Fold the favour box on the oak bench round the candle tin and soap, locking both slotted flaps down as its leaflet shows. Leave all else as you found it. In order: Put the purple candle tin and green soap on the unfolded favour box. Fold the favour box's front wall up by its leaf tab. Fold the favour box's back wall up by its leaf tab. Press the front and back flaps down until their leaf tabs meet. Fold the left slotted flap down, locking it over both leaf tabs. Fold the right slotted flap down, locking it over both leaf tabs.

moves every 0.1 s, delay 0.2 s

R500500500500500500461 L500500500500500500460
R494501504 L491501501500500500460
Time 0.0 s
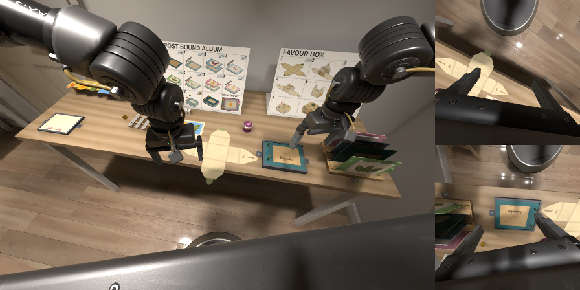C553 R575602330500600500401500488110e629519307 L470599313500600500401500488110e415502311

R486502510e485490511 L478502503500500500460
R475503517500487501500e477487517 L460504506501490501460
R465503524500467503500e472492522 L445505508502474502473
R460504527500454505500e471499524 L437506508504462503500
R459505528500450506500e470501524 L436506509505459503500
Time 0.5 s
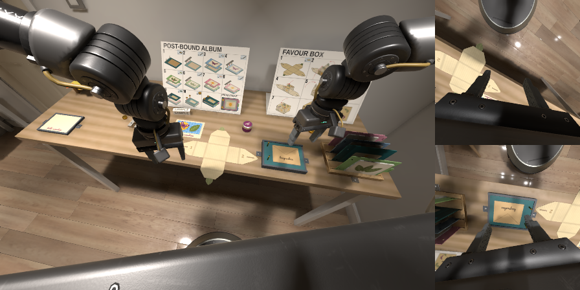C553 R567603335499600500403499475071e623516312 L459600314499600501402499478063e407503310

R460505527501449507500e470502522 L437506509505459503500
R460505527503448507500e471505521 L437505509506459503500
R460504527504449507500e470507520 L436506509507459503500
R460505528505449507500e468506519 L436506509507459502500
R460505528506449508500e466504517 L436506509508459501500
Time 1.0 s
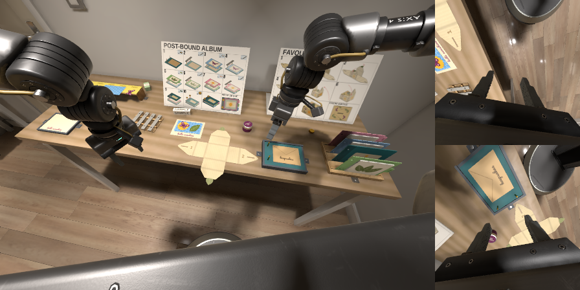C553 R547605349490599496460492409071e608516324 L426603319492599506443500418058e382507299

R460505528507448508500e465502515 L436505509509459501500
R460504527508449508500e464501513 L437505509509460501500
R460504526508450509500e463502512 L437505509510460500500
R459505518509451509500e464502510 L437506509511461500500
R456506507510451509500e467500507 L437506509511461500500
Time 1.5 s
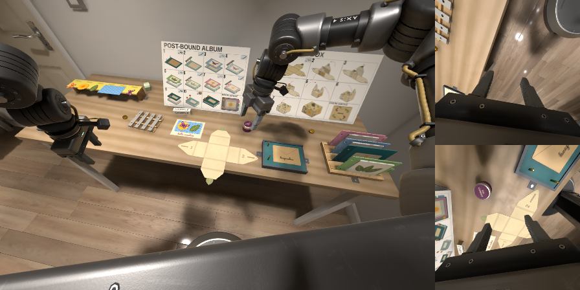C553 R526608363481598493549503413071e589518333 L393606324484598512513514402058e363513283

R455505494512450510500e472498504 L437505510512460499500
R456504484513450510500 L436504510513460498500
R458504477513451511500 L436505510514461498500
R458504476514452511500 L437505510514462498500
R458505476514452511500 L437505510515462497500e490514483
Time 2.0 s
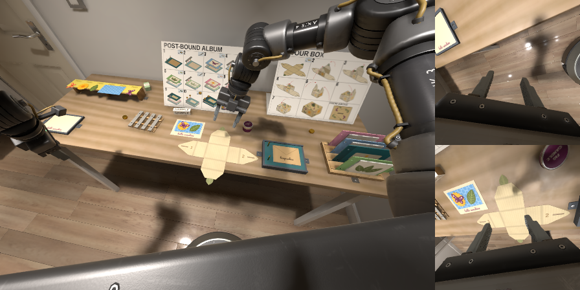C553 R503610363472595490595527485071e572518336 L360609328476596517574529439058e350522268

R457505476515452511500 L437504511516461496500e491516485
R457504477516453511500 L437504511516462496500e492520488
R457504476517453512500 L436505511517462496500
R458504476518453512500 L436505511517463496500
R458505476519454513500e469498496 L437504511518463495500
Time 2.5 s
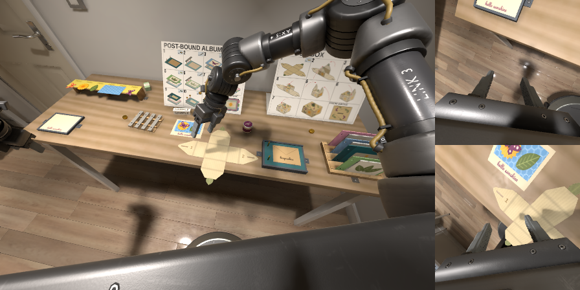C553 R483613351464592488570536562071e560518336 L331612332470593522595531501058e345532259

R459504478519456513500 L440503511518464495500
R462504479518459511500 L443503510518467495500
R469503483516466510500e478507498 L453502509515474496500
R477502487512474508500 L465502508512480497500
R486501492508484505500 L480500507508488498500
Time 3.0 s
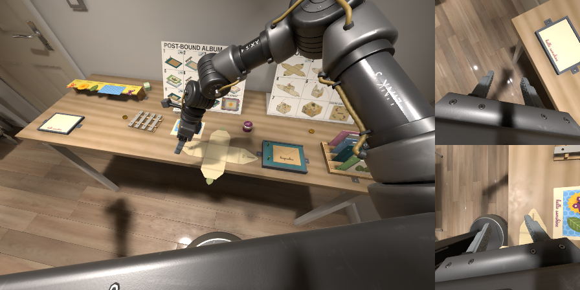C553 R460615338455588485489511599071e544518334 L296615337462588527571509570058e345539262

R494500496504492503500 L491499506504494499500
R498500498 L497498503
hold
R500500500500500500500
hold
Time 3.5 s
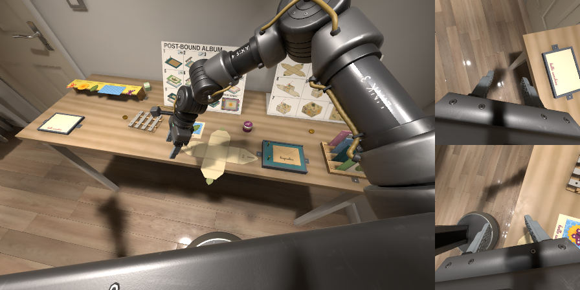C553 R454616335453587484468500595071e539519334 L288616338460587529559500581058e346542267

hold
B500500499
B500500491
B500500477
L502499502 B500500461
R503500501 L503499503 B500500447
L503499503 B500500437
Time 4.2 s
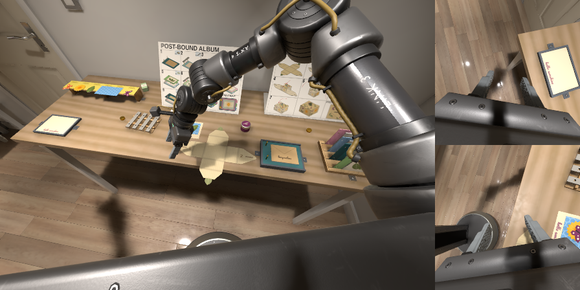C553 R454616336453587484468500595071e539519334 L288616339460587529559500581058e347542267

L502499502 B500500431
B500500429
B500500429
B500500433
B500500439
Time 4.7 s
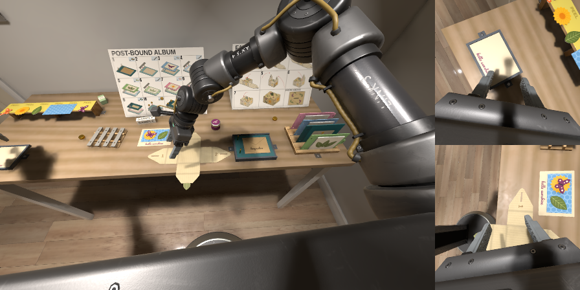C553 R454616335453587484468500595071e539519334 L288616339460587529559500581058e346542267

B500500451
B500500464
L499500498 B500500479
L498500497 B502500492
R498500499 L498500497 B512500498
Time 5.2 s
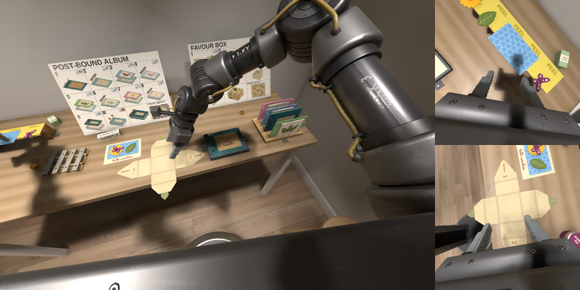C553 R454616335453587484468500595071e539519333 L288616339460587529559501581058e346542267

B527500497
L500501503500500500500 B541500493
B552500491
B556499490
L500500500 B556499489
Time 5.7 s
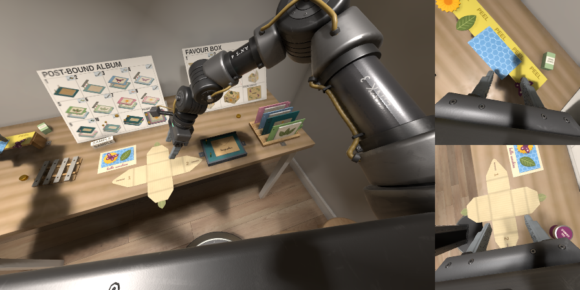C553 R454615336453587484468500595071e539519335 L288615339460587530559500581058e346542268

B551499491
B541500495
B527500497
hold
hold
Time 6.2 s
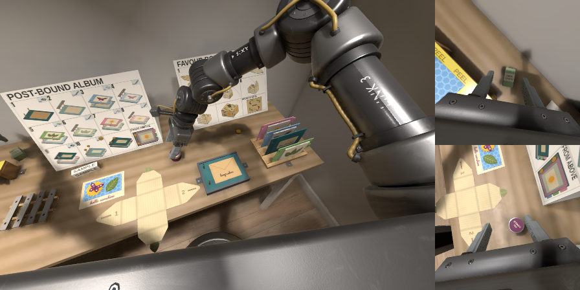C554 R454616335453587484468501595071e539519332 L288616338460587529559501581058e346542265

hold
hold
hold
hold
hold
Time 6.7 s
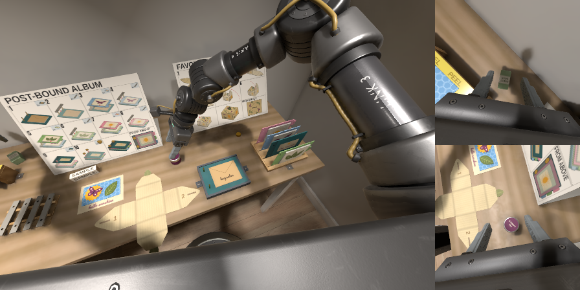C553 R454615336453587484468500595071e538519335 L288615339460587529559500581058e346542267

hold
hold
hold
hold
R500511500e501512504 L500511499
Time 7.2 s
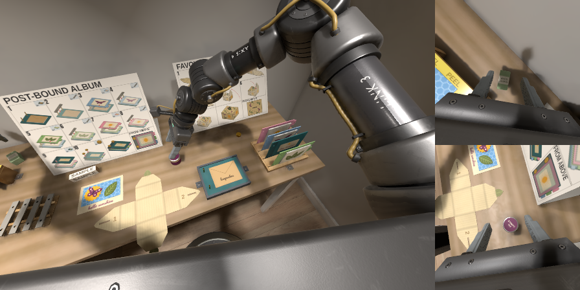C553 R454616335453587484468500595071e539519334 L288615339460587529559500581058e346542267

R499522499e501524507 L500522498
R499536499 L501536498
R498542500e496538507 L501543499
R499537499e499536506 L500538498
R499525499e501527504 L500525498
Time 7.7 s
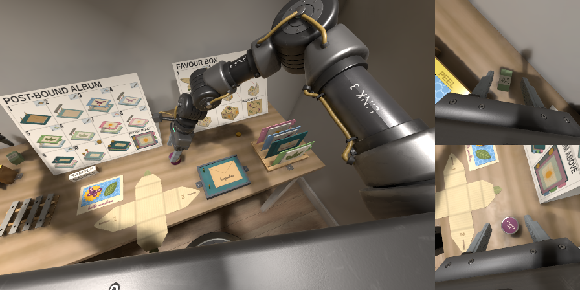C553 R454624335453587484468500595071e538527336 L288624338460587529559500581058e346546267

R501511500e499511501 L501511499
R501503499e499503500
hold
R500500500
hold
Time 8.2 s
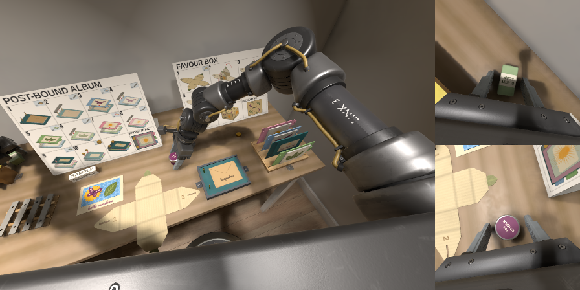C553 R453635335453587484468500595071e538538337 L288636338460587529559500581058e347552269

hold
hold
L501498499
hold
hold
L500500500
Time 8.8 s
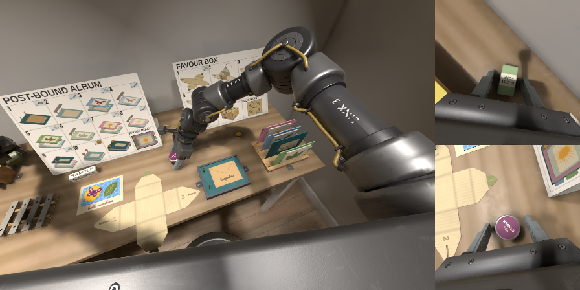C553 R453635335453587484468500595071e538538337 L288635338460587529559500581058e347551269

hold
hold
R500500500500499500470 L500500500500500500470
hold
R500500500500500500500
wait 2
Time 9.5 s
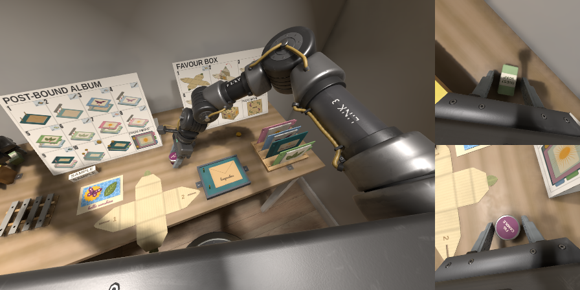C553 R453635335453587483467500594052e538538337 L288635338460587529559500581050e347551269

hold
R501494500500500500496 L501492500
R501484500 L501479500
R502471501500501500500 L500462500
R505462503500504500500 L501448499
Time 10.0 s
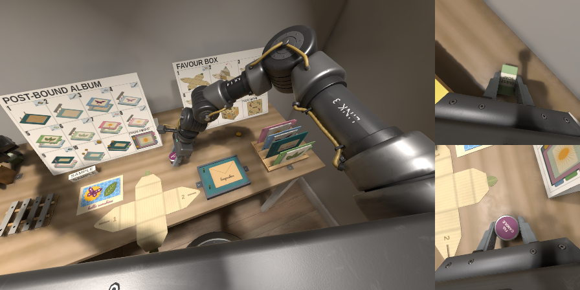C553 R453634335453587484468500595044e538538337 L288633337460587529559500581031e347551268

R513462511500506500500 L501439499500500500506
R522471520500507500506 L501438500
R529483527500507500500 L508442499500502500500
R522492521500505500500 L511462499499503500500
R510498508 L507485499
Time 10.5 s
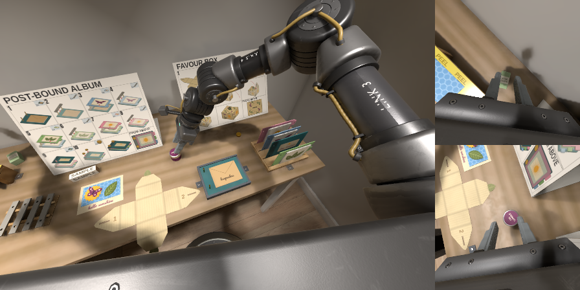C553 R460618341452587488476500597040e546526337 L288606338460587530559500580028e345539264

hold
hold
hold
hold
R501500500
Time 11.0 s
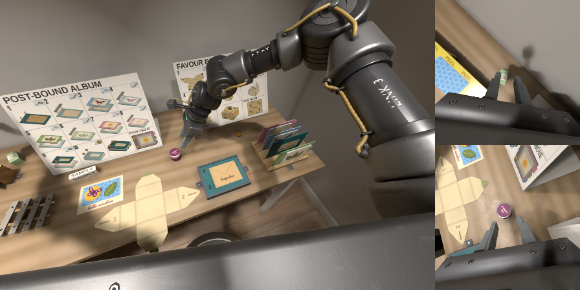C553 R464617345452587490479500598041e552525338 L291599337461587530561500579028e345535262

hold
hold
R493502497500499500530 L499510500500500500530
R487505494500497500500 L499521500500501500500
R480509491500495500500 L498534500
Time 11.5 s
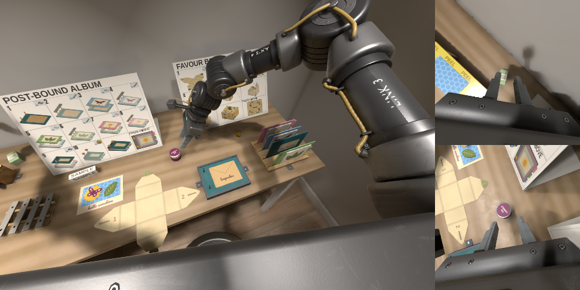C553 R464617345451587490479500598041e551525338 L291599337461587530561500579028e345535262

R476512490500494500500 L497542501501501500500
R479520491500493500500 L497547501501502500500
R488527494500494501500 L497546500
R496528497 L498541500
R500526499500499500500 L499537500500501500500
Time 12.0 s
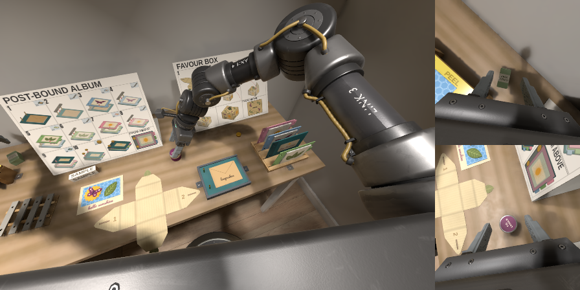C553 R454624340453587485469500595071e541530337 L290619338461587531563500577058e345543263

R500521500 L500529500
R500515499 L499521499
R500508500 L499511500
hold
hold
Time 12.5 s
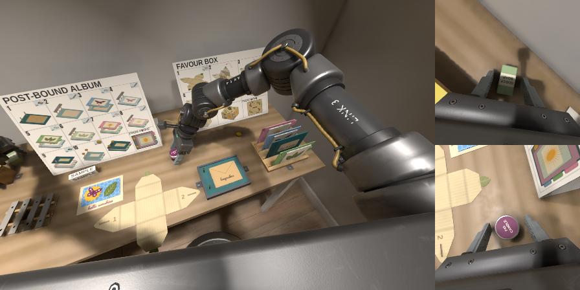C553 R453635340453587484467500595071e538539337 L289635338462587532564500577058e346552266

hold
hold
R500500500500500500465 L500500500500500500465
hold
hold
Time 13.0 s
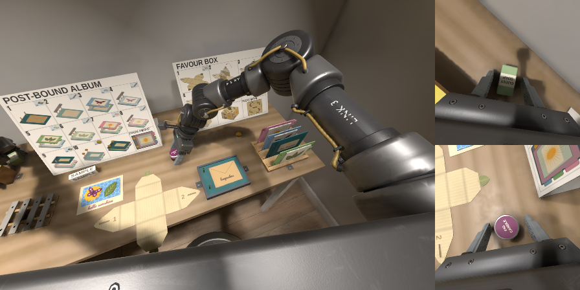C553 R453635340453587484468500595071e538540337 L289635338462587532564500577058e346552266

hold
hold
hold
R500492499 L500492499
R500480500 L500479499
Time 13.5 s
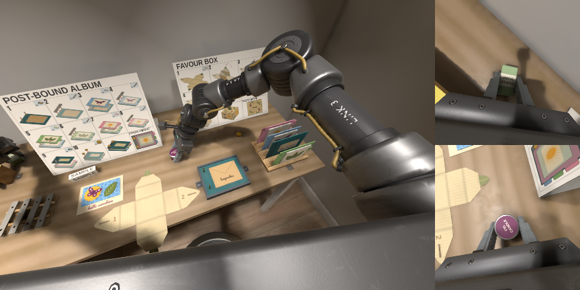C553 R453635340453587484468500595044e538540337 L289635338462587532564500577031e346552267

R505466503500503500490 L501462500
R513455508500507500500 L501448500
R524459514500509500500 L501439500e499470493
R535474521500509500500e535477501 L501437500
R537489523500507500500e535488502 L508441500500501500500
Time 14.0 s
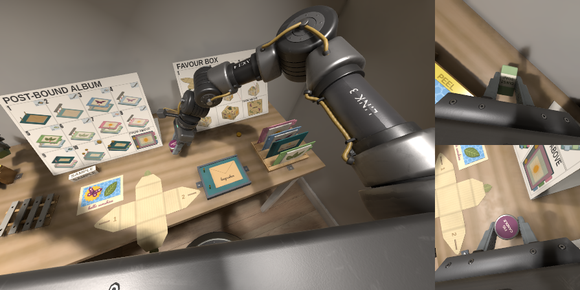C553 R455623341452587486472500596044e543531337 L289622338462587532564500577031e345546263

R529497519500505500500e527496502 L521450497499503500500
R518500511500504500500e516499501 L536465494499505500500
R510500506e508499500 L550482492499506499500
L558496490499507499500
L562500491499507499500
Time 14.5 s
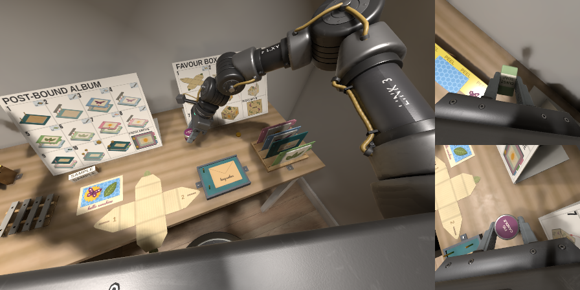C553 R470616351451587492484500599044e557525338 L299594336463587534568500574031e343533256

L563501491499507499500
L564501491499508498500e498499491
L564501490499508498500e500493495
L564501490499507499500e502487501
L563502490499507499500e504485506
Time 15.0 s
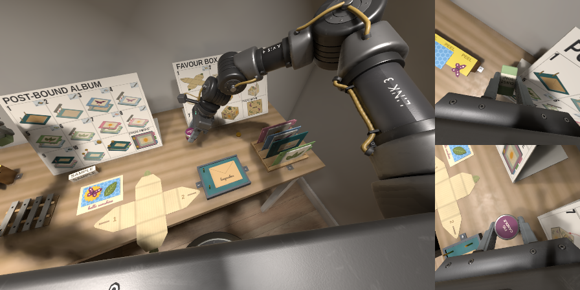C553 R471616351451587492484500599044e558525338 L330593331469587537577500564031e341535247

L564501490499508499500e506481511
L564501493499507499500e509478519
L564501497499507499500e513475528
L563502503499507499500e518475537
L563501510499508499500e526468543
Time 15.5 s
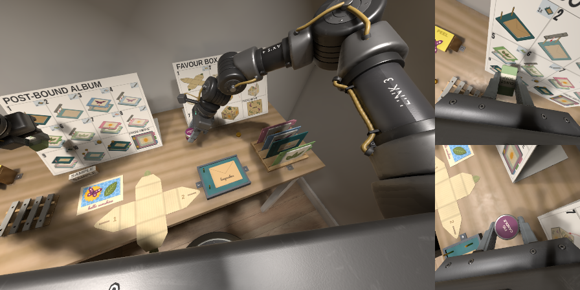C553 R471616351451587492484500599044e558525338 L362593327473588540584501554031e344526252

L563501515499508499500e533466548
L562500517500507499500e537471549
L562501517500507499500e540479549
L561500518500508499500e543483546
L561500518500508499500e546485543
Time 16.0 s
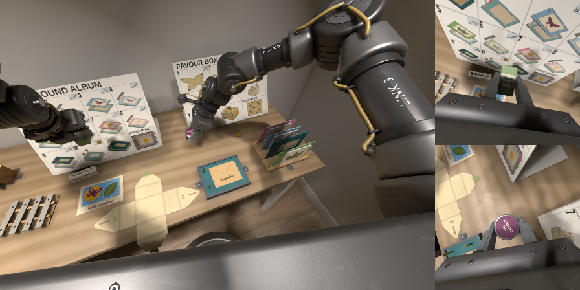C553 R471616351451587492484500599044e557525338 L394594333479588543590500543031e358511274

L561500518501507499500
L561500517501507500500
L560499517501507500500
L557506516501507500500e549499531
L551517514501507500500e545507529
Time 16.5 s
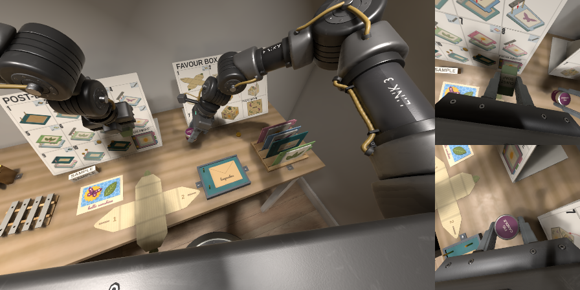C553 R471616351451587492484500599044e558525338 L425594343485588546595500531031e382503296

L537530511501507500500
L520543506501507500500
L505544502501506500500
L498536500501504500500
L498522499501503500500e493523506
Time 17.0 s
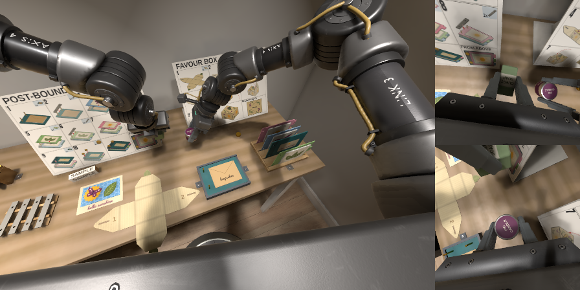C553 R471616351451587492484500599044e557524338 L445608348490587548598500519031e401510311

L500511499
hold
hold
L500500500
hold
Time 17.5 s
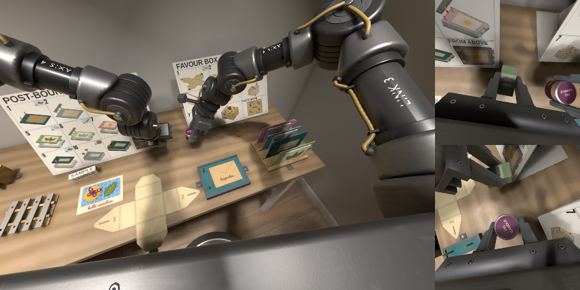C553 R471616351451587492484500599044e557524338 L444616348492587549599500516031e400521315

hold
B499500500
B492500504
B480500510
B466499519
B453499526
L499496494 B445498529
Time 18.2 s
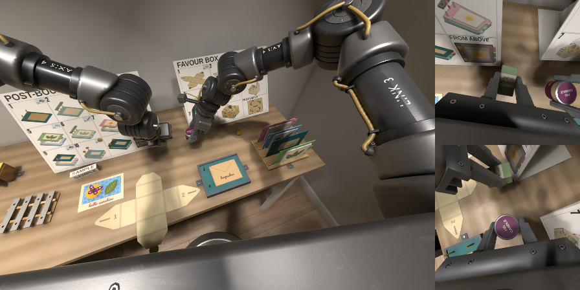C554 R471617351451587492484500599044e558524336 L444617348492587549599500516031e400521313

B439498530
R500499499 L500499499 B440498530
B444499527
B451499524
B460499520
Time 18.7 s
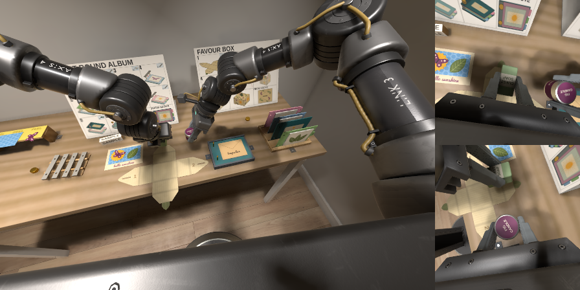C553 R471616352451587493484500599044e558525339 L444616348492587549599500516031e400521315

B473499514
R501501502 L501501502 B488500506
hold
hold
L500501502
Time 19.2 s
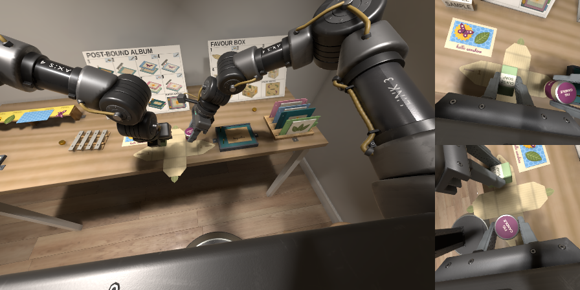C553 R471616352451587493484499599044e558525340 L444616349492586550599500516031e400521316

hold
hold
hold
hold
L501511501
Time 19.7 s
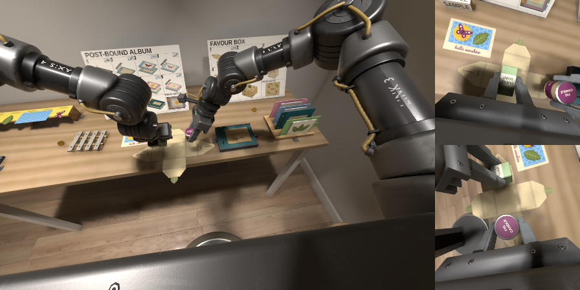C553 R471616352451587493484500599044e558525339 L444616348492587549599500516031e400521315

L501522500
L501532500
L500537501
L500532501
L501523501
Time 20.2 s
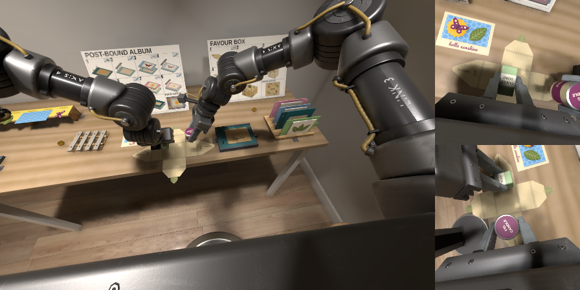C553 R471616351451587492484500599044e558524338 L445624349492587549599500516031e401528317

L501512500
L501506499500500500517
hold
L500500500
hold
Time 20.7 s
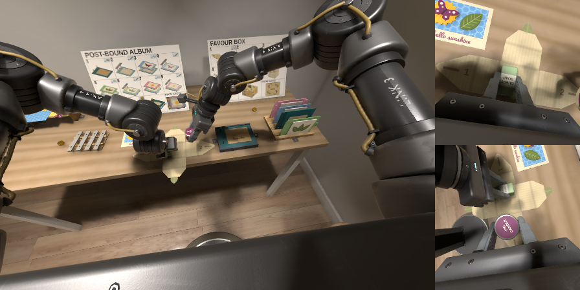C553 R471616351451587492484500599044e558524338 L445635349492587549599500516031e402537319

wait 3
L500500500
L500499500
L500492500
R498500500 L500482500e501483498
R489502498 L500472499e501474496
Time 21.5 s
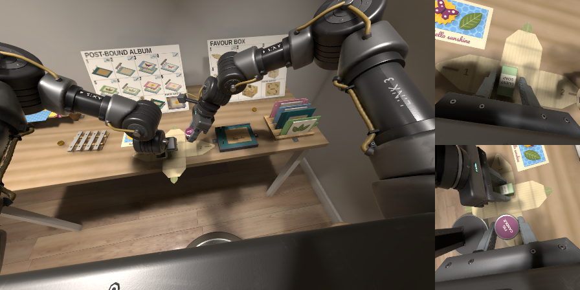C553 R471616351451587492484500599044e558524338 L445635349492587549599500516048e401537319

R479505497 L497466498e497471493
R468512496 L483469492e480472486
R462520496 L468478484498500499494
R469529496 L461494470488500498500
R481534497 L464508459477500496500
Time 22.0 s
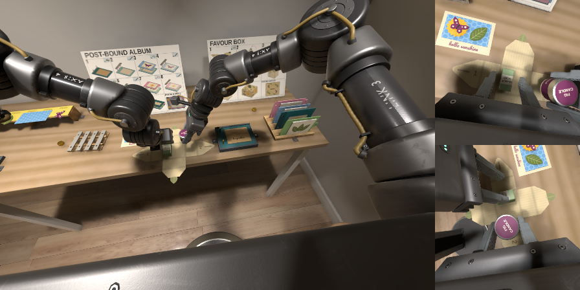C553 R463618351451587492484500599044e550527338 L442621348492587549599500516048e398525315

R494531499 L468515454471500495500
R500523500 L471516455471500496500
R501513501 L477513463476500497500
R500506500500500500517 L484508475483500497500
R500502500 L492504487
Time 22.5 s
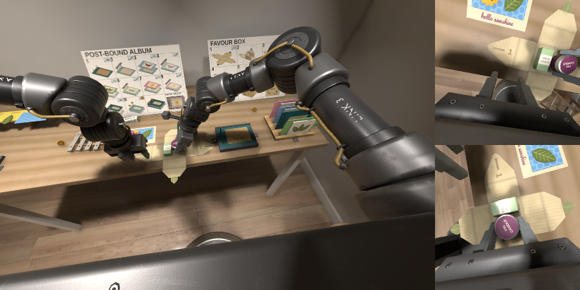C553 R454633349451587492484500599044e540539338 L425624328498599515599500516042e376525302

L497501495497500500500
L501500499
hold
hold
hold
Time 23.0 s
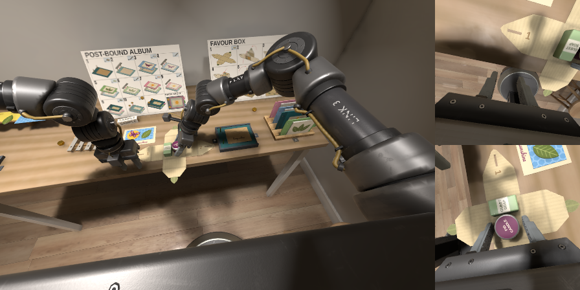C553 R454635349451587492484500599061e540541338 L420626321500600500599500516042e372527299

hold
hold
R501492500 L514500497e510496508
R501482500 L529500494e522496517
R501471500 L545499492e536498526
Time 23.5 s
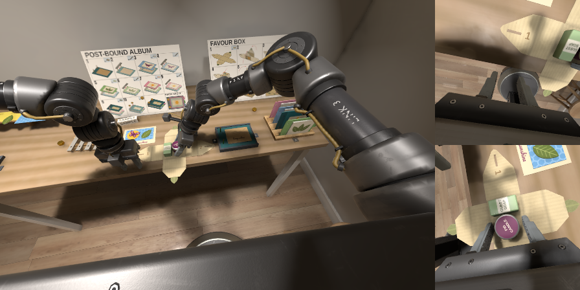C553 R454635349451587492484500599061e540541338 L420626321500600500599500516042e372527299

R501466499499500503460 L556500490e544498530
R498468499497500515460 L558500489e551498530
R498476499495500527460 L554500489
R501490500494500536465 L542500492
R504501501494500538500 L531500495
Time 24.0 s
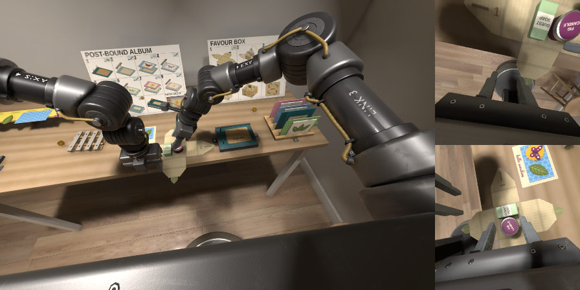C553 R454621349444582491484500599044e547534339 L443626317500600500599500515042e391526312

R504506501495500532500 L516500497
R502505501497501523500 L507500498
R500503500498501514500 L501500499
R501502499499500507500
hold
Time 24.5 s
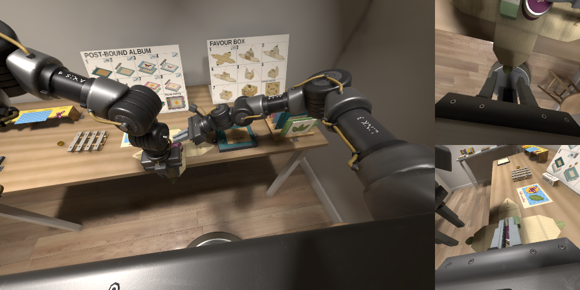C553 R455620349409540486484500599008e571562339 L456626314499600500599501516042e404526318

hold
hold
R499500500
hold
hold
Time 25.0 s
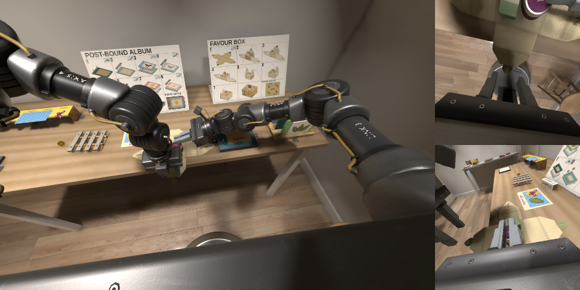C553 R455621350407534485484500599008e573566339 L457626314500600500599500516042e404526318

R500504500 L500510500
R500508500 L499520500
R500511500 L499526500
R500511500 L499524501
R500507500500501500500 L499519500
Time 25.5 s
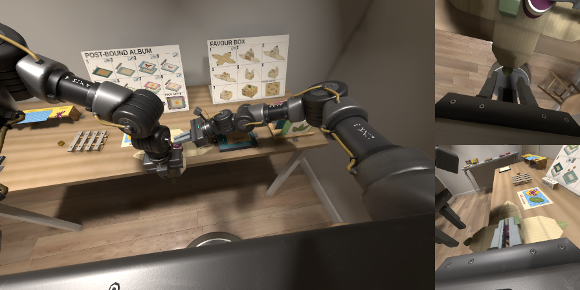C553 R455622350407534485484500599008e572567339 L457630315500600500599500516042e404530319

R500502500 L500511500
L500505500
hold
hold
L500500500500501500481
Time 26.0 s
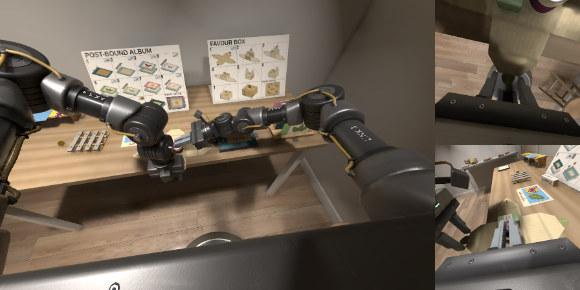C553 R455625350407534486485500599008e572570338 L456639315500600500599500516042e405538320

hold
L500500499500500500500
hold
hold
hold
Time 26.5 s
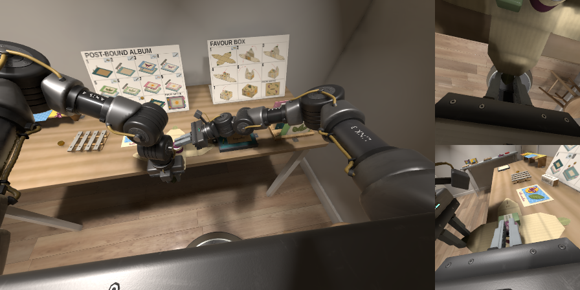C553 R455625350407534486485500599008e572570338 L456639315500600500599500515027e405538320

L500499500500500500495
L501496500
L501494500e501490500
L500495500e501493499
Re498498501 L500498500500500500510e499497499
L500500500500500500506
hold
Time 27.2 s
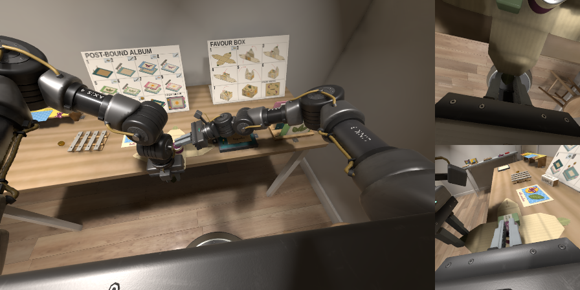C553 R455625350407534486485500599008e572570338 L456637315500600500599500515027e405535320

R500501499
hold
hold
hold
hold
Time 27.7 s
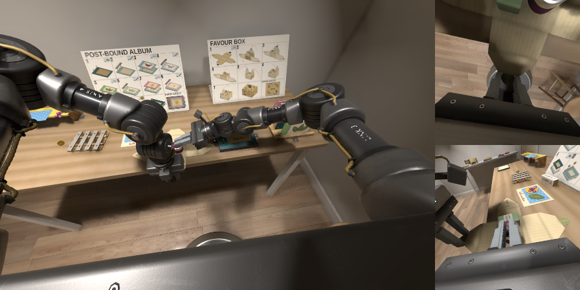C553 R455625350407534486485500599008e571569338 L456637315500600500599500515027e405535320

hold
L500503500
L500506500
hold
hold
hold
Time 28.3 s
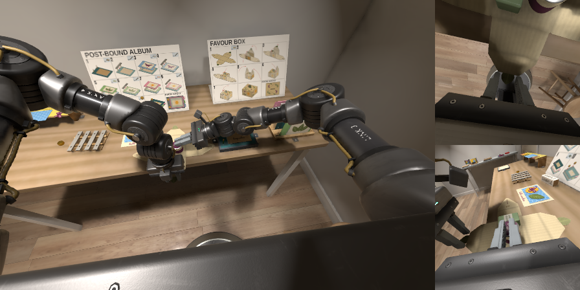C553 R455625350407534486485500599008e571569338 L456638315500600500599500515033e405536320

L500500499500500500489
hold
L500500500
hold
L500497500
L500493500500500500494
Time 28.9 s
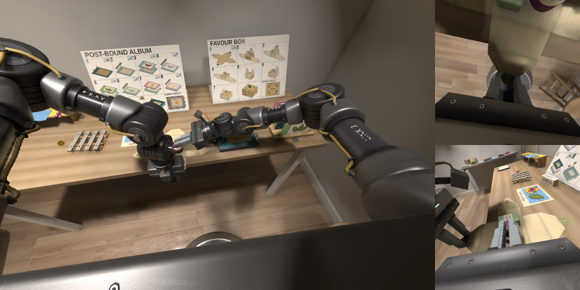C553 R455625350407534486485500599008e571569338 L456638315500600500599500515027e405537320

L500487502
L500481503
R500501500 L499475507
R500503500 L498472511
L497472517
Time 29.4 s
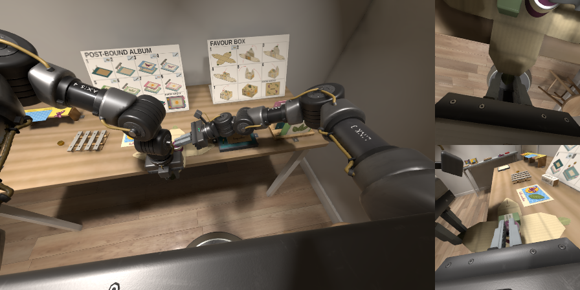C553 R455625350407534486485500599008e571569338 L456632316500600500599500515027e405532319

R500502500 L497473522
L496477527
L495481530e498485495
L495486533e501489497
L495492533e503496500
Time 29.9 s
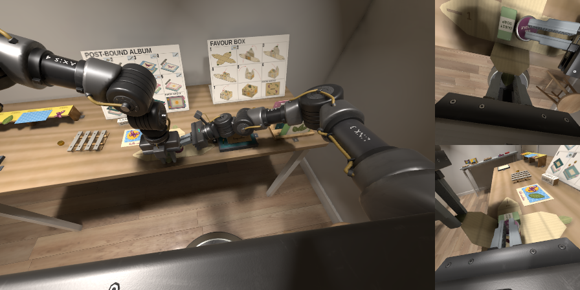C553 R455626350407534486485500599008e571569338 L455619326500600500599500515027e402522316

L496497530e503499501
L496500524
L497501516
L499501507
hold
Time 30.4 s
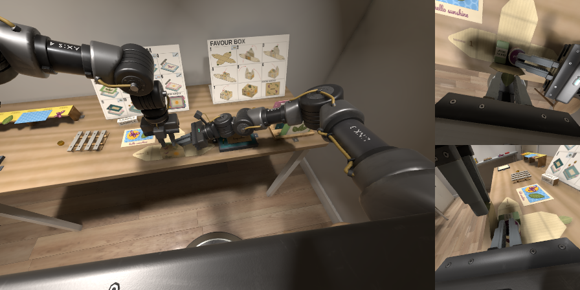C553 R455626350407534486485500599008e571569338 L452616341500600499599500515027e403520315

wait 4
L500501500
hold
hold
L500501500500500500515
hold
hold
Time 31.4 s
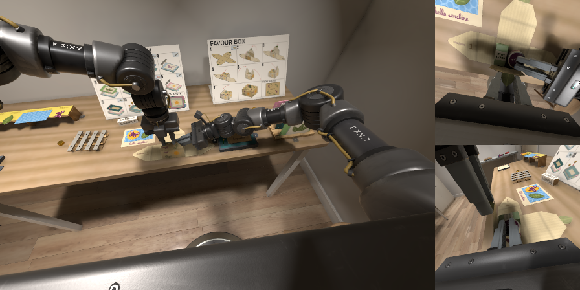C553 R455626350407534486485500599008e571569338 L452616342500600500599500515027e404520316

hold
R501500500 L499499501
R507497500 L499495509
R514494501500500500540 L497492519
R525492502500500500540 L496497530
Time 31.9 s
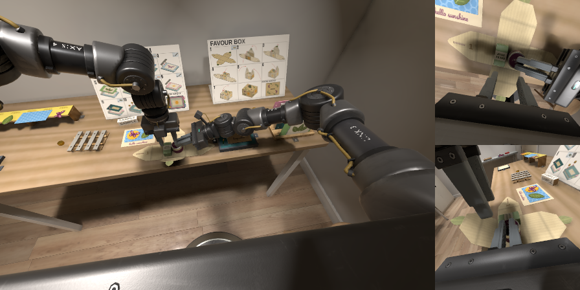C553 R455626350407534486485500599008e571569338 L452616342500600500599500515042e404520316

R532494500500501500540 L495506538
R527498494500506500540 L494514543
R516501487500512499540 L494517543
R509503482500516499540 L494518542500501500500
R507502481500517500540 L494518541
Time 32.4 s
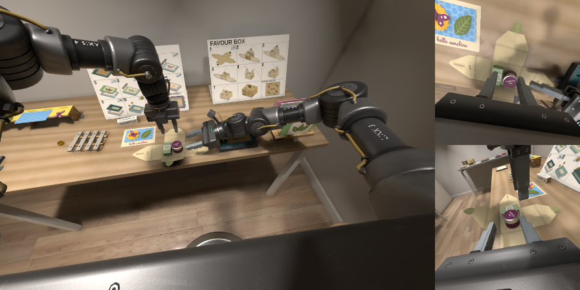C553 R467624348406534492491500600058e583566337 L449618360500600499599500515042e409523318

R507503481500516502530e514517491 L494519542
R505502482500516503500 L495522540
R496503486500514503500 L497529530e534539508
R486503490500511503500 L498535518e526542504
R480502494501506502500 L498529508501500500500e515532502
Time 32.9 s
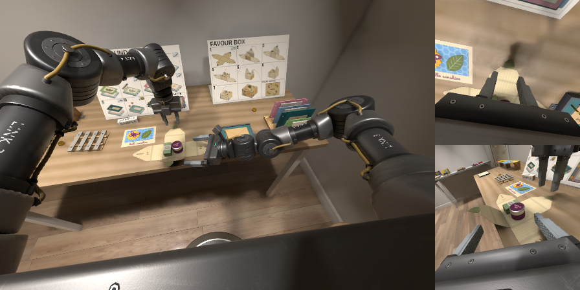C553 R471625339407533519520500598110e592574332 L446629381500600499599500514042e426536324

R481501496 L499517503e506516500
R485500497 L500506500e501506499
R490502497
R494500499
hold
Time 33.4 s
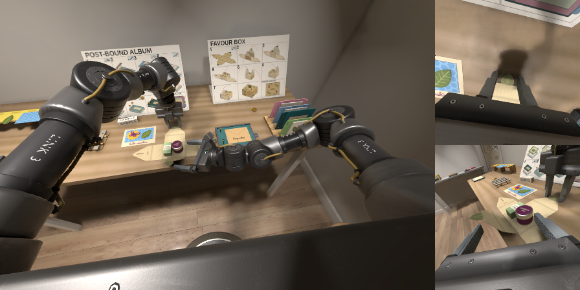C553 R462626337408531526528500596110e585582332 L446638384500600500599500514042e434549325

hold
L500502500500500500480
hold
hold
hold
hold
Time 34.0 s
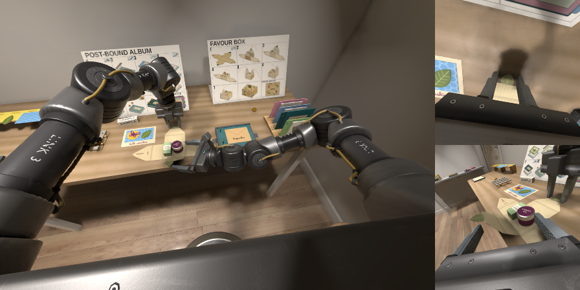C553 R461626336408530526528500596110e583582332 L446638384500600500599500514031e434549325

hold
R500500502 L499501500500500500494
R499499507 L499499500
R498496512 L500495499
R497493516 L500487498
R497491517 L500481496
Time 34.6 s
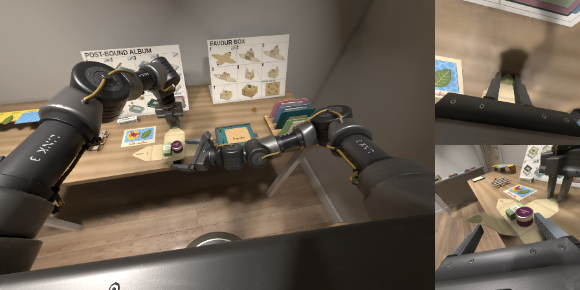C553 R461626337408530526528500596110e583582332 L446638384500600500599500514027e434549325

R496490518 L501476493
R496489518 L502474490
R496489517 L502473485
R498489517 L502473480
R498490515e497485505 L503476475
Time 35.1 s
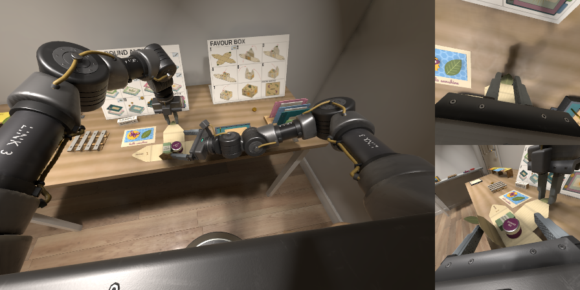C553 R459621347408531526527500596110e582576334 L447627381500600500599500514027e428540324

R499491514e497487504 L504481473
R498492511 L504486472
R499494509 L504490473
R499496506 L504495475
R498497504500499500500 L503498478
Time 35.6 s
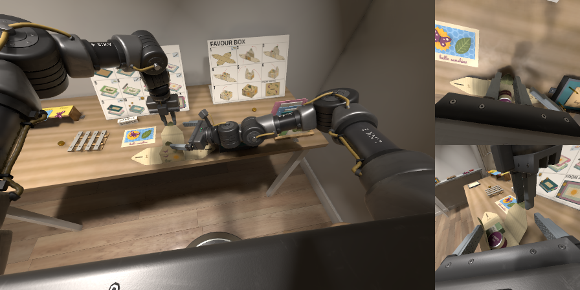C553 R458617354408530526527500596110e581571336 L448618368500600501599500514027e415529321

R494497503500492500500 L502499485
R490496502500485500500 L501500492
R489497501500481500500 L501500497
R490499499500480499478
R493500494500481499500
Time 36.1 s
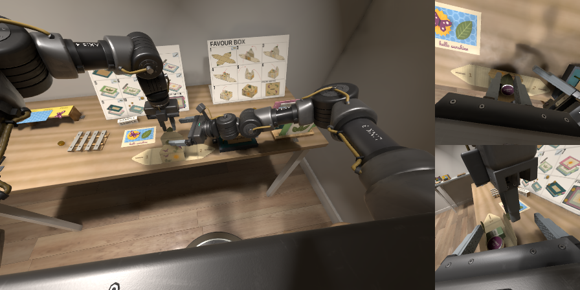C553 R455615356406530513513500599110e578568338 L450617360500600500599500514027e408528319

R494500489500483500500
R496500491500489500500
hold
hold
hold
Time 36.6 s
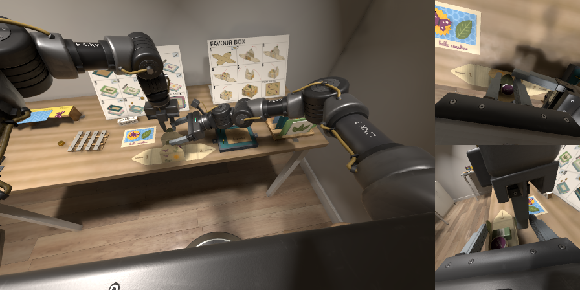C553 R452615353406531487486500599088e571565339 L450617360500600500599500514027e408528319

hold
hold
L500500499500500500515
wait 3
L500494500e500493498
L500482500e501481495
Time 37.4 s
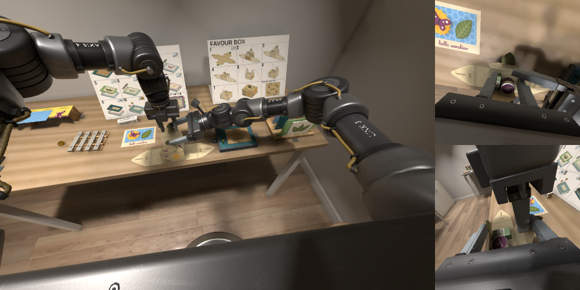C553 R452615353406531487486500599088e571564339 L450617360500600500599500514042e408528319

R500500498500500500480 L494478498500503498500e494477492
R500499494500500501500 L483483495501509495500
R499500491500500501460 L474490492503518490500
R499501490500500500473 L472493491505529484500
R500502489500500500467 L473494489509536481472
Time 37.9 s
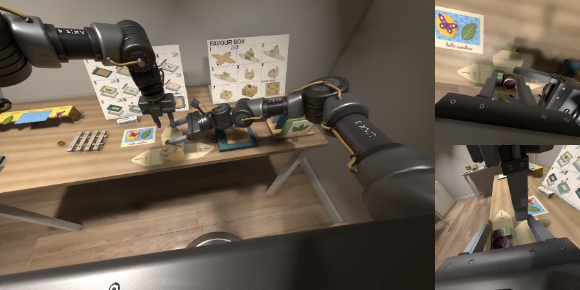C553 R452614352406531487486500599073e571565339 L447610359503600500600497508042e404520316

R502503489 L475495487512538480500
R502503489500500500468 L477496485515537480500
R502502491 L479499483517536481500
R501501494 L478501482520535481500e453518458
R500501497 L478502481523534481500
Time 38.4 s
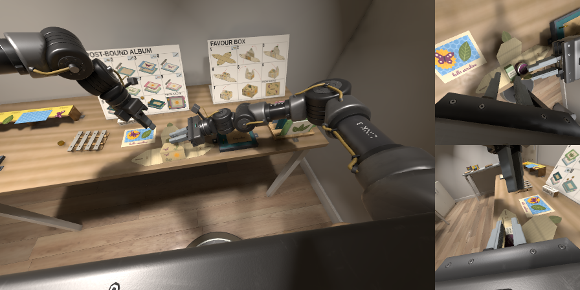C553 R453615347406530487487500599012e573566339 L434607353536593506581472449022e373524300

L480501482525531483500
L481501483525527484500
L484500486521521487500
L488500489517516490500
L493499493511510494500
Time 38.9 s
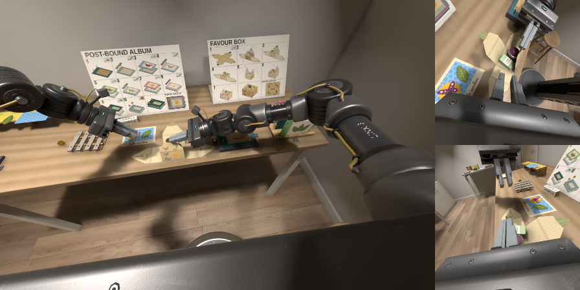C553 R453615345406530488487500599000e574566339 L423607344567573510530485406014e353535279

L497500497505504497500
hold
hold
hold
hold
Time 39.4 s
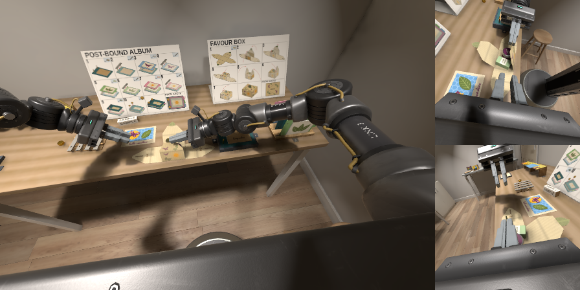C553 R453615345406530487487500599000e574566339 L419607340576564511514500401014e349539272

R500502499500499500540 L505502507492494505528
R500502499500499500540 L511504514484487509500
R500502500499500500540 L518505522477478514500
R501501501499501500540 L521507527473471517500
R501499502500503499540 L523507529473467519500
R503499503500505498540 L523507529475465520500e551479551
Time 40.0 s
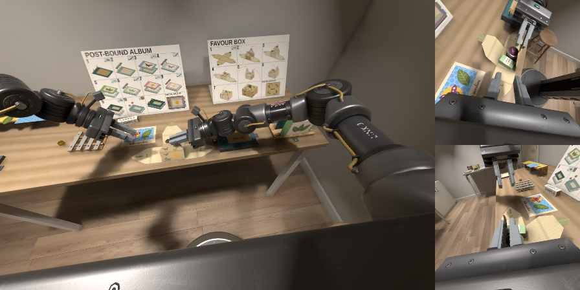C553 R453616345406530487486500599017e574566339 L423608345567574509532483407034e355535281

R504500505500508498540 L522506528478463520500
R505500507500511498540 L522505529481461521500
R505501507500512499536e507499499 L522506528485460521500
R505500508500512500500 L522506529488460522500
R505500508500512500500 L523506529491463520500
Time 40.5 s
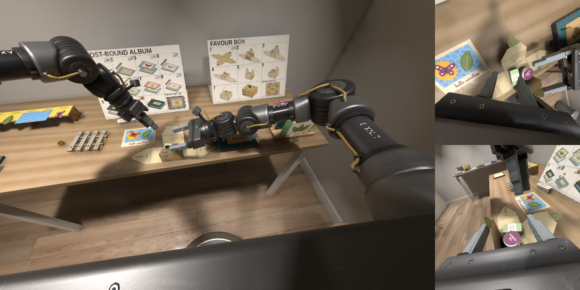C553 R454616347406533498498501600089e576566338 L435612360532595504586473457042e381527306

R506500508500512500500 L522507527495470516500
R505499507501511501500 L518517521498482510500
R504499506501510501500 L511527514
R502500504500508501500 L504528506
R501500503500505501500 L500522502
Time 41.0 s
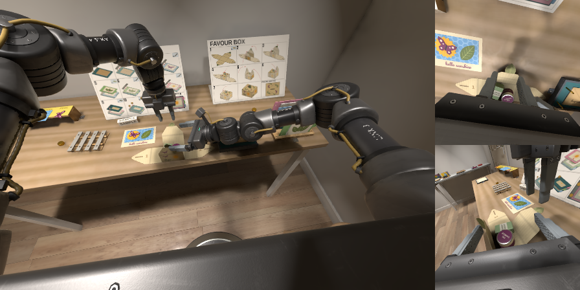C553 R457616351407532518519500598110e579568337 L446617374501600499599499513042e417529322

R501500501500503501500 L499512500
L500503500501500500480
hold
L500500500500500500500
hold
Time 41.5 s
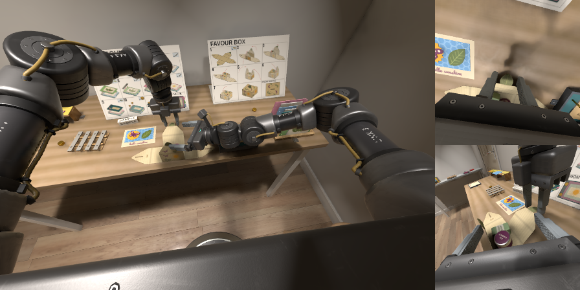C553 R458616353408531526527501596110e580570337 L447626376500600500599500514042e421536323

hold
hold
R500500500 L500499498500500500494
L501494494
L501488488
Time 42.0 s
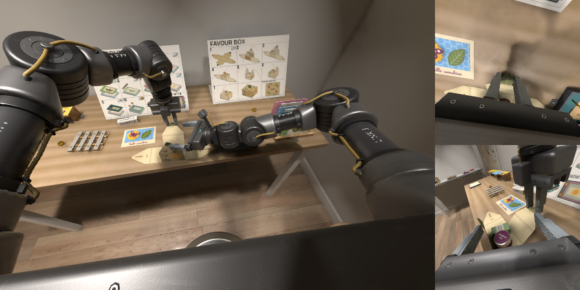C553 R458616353408531526527501596110e580570337 L447626376500600500599500514027e421536323

L502484481
L503483476
L504486473
L504490473
L504494475e486491494
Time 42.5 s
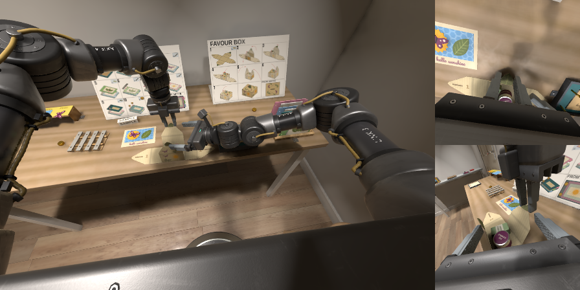C553 R458616353408531526527501596110e580570337 L448620369500600500599500514027e414531321

R499500500500499500500 L503497479
R495499500500492500500 L502499485
R490498500500484500500 L501500491
R488499500500480500500
R490500499500480500478
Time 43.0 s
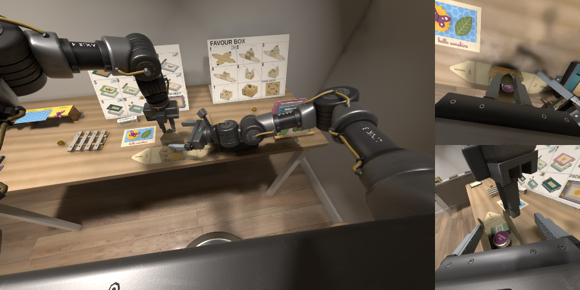C553 R457616353407531522523501597110e580569337 L450617357500600500599500514027e407527319

R492500494500481500500 L500500500
R494499489500483500500
R497499492500489500500
hold
R500500500
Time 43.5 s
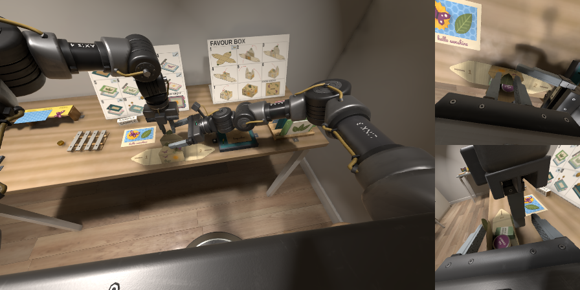C553 R452615351405531489489501599091e572565339 L450617356500600500599500514027e406527318

hold
hold
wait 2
R500501500
R500502500 L500500500500500500515
hold
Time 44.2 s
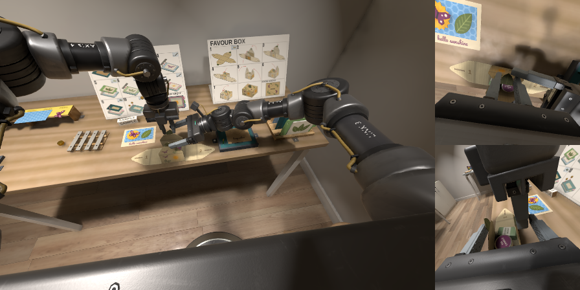C553 R452615350406531486485501599088e571565339 L450617356500600500599500514027e406527318

hold
hold
L500498499
L500488499
R500500499500500500480 L498478499500501499500e499481495
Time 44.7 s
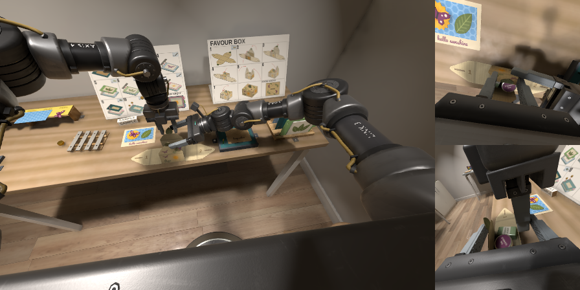C553 R452616350406531486485501599088e571566339 L450617357500600500599500514042e406527318

R500499497501501500500 L489479496501506497500
R500498495501501500490 L479487493502513493500
R499498493501501500490 L474492491504524487500
R499498492500500500490 L474493491506533482472
R500499492500500500490 L475494490510538480500
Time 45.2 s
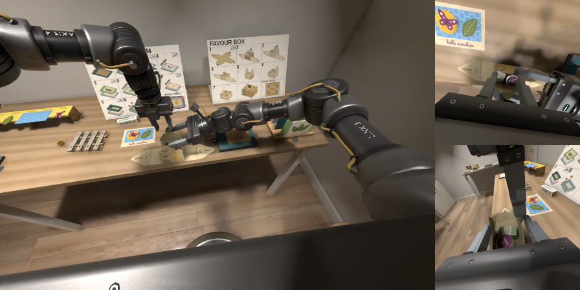C553 R452616349406531487486500599073e571566339 L445610355505600501600495505042e399521314

R502499492500500500490 L477495488513538480500
R502501493500500500490e499496501 L478497486516537481500
R501502495500500500490e499497501 L478499485519535481500e452518459
R500501497500500500490 L477500485522534481500e458518458
R500501499500500500490 L477500484524533482500
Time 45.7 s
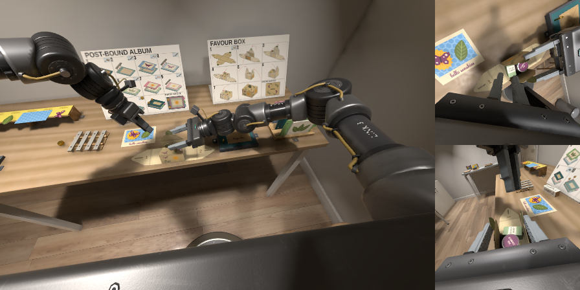C553 R452615345406531488487500599066e573565339 L433607349539592505576471442014e369526297

R500500500500500500490 L479500485525529484500
R500500500500500500490 L482500487523524485500
R500500500500500500490 L486500490519518488500
R500500500500500500490 L490499493515513492500
R501500500500500500490 L495500496508507496500
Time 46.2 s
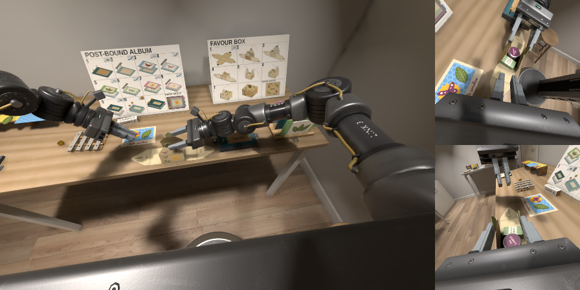C553 R452616345406531488487500599054e573565339 L423607342567574510530485406014e352536277

R501500500500500500490
L500500500
R500500500500500500490 L500500500500500500500
R500500499500500500490
R500500499500500500490
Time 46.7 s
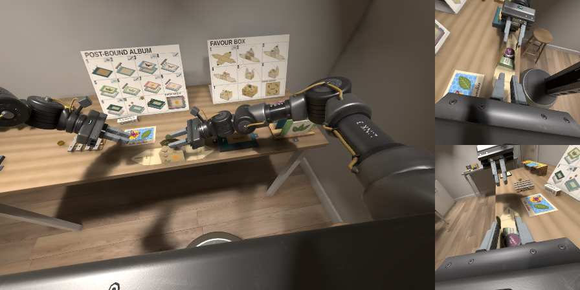C553 R452616345406531488487500599037e573565339 L419607340576565510514500401014e349539272

R500500500500500500490
R500500500500500500490
R500499500500500500490
R500499500500500500492
R500500500500500500492
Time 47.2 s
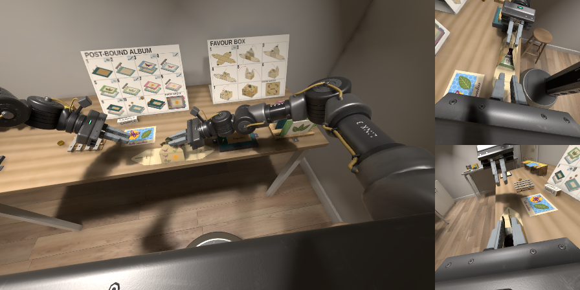C553 R452616344406531488487500599017e573565339 L419607340576565510514500401014e349539272

R500500500500500500495
hold
hold
hold
hold
hold
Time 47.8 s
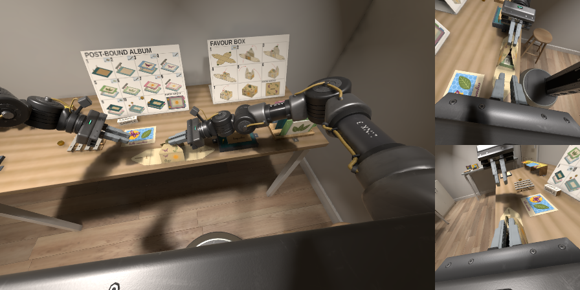C553 R452616344406531488487500599008e573565339 L419607340576565510514500401014e349539272

hold
hold
R501495500 L489504499
R500491500 L478510499
R497492500 L472513498500500499500
R492496500 L472513498
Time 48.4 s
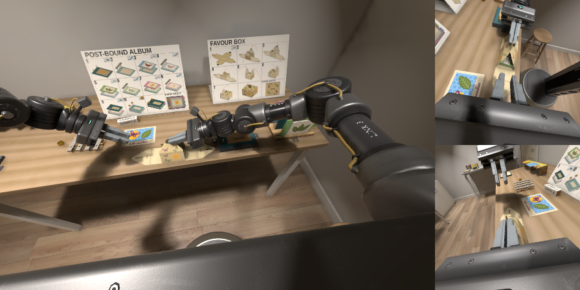C553 R452615344406531488487500599002e573564339 L418607340576565510513500401014e349539272

R487499501 L473513499500500499500
R482499502500499500500 L473512499500500499500
R476499502 L473512499500500498500
R472500502 L473512499
R473500502 L473513499501499499500
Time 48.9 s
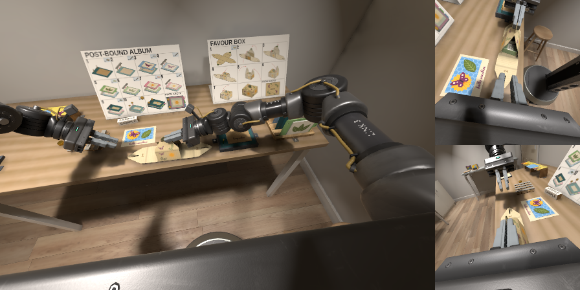C553 R447613345406531487486500599002e569563340 L403614339577563510513500401014e347542269

R477499502 L473512499501499499500
R485499501 L474513498500500499500
R491501500 L475514499500500499500
R496505501 L479517500500500499500
R499509500 L485522499500500498500
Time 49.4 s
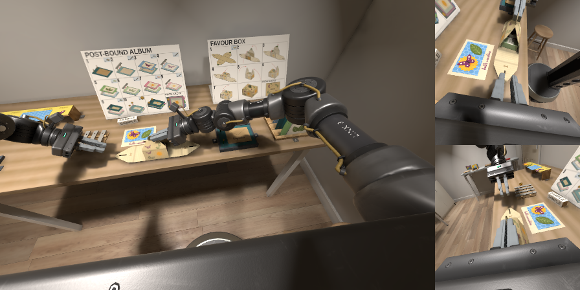C553 R435613346406531486486500599002e557565339 L389621338578561511514500401014e347545270

R500511500 L494523500
R500513500 L501523500
R500516500 L505518501
R501521499 L504514501
R501514500 L502508501
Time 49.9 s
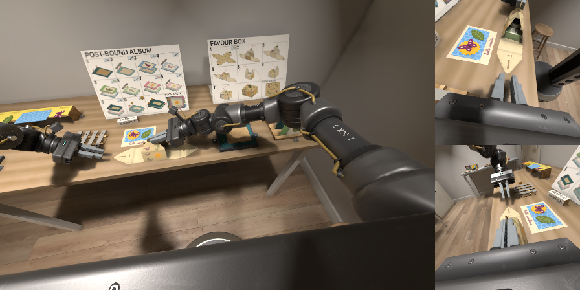C553 R434617346406531487486499599002e555568339 L383631338580559511514500401014e349552274

R501506500
hold
hold
hold
hold
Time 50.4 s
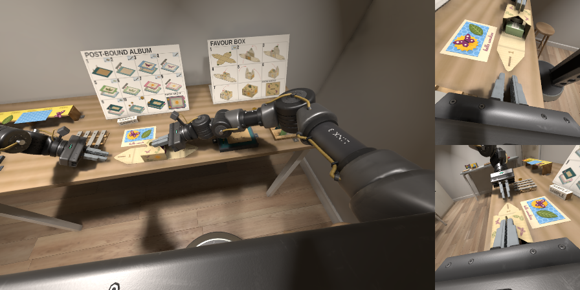C553 R434622346406531487486500599002e554572338 L384635339580559511514500401014e350554274

hold
hold
R501501500500500502500 L500499501
R502501500499501503500 L499499502
R504500500499501506500 L500500502500501499500
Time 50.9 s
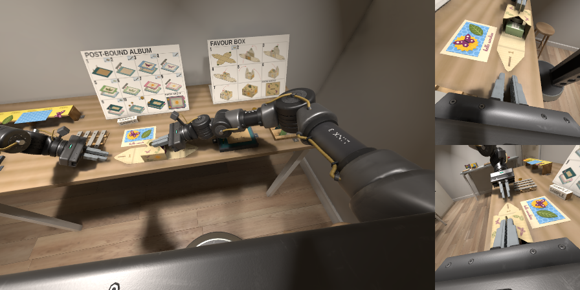C553 R434622346406531487486500599002e554572338 L384635339580559511514500401014e350554274

R505498500499501508500 L502502501
R505498500499500509500 L507502501500500500500
R504498500499500508500 L512500502
R503499500499500504495 L517500502
L519500502
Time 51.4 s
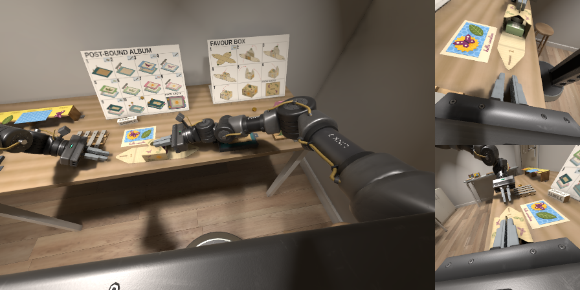C553 R436622346403520487487500599002e557578336 L385635339580559511514500401014e350554275

R500500500500500499500 L515496501
R498501500501500497500 L509491501
R497502499501500494500 L507482501501500499500
R496502499501500492500 L510473501501500498500
R496503499501500492500 L517468502500500498500
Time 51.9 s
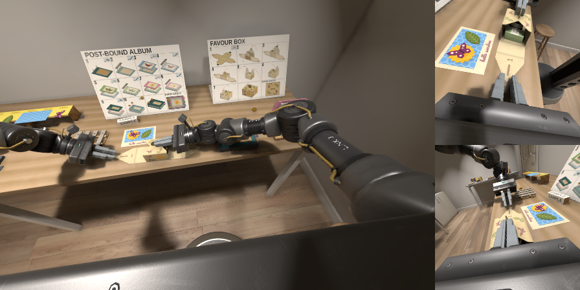C553 R436622346403518487487500599001e558579335 L392634340580559511514500401014e350554275

R497503499501500493500 L524466504500500498500
R498503499501500495500 L531468504500500497500
R498502500 L536473505500500497500
R499501500500500498500 L539479505500500497500e503495503
L539486505
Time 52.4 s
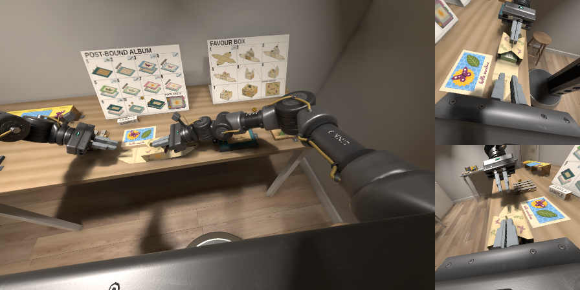C553 R434623346405529488487500599001e555573337 L402618342582556512514500401014e348548271

L534493505500500498500
L528498504
L520501502
L513502502
L506502501
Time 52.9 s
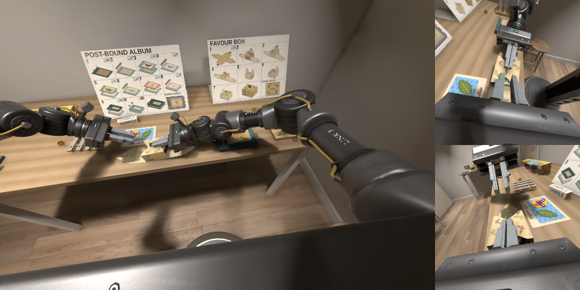C553 R434623346406530488487500599001e554573337 L421612344584553512514500401014e350548275

hold
hold
hold
R500501500500500499510 L487504499500500501500
R500501500500500499507 L473508497
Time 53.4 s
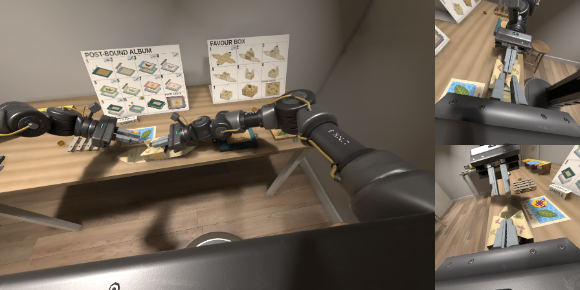C553 R434623346406530488487500599001e555573337 L424613345584553512514500401014e350548276

L457512495500501502500
L448515493500501502500
R502499501 L443516492500501503500
R504499501 L445518492
R506498501 L454525494500500503500
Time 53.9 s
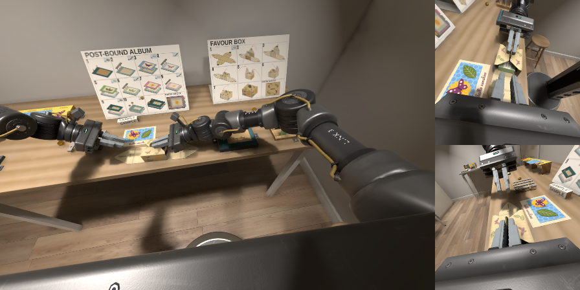C553 R434623346406531488487500599007e554573337 L406618342583555511513500401014e349548273

R505499500 L465533496500500503500
R503499500 L479531498500501502500
R501500500 L489526499
L496516499500500501500
L499508499
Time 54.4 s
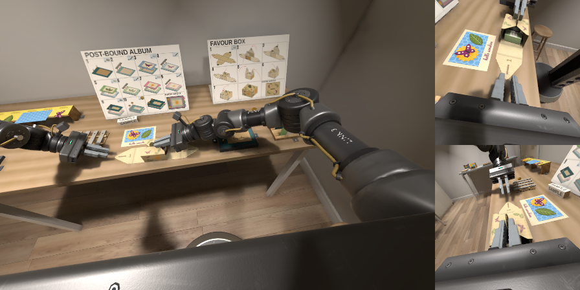C553 R436622346406531488487500599007e557572338 L387632340581558510512501401014e350552274

L500502500500500501500
hold
hold
R500500500500501500493
hold
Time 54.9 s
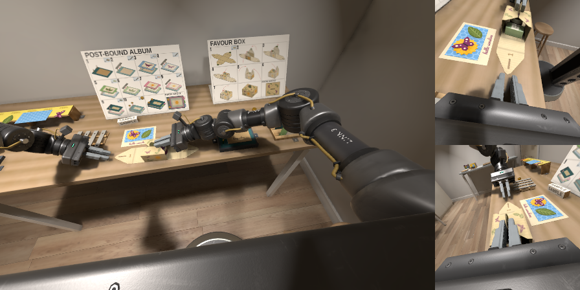C553 R436622346406531488487500599007e556572338 L386635340580559510512501401014e351554276

hold
hold
hold
hold
hold
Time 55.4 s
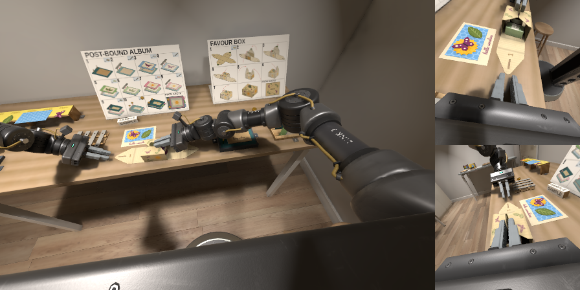C553 R436622346406531489488500599007e557572338 L386635340580559510512501401014e351554276

hold
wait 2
R500500500500500500510
R500500500500500500507
hold
hold
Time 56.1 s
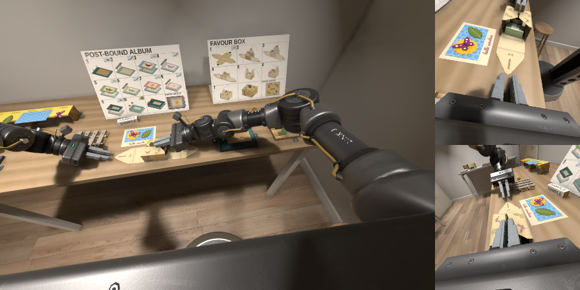C553 R436622346406531489488500599011e557572338 L386635340580559510512501401014e351554276

R499500499 L498499500
R496500499 L495499500
R494500499 L495500500500501500500
hold
hold
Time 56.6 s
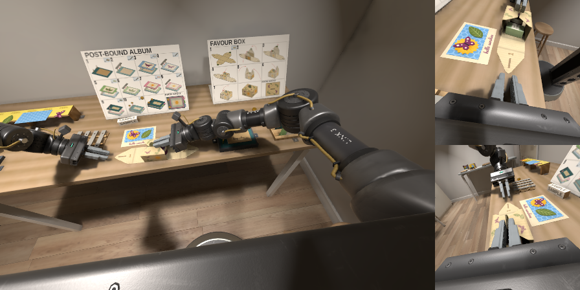C553 R435622346406531489488500599007e556572338 L385635340580559510512501401014e351554276

hold
R501500499500501500493 L500499500
hold
R500500500500500500500
hold
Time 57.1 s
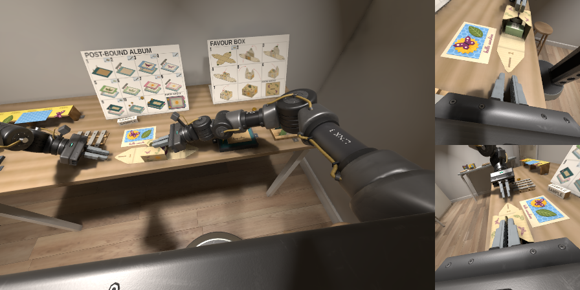C553 R434622346406531489489500599002e555572338 L384635340580559509511501401014e351554277

hold
hold
R501501500500500502500
R502501500500500503500
R503500500499500506500 L500501500
R504498500499500508500 L501502500
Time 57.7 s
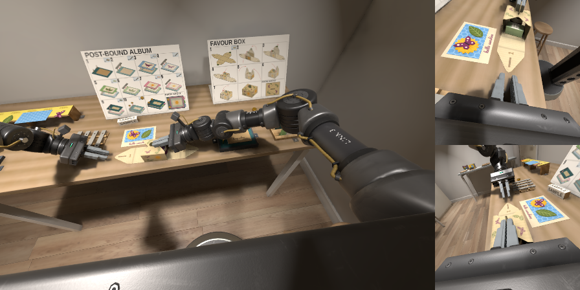C553 R435622346405530489488500599001e556573337 L384635340580559509511501401014e351554277

R505498500499500509500
R505498501499500508500
hold
hold
R500499500
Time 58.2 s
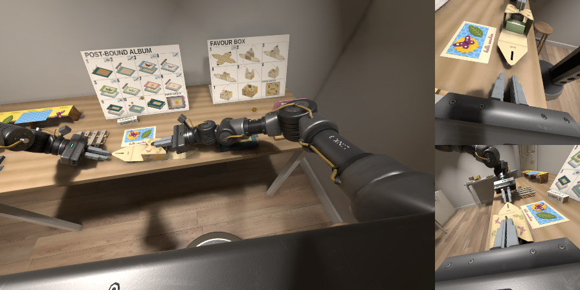C553 R436622346402518489488500599001e559580335 L385635340580559509511500401014e351554277

hold
hold
hold
L506500501
L512500501
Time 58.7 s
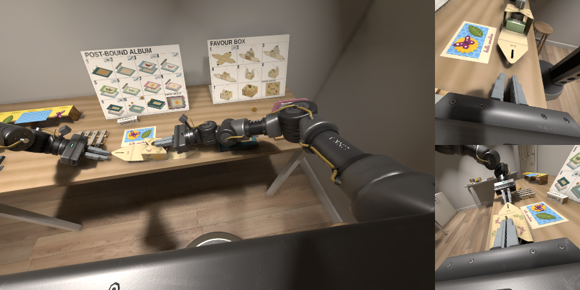C553 R437622346402517489488500599001e559580335 L385635340580559509511500401014e351554277

L517500502
L519499502
R500501500500500499500 L515497502
R499501500500500497500 L509492501
R497502499501500495500 L508482501500500499500
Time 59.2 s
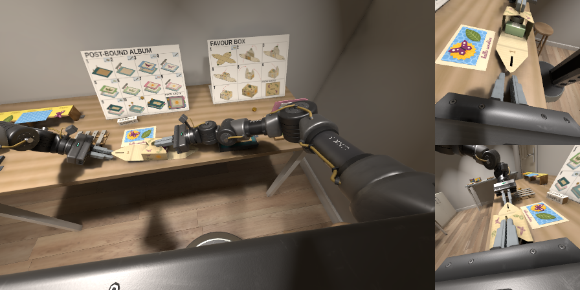C553 R437622346402517489488500599001e559580335 L391635340580559509511500401014e351555277

R496502499501500493500e492484505 L511473501500500498500
R496502499501500493500 L517468502500500498500
R497502500501500493500 L523465503500500497500
R498502499501500495500 L531468504500500497500
R498501500 L537472504501500497500
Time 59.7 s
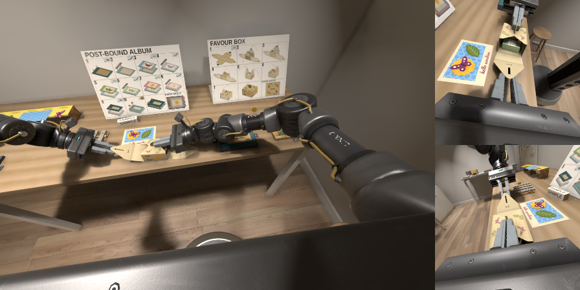C553 R435623346404526489488500599001e556575337 L397625341581557510512500401014e349550274

R499500500500500499500 L539479504
L539486504500500498500
L534493504500500498500e505500508
R500501500 L528498504
L521500503
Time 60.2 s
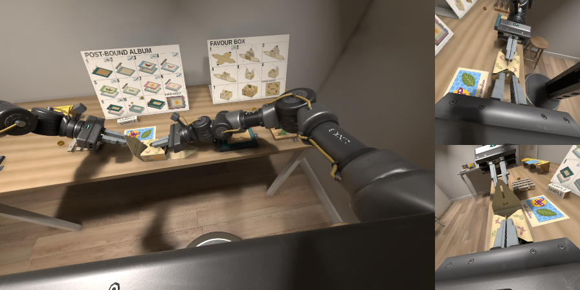C553 R434623346406531489488500599001e555572338 L415613343584554510512500401014e349548274

L514502501
L507502500
L502501500
hold
hold
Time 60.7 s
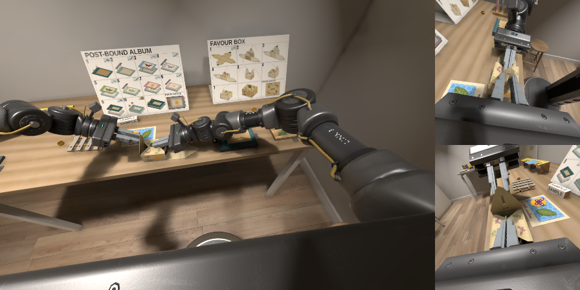C553 R434623346406531489488500599001e555572338 L425613344584553510511500401014e351548277

L505503501
L511506502
L514507502499500500500
L513507502
L511508501
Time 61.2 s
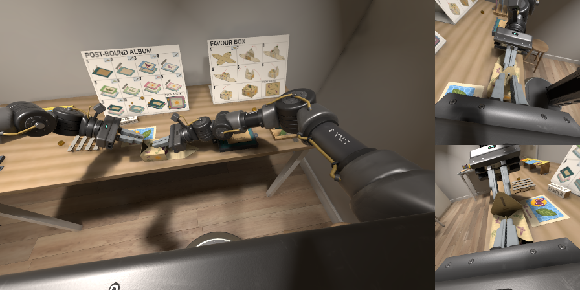C553 R434623346406531489488500599001e555572338 L428614345584553510512500401014e352549278

L509508500
L506507500
L504506500
L502505500
L501503500
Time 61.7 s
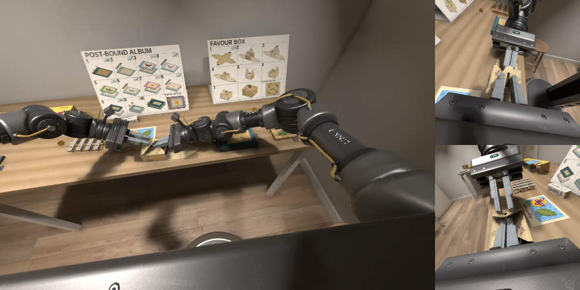C553 R434623346406531489488500599001e555572338 L432618345584553510512500401014e353552281

hold
hold
hold
R500500500500500500513
hold
hold
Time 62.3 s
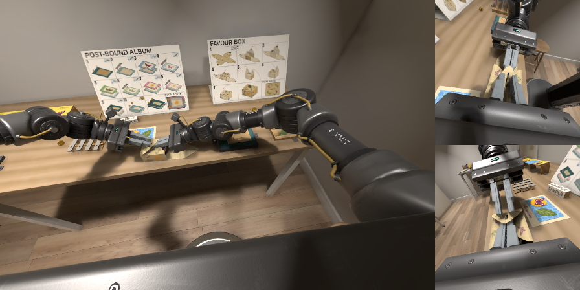C553 R434623346406531489488500599001e555572338 L433619345584553510512500401014e354553281

hold
R502500501 L500501500
R507499501 L501501500
R512498502 L501502500
R517498502 L502503500
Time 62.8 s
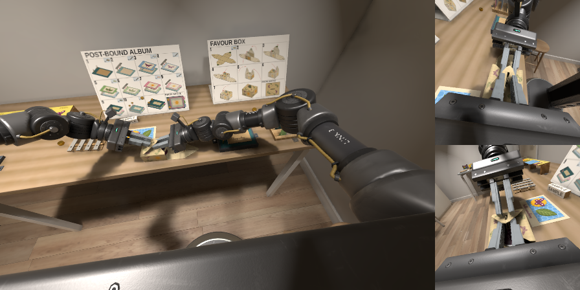C553 R435623346406531489488500599014e555572338 L433619345584553510512500401014e354553281

R522498503 L502505500
R527497503 L502507500
R535499504500500497500 L501507500
R546505505501500492500 L501506500
R552508506501500489500 L501505500
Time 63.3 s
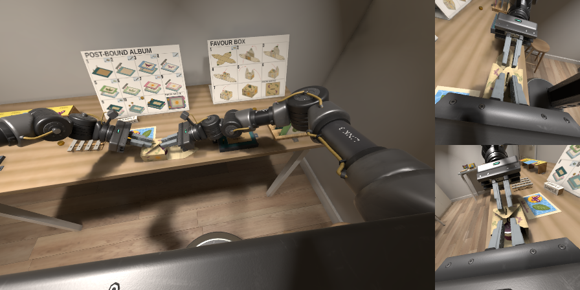C553 R444622347406531489489500599014e564570338 L433621346584553510512500401014e354554282

R555510507501499487500e534472500 L500505500
R553511506501499487500e529472499 L500505500
R549512507501500488500e527477497 L500505500
R539515505501500490500e519485497 L500505499
R525517503501500492500
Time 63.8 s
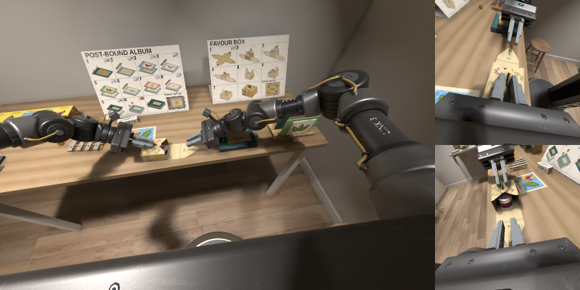C553 R470626350413548490488500599014e581559339 L433623346584553510512500401014e355555283

R512516502500499495500
R505512501
R501506501500500500500
R500502501500500500500
hold
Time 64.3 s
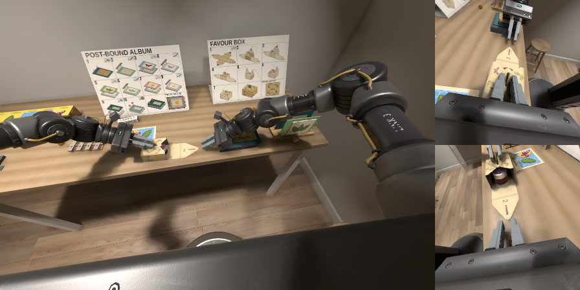C553 R482633352420559490488500599014e586555338 L433623346585552510512500401014e355555283

hold
hold
R499502501 L499501500500500494500
L498498500501499487500
R499503501 L496498500502499484500
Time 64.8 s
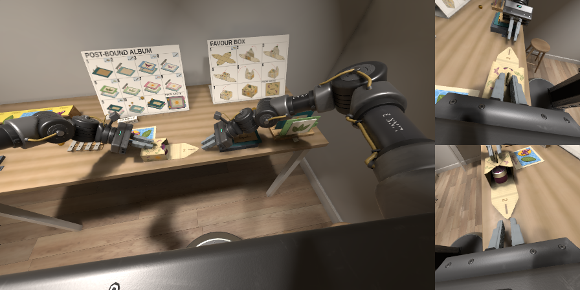C553 R482633352420559491488500599014e586555338 L433623346585552510511500401014e355555283

R498503501499500502500 L496498500502500484500
R499503500 L497499500502500490500
L499500500501500496500
hold
L500500500500500500486
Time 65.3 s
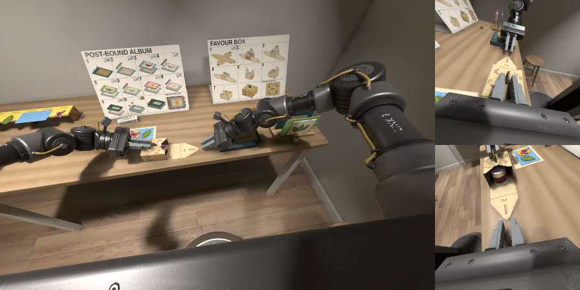C553 R482634352420560491489500599014e586555338 L432622345594531512512500401014e354565279

hold
hold
hold
hold
L500500501500500498500
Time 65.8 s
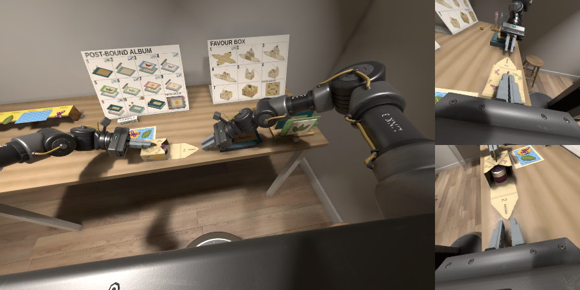C553 R482634352420560491488500599014e586555338 L432622345594531512512500401001e354565278

L498499500500500496500
L496498500500500493500
R499503500 L495497500501500491500
R494503499 L495497500501500490500
R488503499 L495498500501500491500
R481501498 L497499500
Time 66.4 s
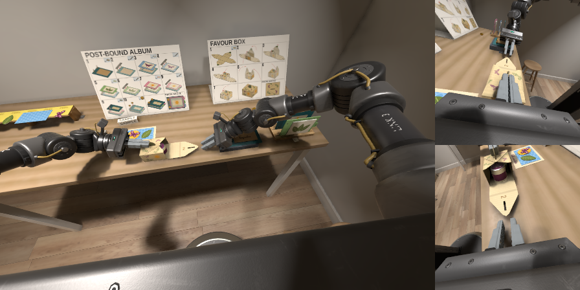C553 R482634352421560491488500599014e585555338 L430622345597522512512500401001e354569277

R479498498
R485495498 L501500500500500501500
R491491499 L502501500500500503500
R492483499500500501500 L504503500499500507500
R489475498500500502500 L506504500499500509500
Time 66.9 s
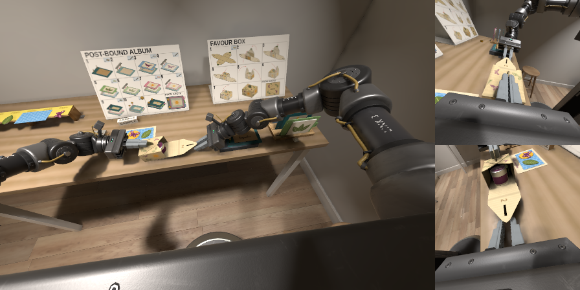C553 R474634351419558490488501599014e580557339 L429621345598515512512500401001e354572276

R482469498500500503500 L505504500499500509500
R476468497500500503500 L504504500499500508500
R469470496500500502500e479484504 L503503500499500505500
R464474496500500502500 L501502500499500503500
R460480495499500503500 L500502500
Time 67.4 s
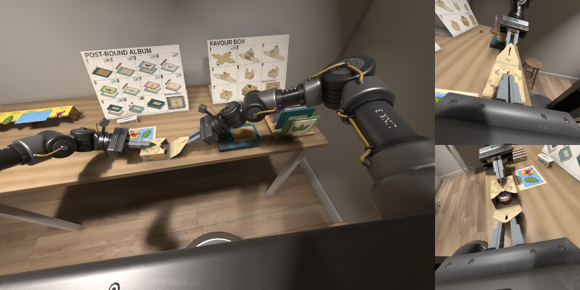C553 R466621350417555490488500599014e577551340 L431622345595529511512500401001e353566278

R462487496
R467494496500500502500
R473498497
R480501498
R486502499500500500500
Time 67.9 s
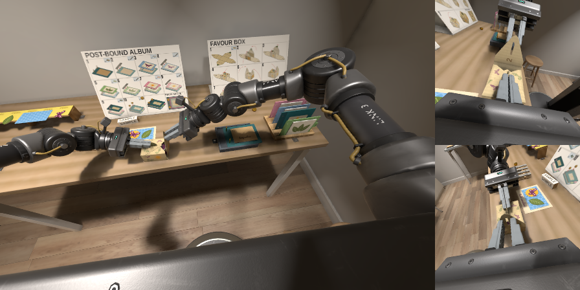C553 R448612348416553490488500599014e563549341 L432623345595531511512500401001e354565279

R493502500
hold
hold
hold
hold
R494503499
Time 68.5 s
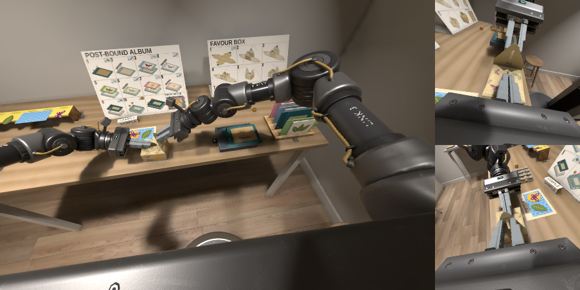C553 R441613347415552490488500599014e557550341 L432623345595531511512500401001e354565279

R488505498500500499500
R485507498
R486507498
R490508499
R492508499
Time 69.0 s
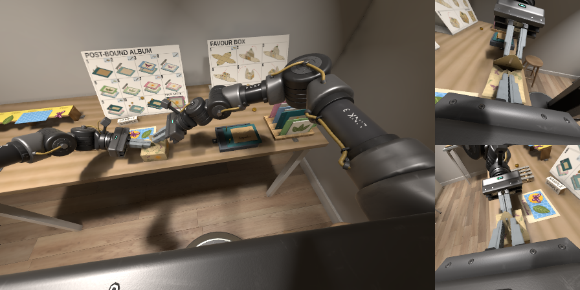C553 R437615346416553490488500599014e553552341 L432623345595531511512500401001e354565279

R495508500
R496507499
R498504500
R499503500
hold
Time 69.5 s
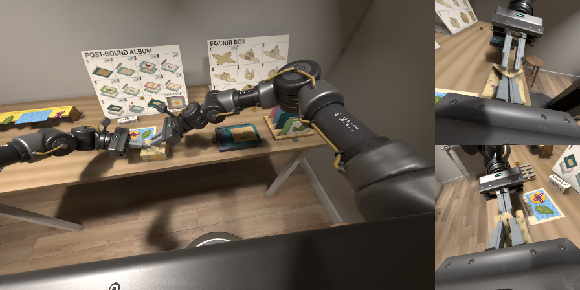C553 R434618346416553490488500599014e549555340 L432623345595531511512500401001e354565279

hold
L500502500500500500513
hold
hold
hold
L498499500
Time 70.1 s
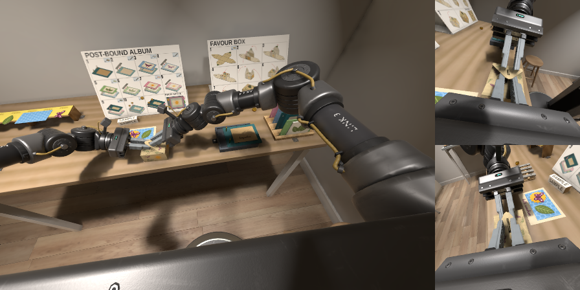C553 R434619346416553490488500599014e548556340 L432623345595531511512500401013e354565279

R499501500 L494499500
R499502500 L488498499
R499504500 L484498498
R499505500 L482496498500500504500
R499507499 L483494498499500510500
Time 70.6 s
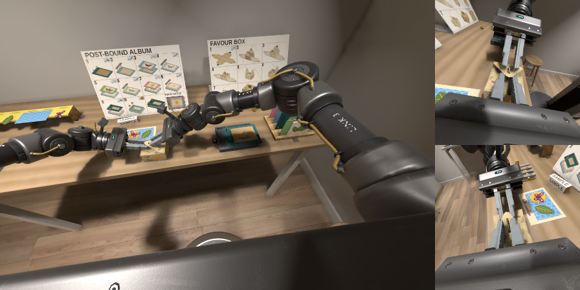C553 R433620346416553490488500599014e548556340 L428623345594531511512500401014e353565278

R500508499 L478487498498500515540
R499506500 L469481496498500516540
R500504500 L461475495498500515540
R500505500 L457473494498500515540
R500505500 L462476495498500514540
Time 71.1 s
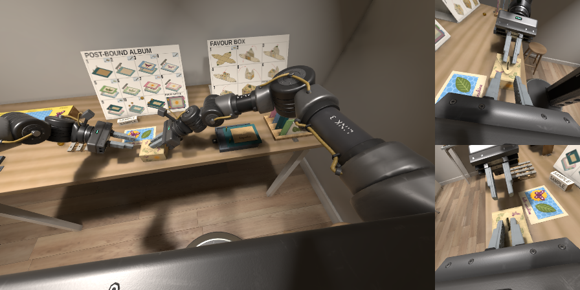C553 R433622346416553490488500599014e547558339 L415617343586550511512500401035e350553275

R500504500 L472482497499500510540e500472495
L484490499499500506540e500482498
L493496500499501503535
R500503500
hold
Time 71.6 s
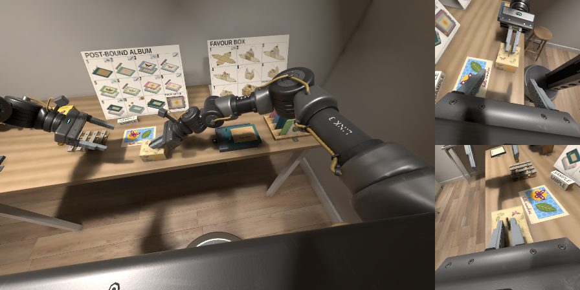C553 R432623346415552490488500599014e547559339 L401607342576564510513500401097e348538271

hold
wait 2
R504491500
R509479501500500499540e510477503
R521468505501500499540
R536470507501500497540
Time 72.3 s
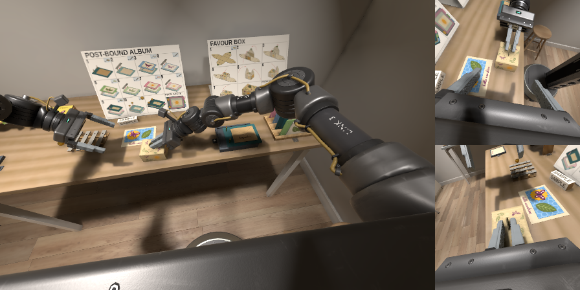C553 R433622346416553490488500599014e548558339 L401607342576565509512500401110e349537271

R549482511501500493527
R555495513501499490500
R558502514501498488500
R558503514501498488500
R558502514502499488500
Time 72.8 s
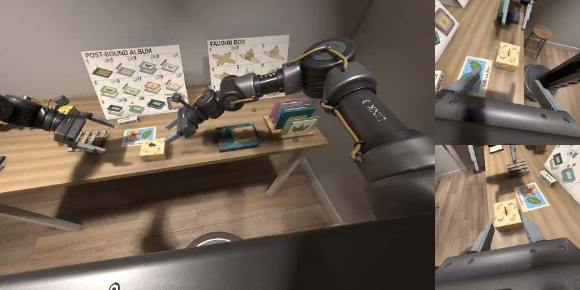C553 R452612350421560491488499599059e563543341 L401608342576565509512500401110e348537271

R558502514502499488500e526474493
R559503514501498488500e523474492
R559503514501498488500
R558502514501499487500e523484492
R559503514502499488500e524490492
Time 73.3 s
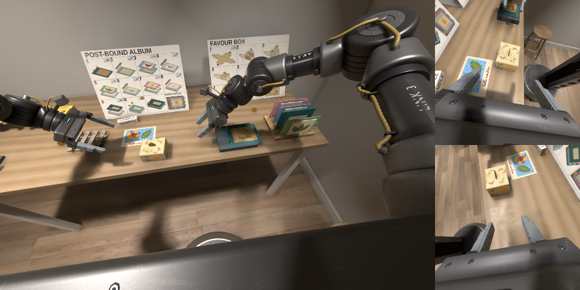C553 R482612357435575491486499599059e578530338 L401607342576565509512500401110e348537271

R557506514501499490500e527498492
R552512513501499493500e525507494
R534526509500499496500
R515537504
R503536501e499526505
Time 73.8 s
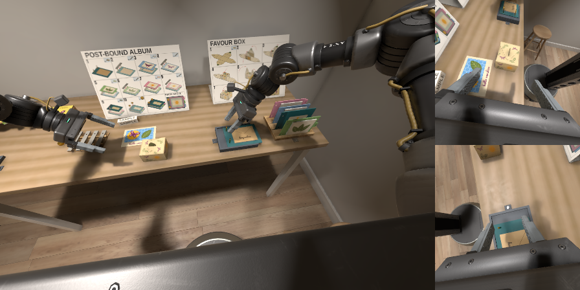C553 R512615365449586492484500599059e592527334 L401607342576565509512500401110e349537271

R498526500e498525504
R494514498e497516503
R489505497
R487500497
R486500498
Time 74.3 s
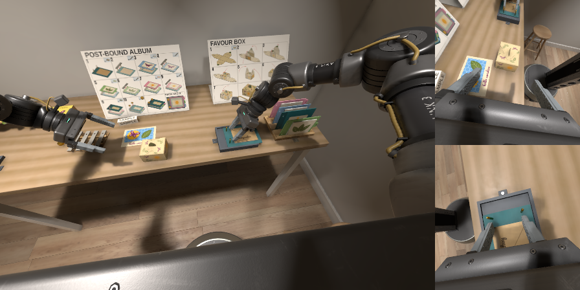C553 R514630365451587491483500599059e592538336 L401607342576565509512500401110e349537271

R487500498
R489500498
R493499498
R495499499
hold
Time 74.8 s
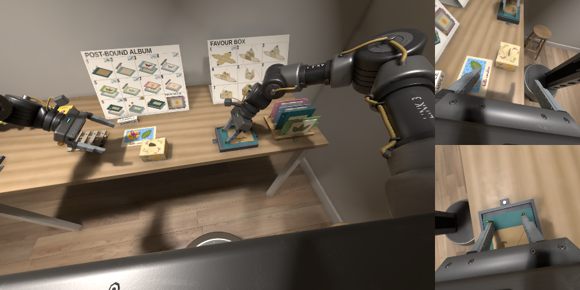C553 R508630364451587492483500599059e588539337 L401607342576565509512500401110e349537271

R499500500
hold
hold
hold
R507487501
R514473502500500500540
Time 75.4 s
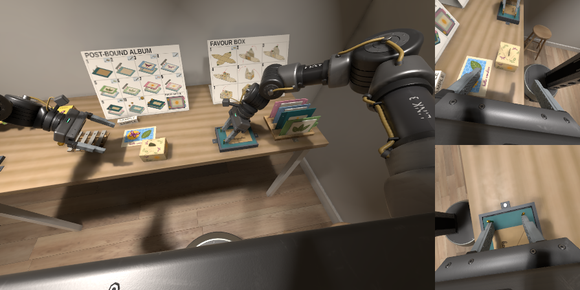C553 R507630364451587492483500599059e587539338 L401607342576565509512500401110e348537271

R516457503500500500540
R513452501500500500540
R509457501500500500536
R507469501
R503483501
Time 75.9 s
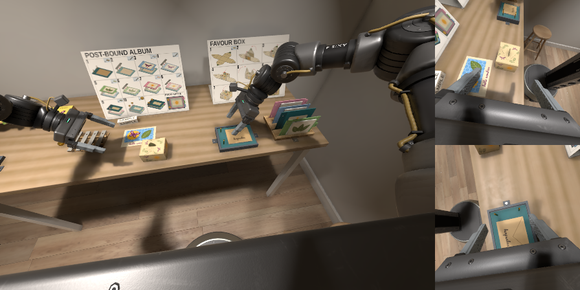C553 R513613365451587492484500599096e593529334 L401607342576565509512500401110e348537271

R501492501
R501497500
hold
hold
hold
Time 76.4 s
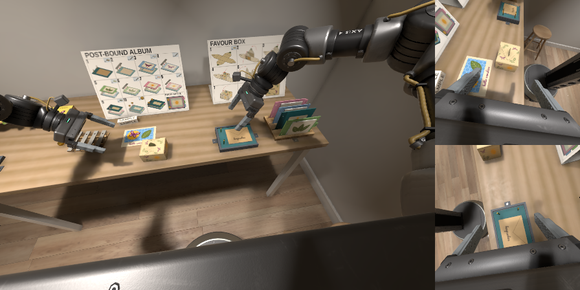C553 R514606365451587492483500599110e595524332 L401607342576565509512500401110e349537271

hold
hold
hold
hold
hold
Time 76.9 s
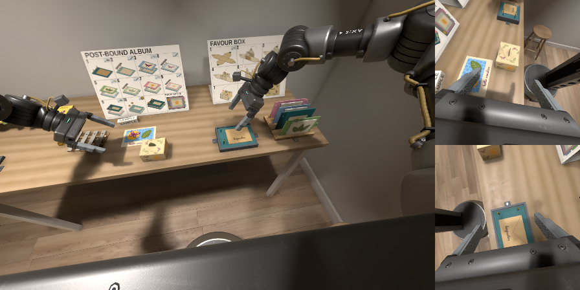C553 R514606365451587492483500599110e595524332 L401607342576565509512500401110e349537271

hold
hold
hold
hold
hold
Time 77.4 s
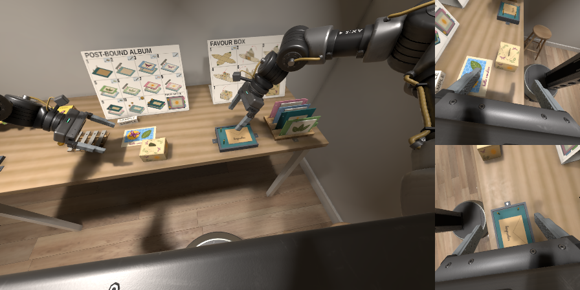C553 R514606365451587492483500599110e595524332 L401607342576565509512500401110e349537271

done
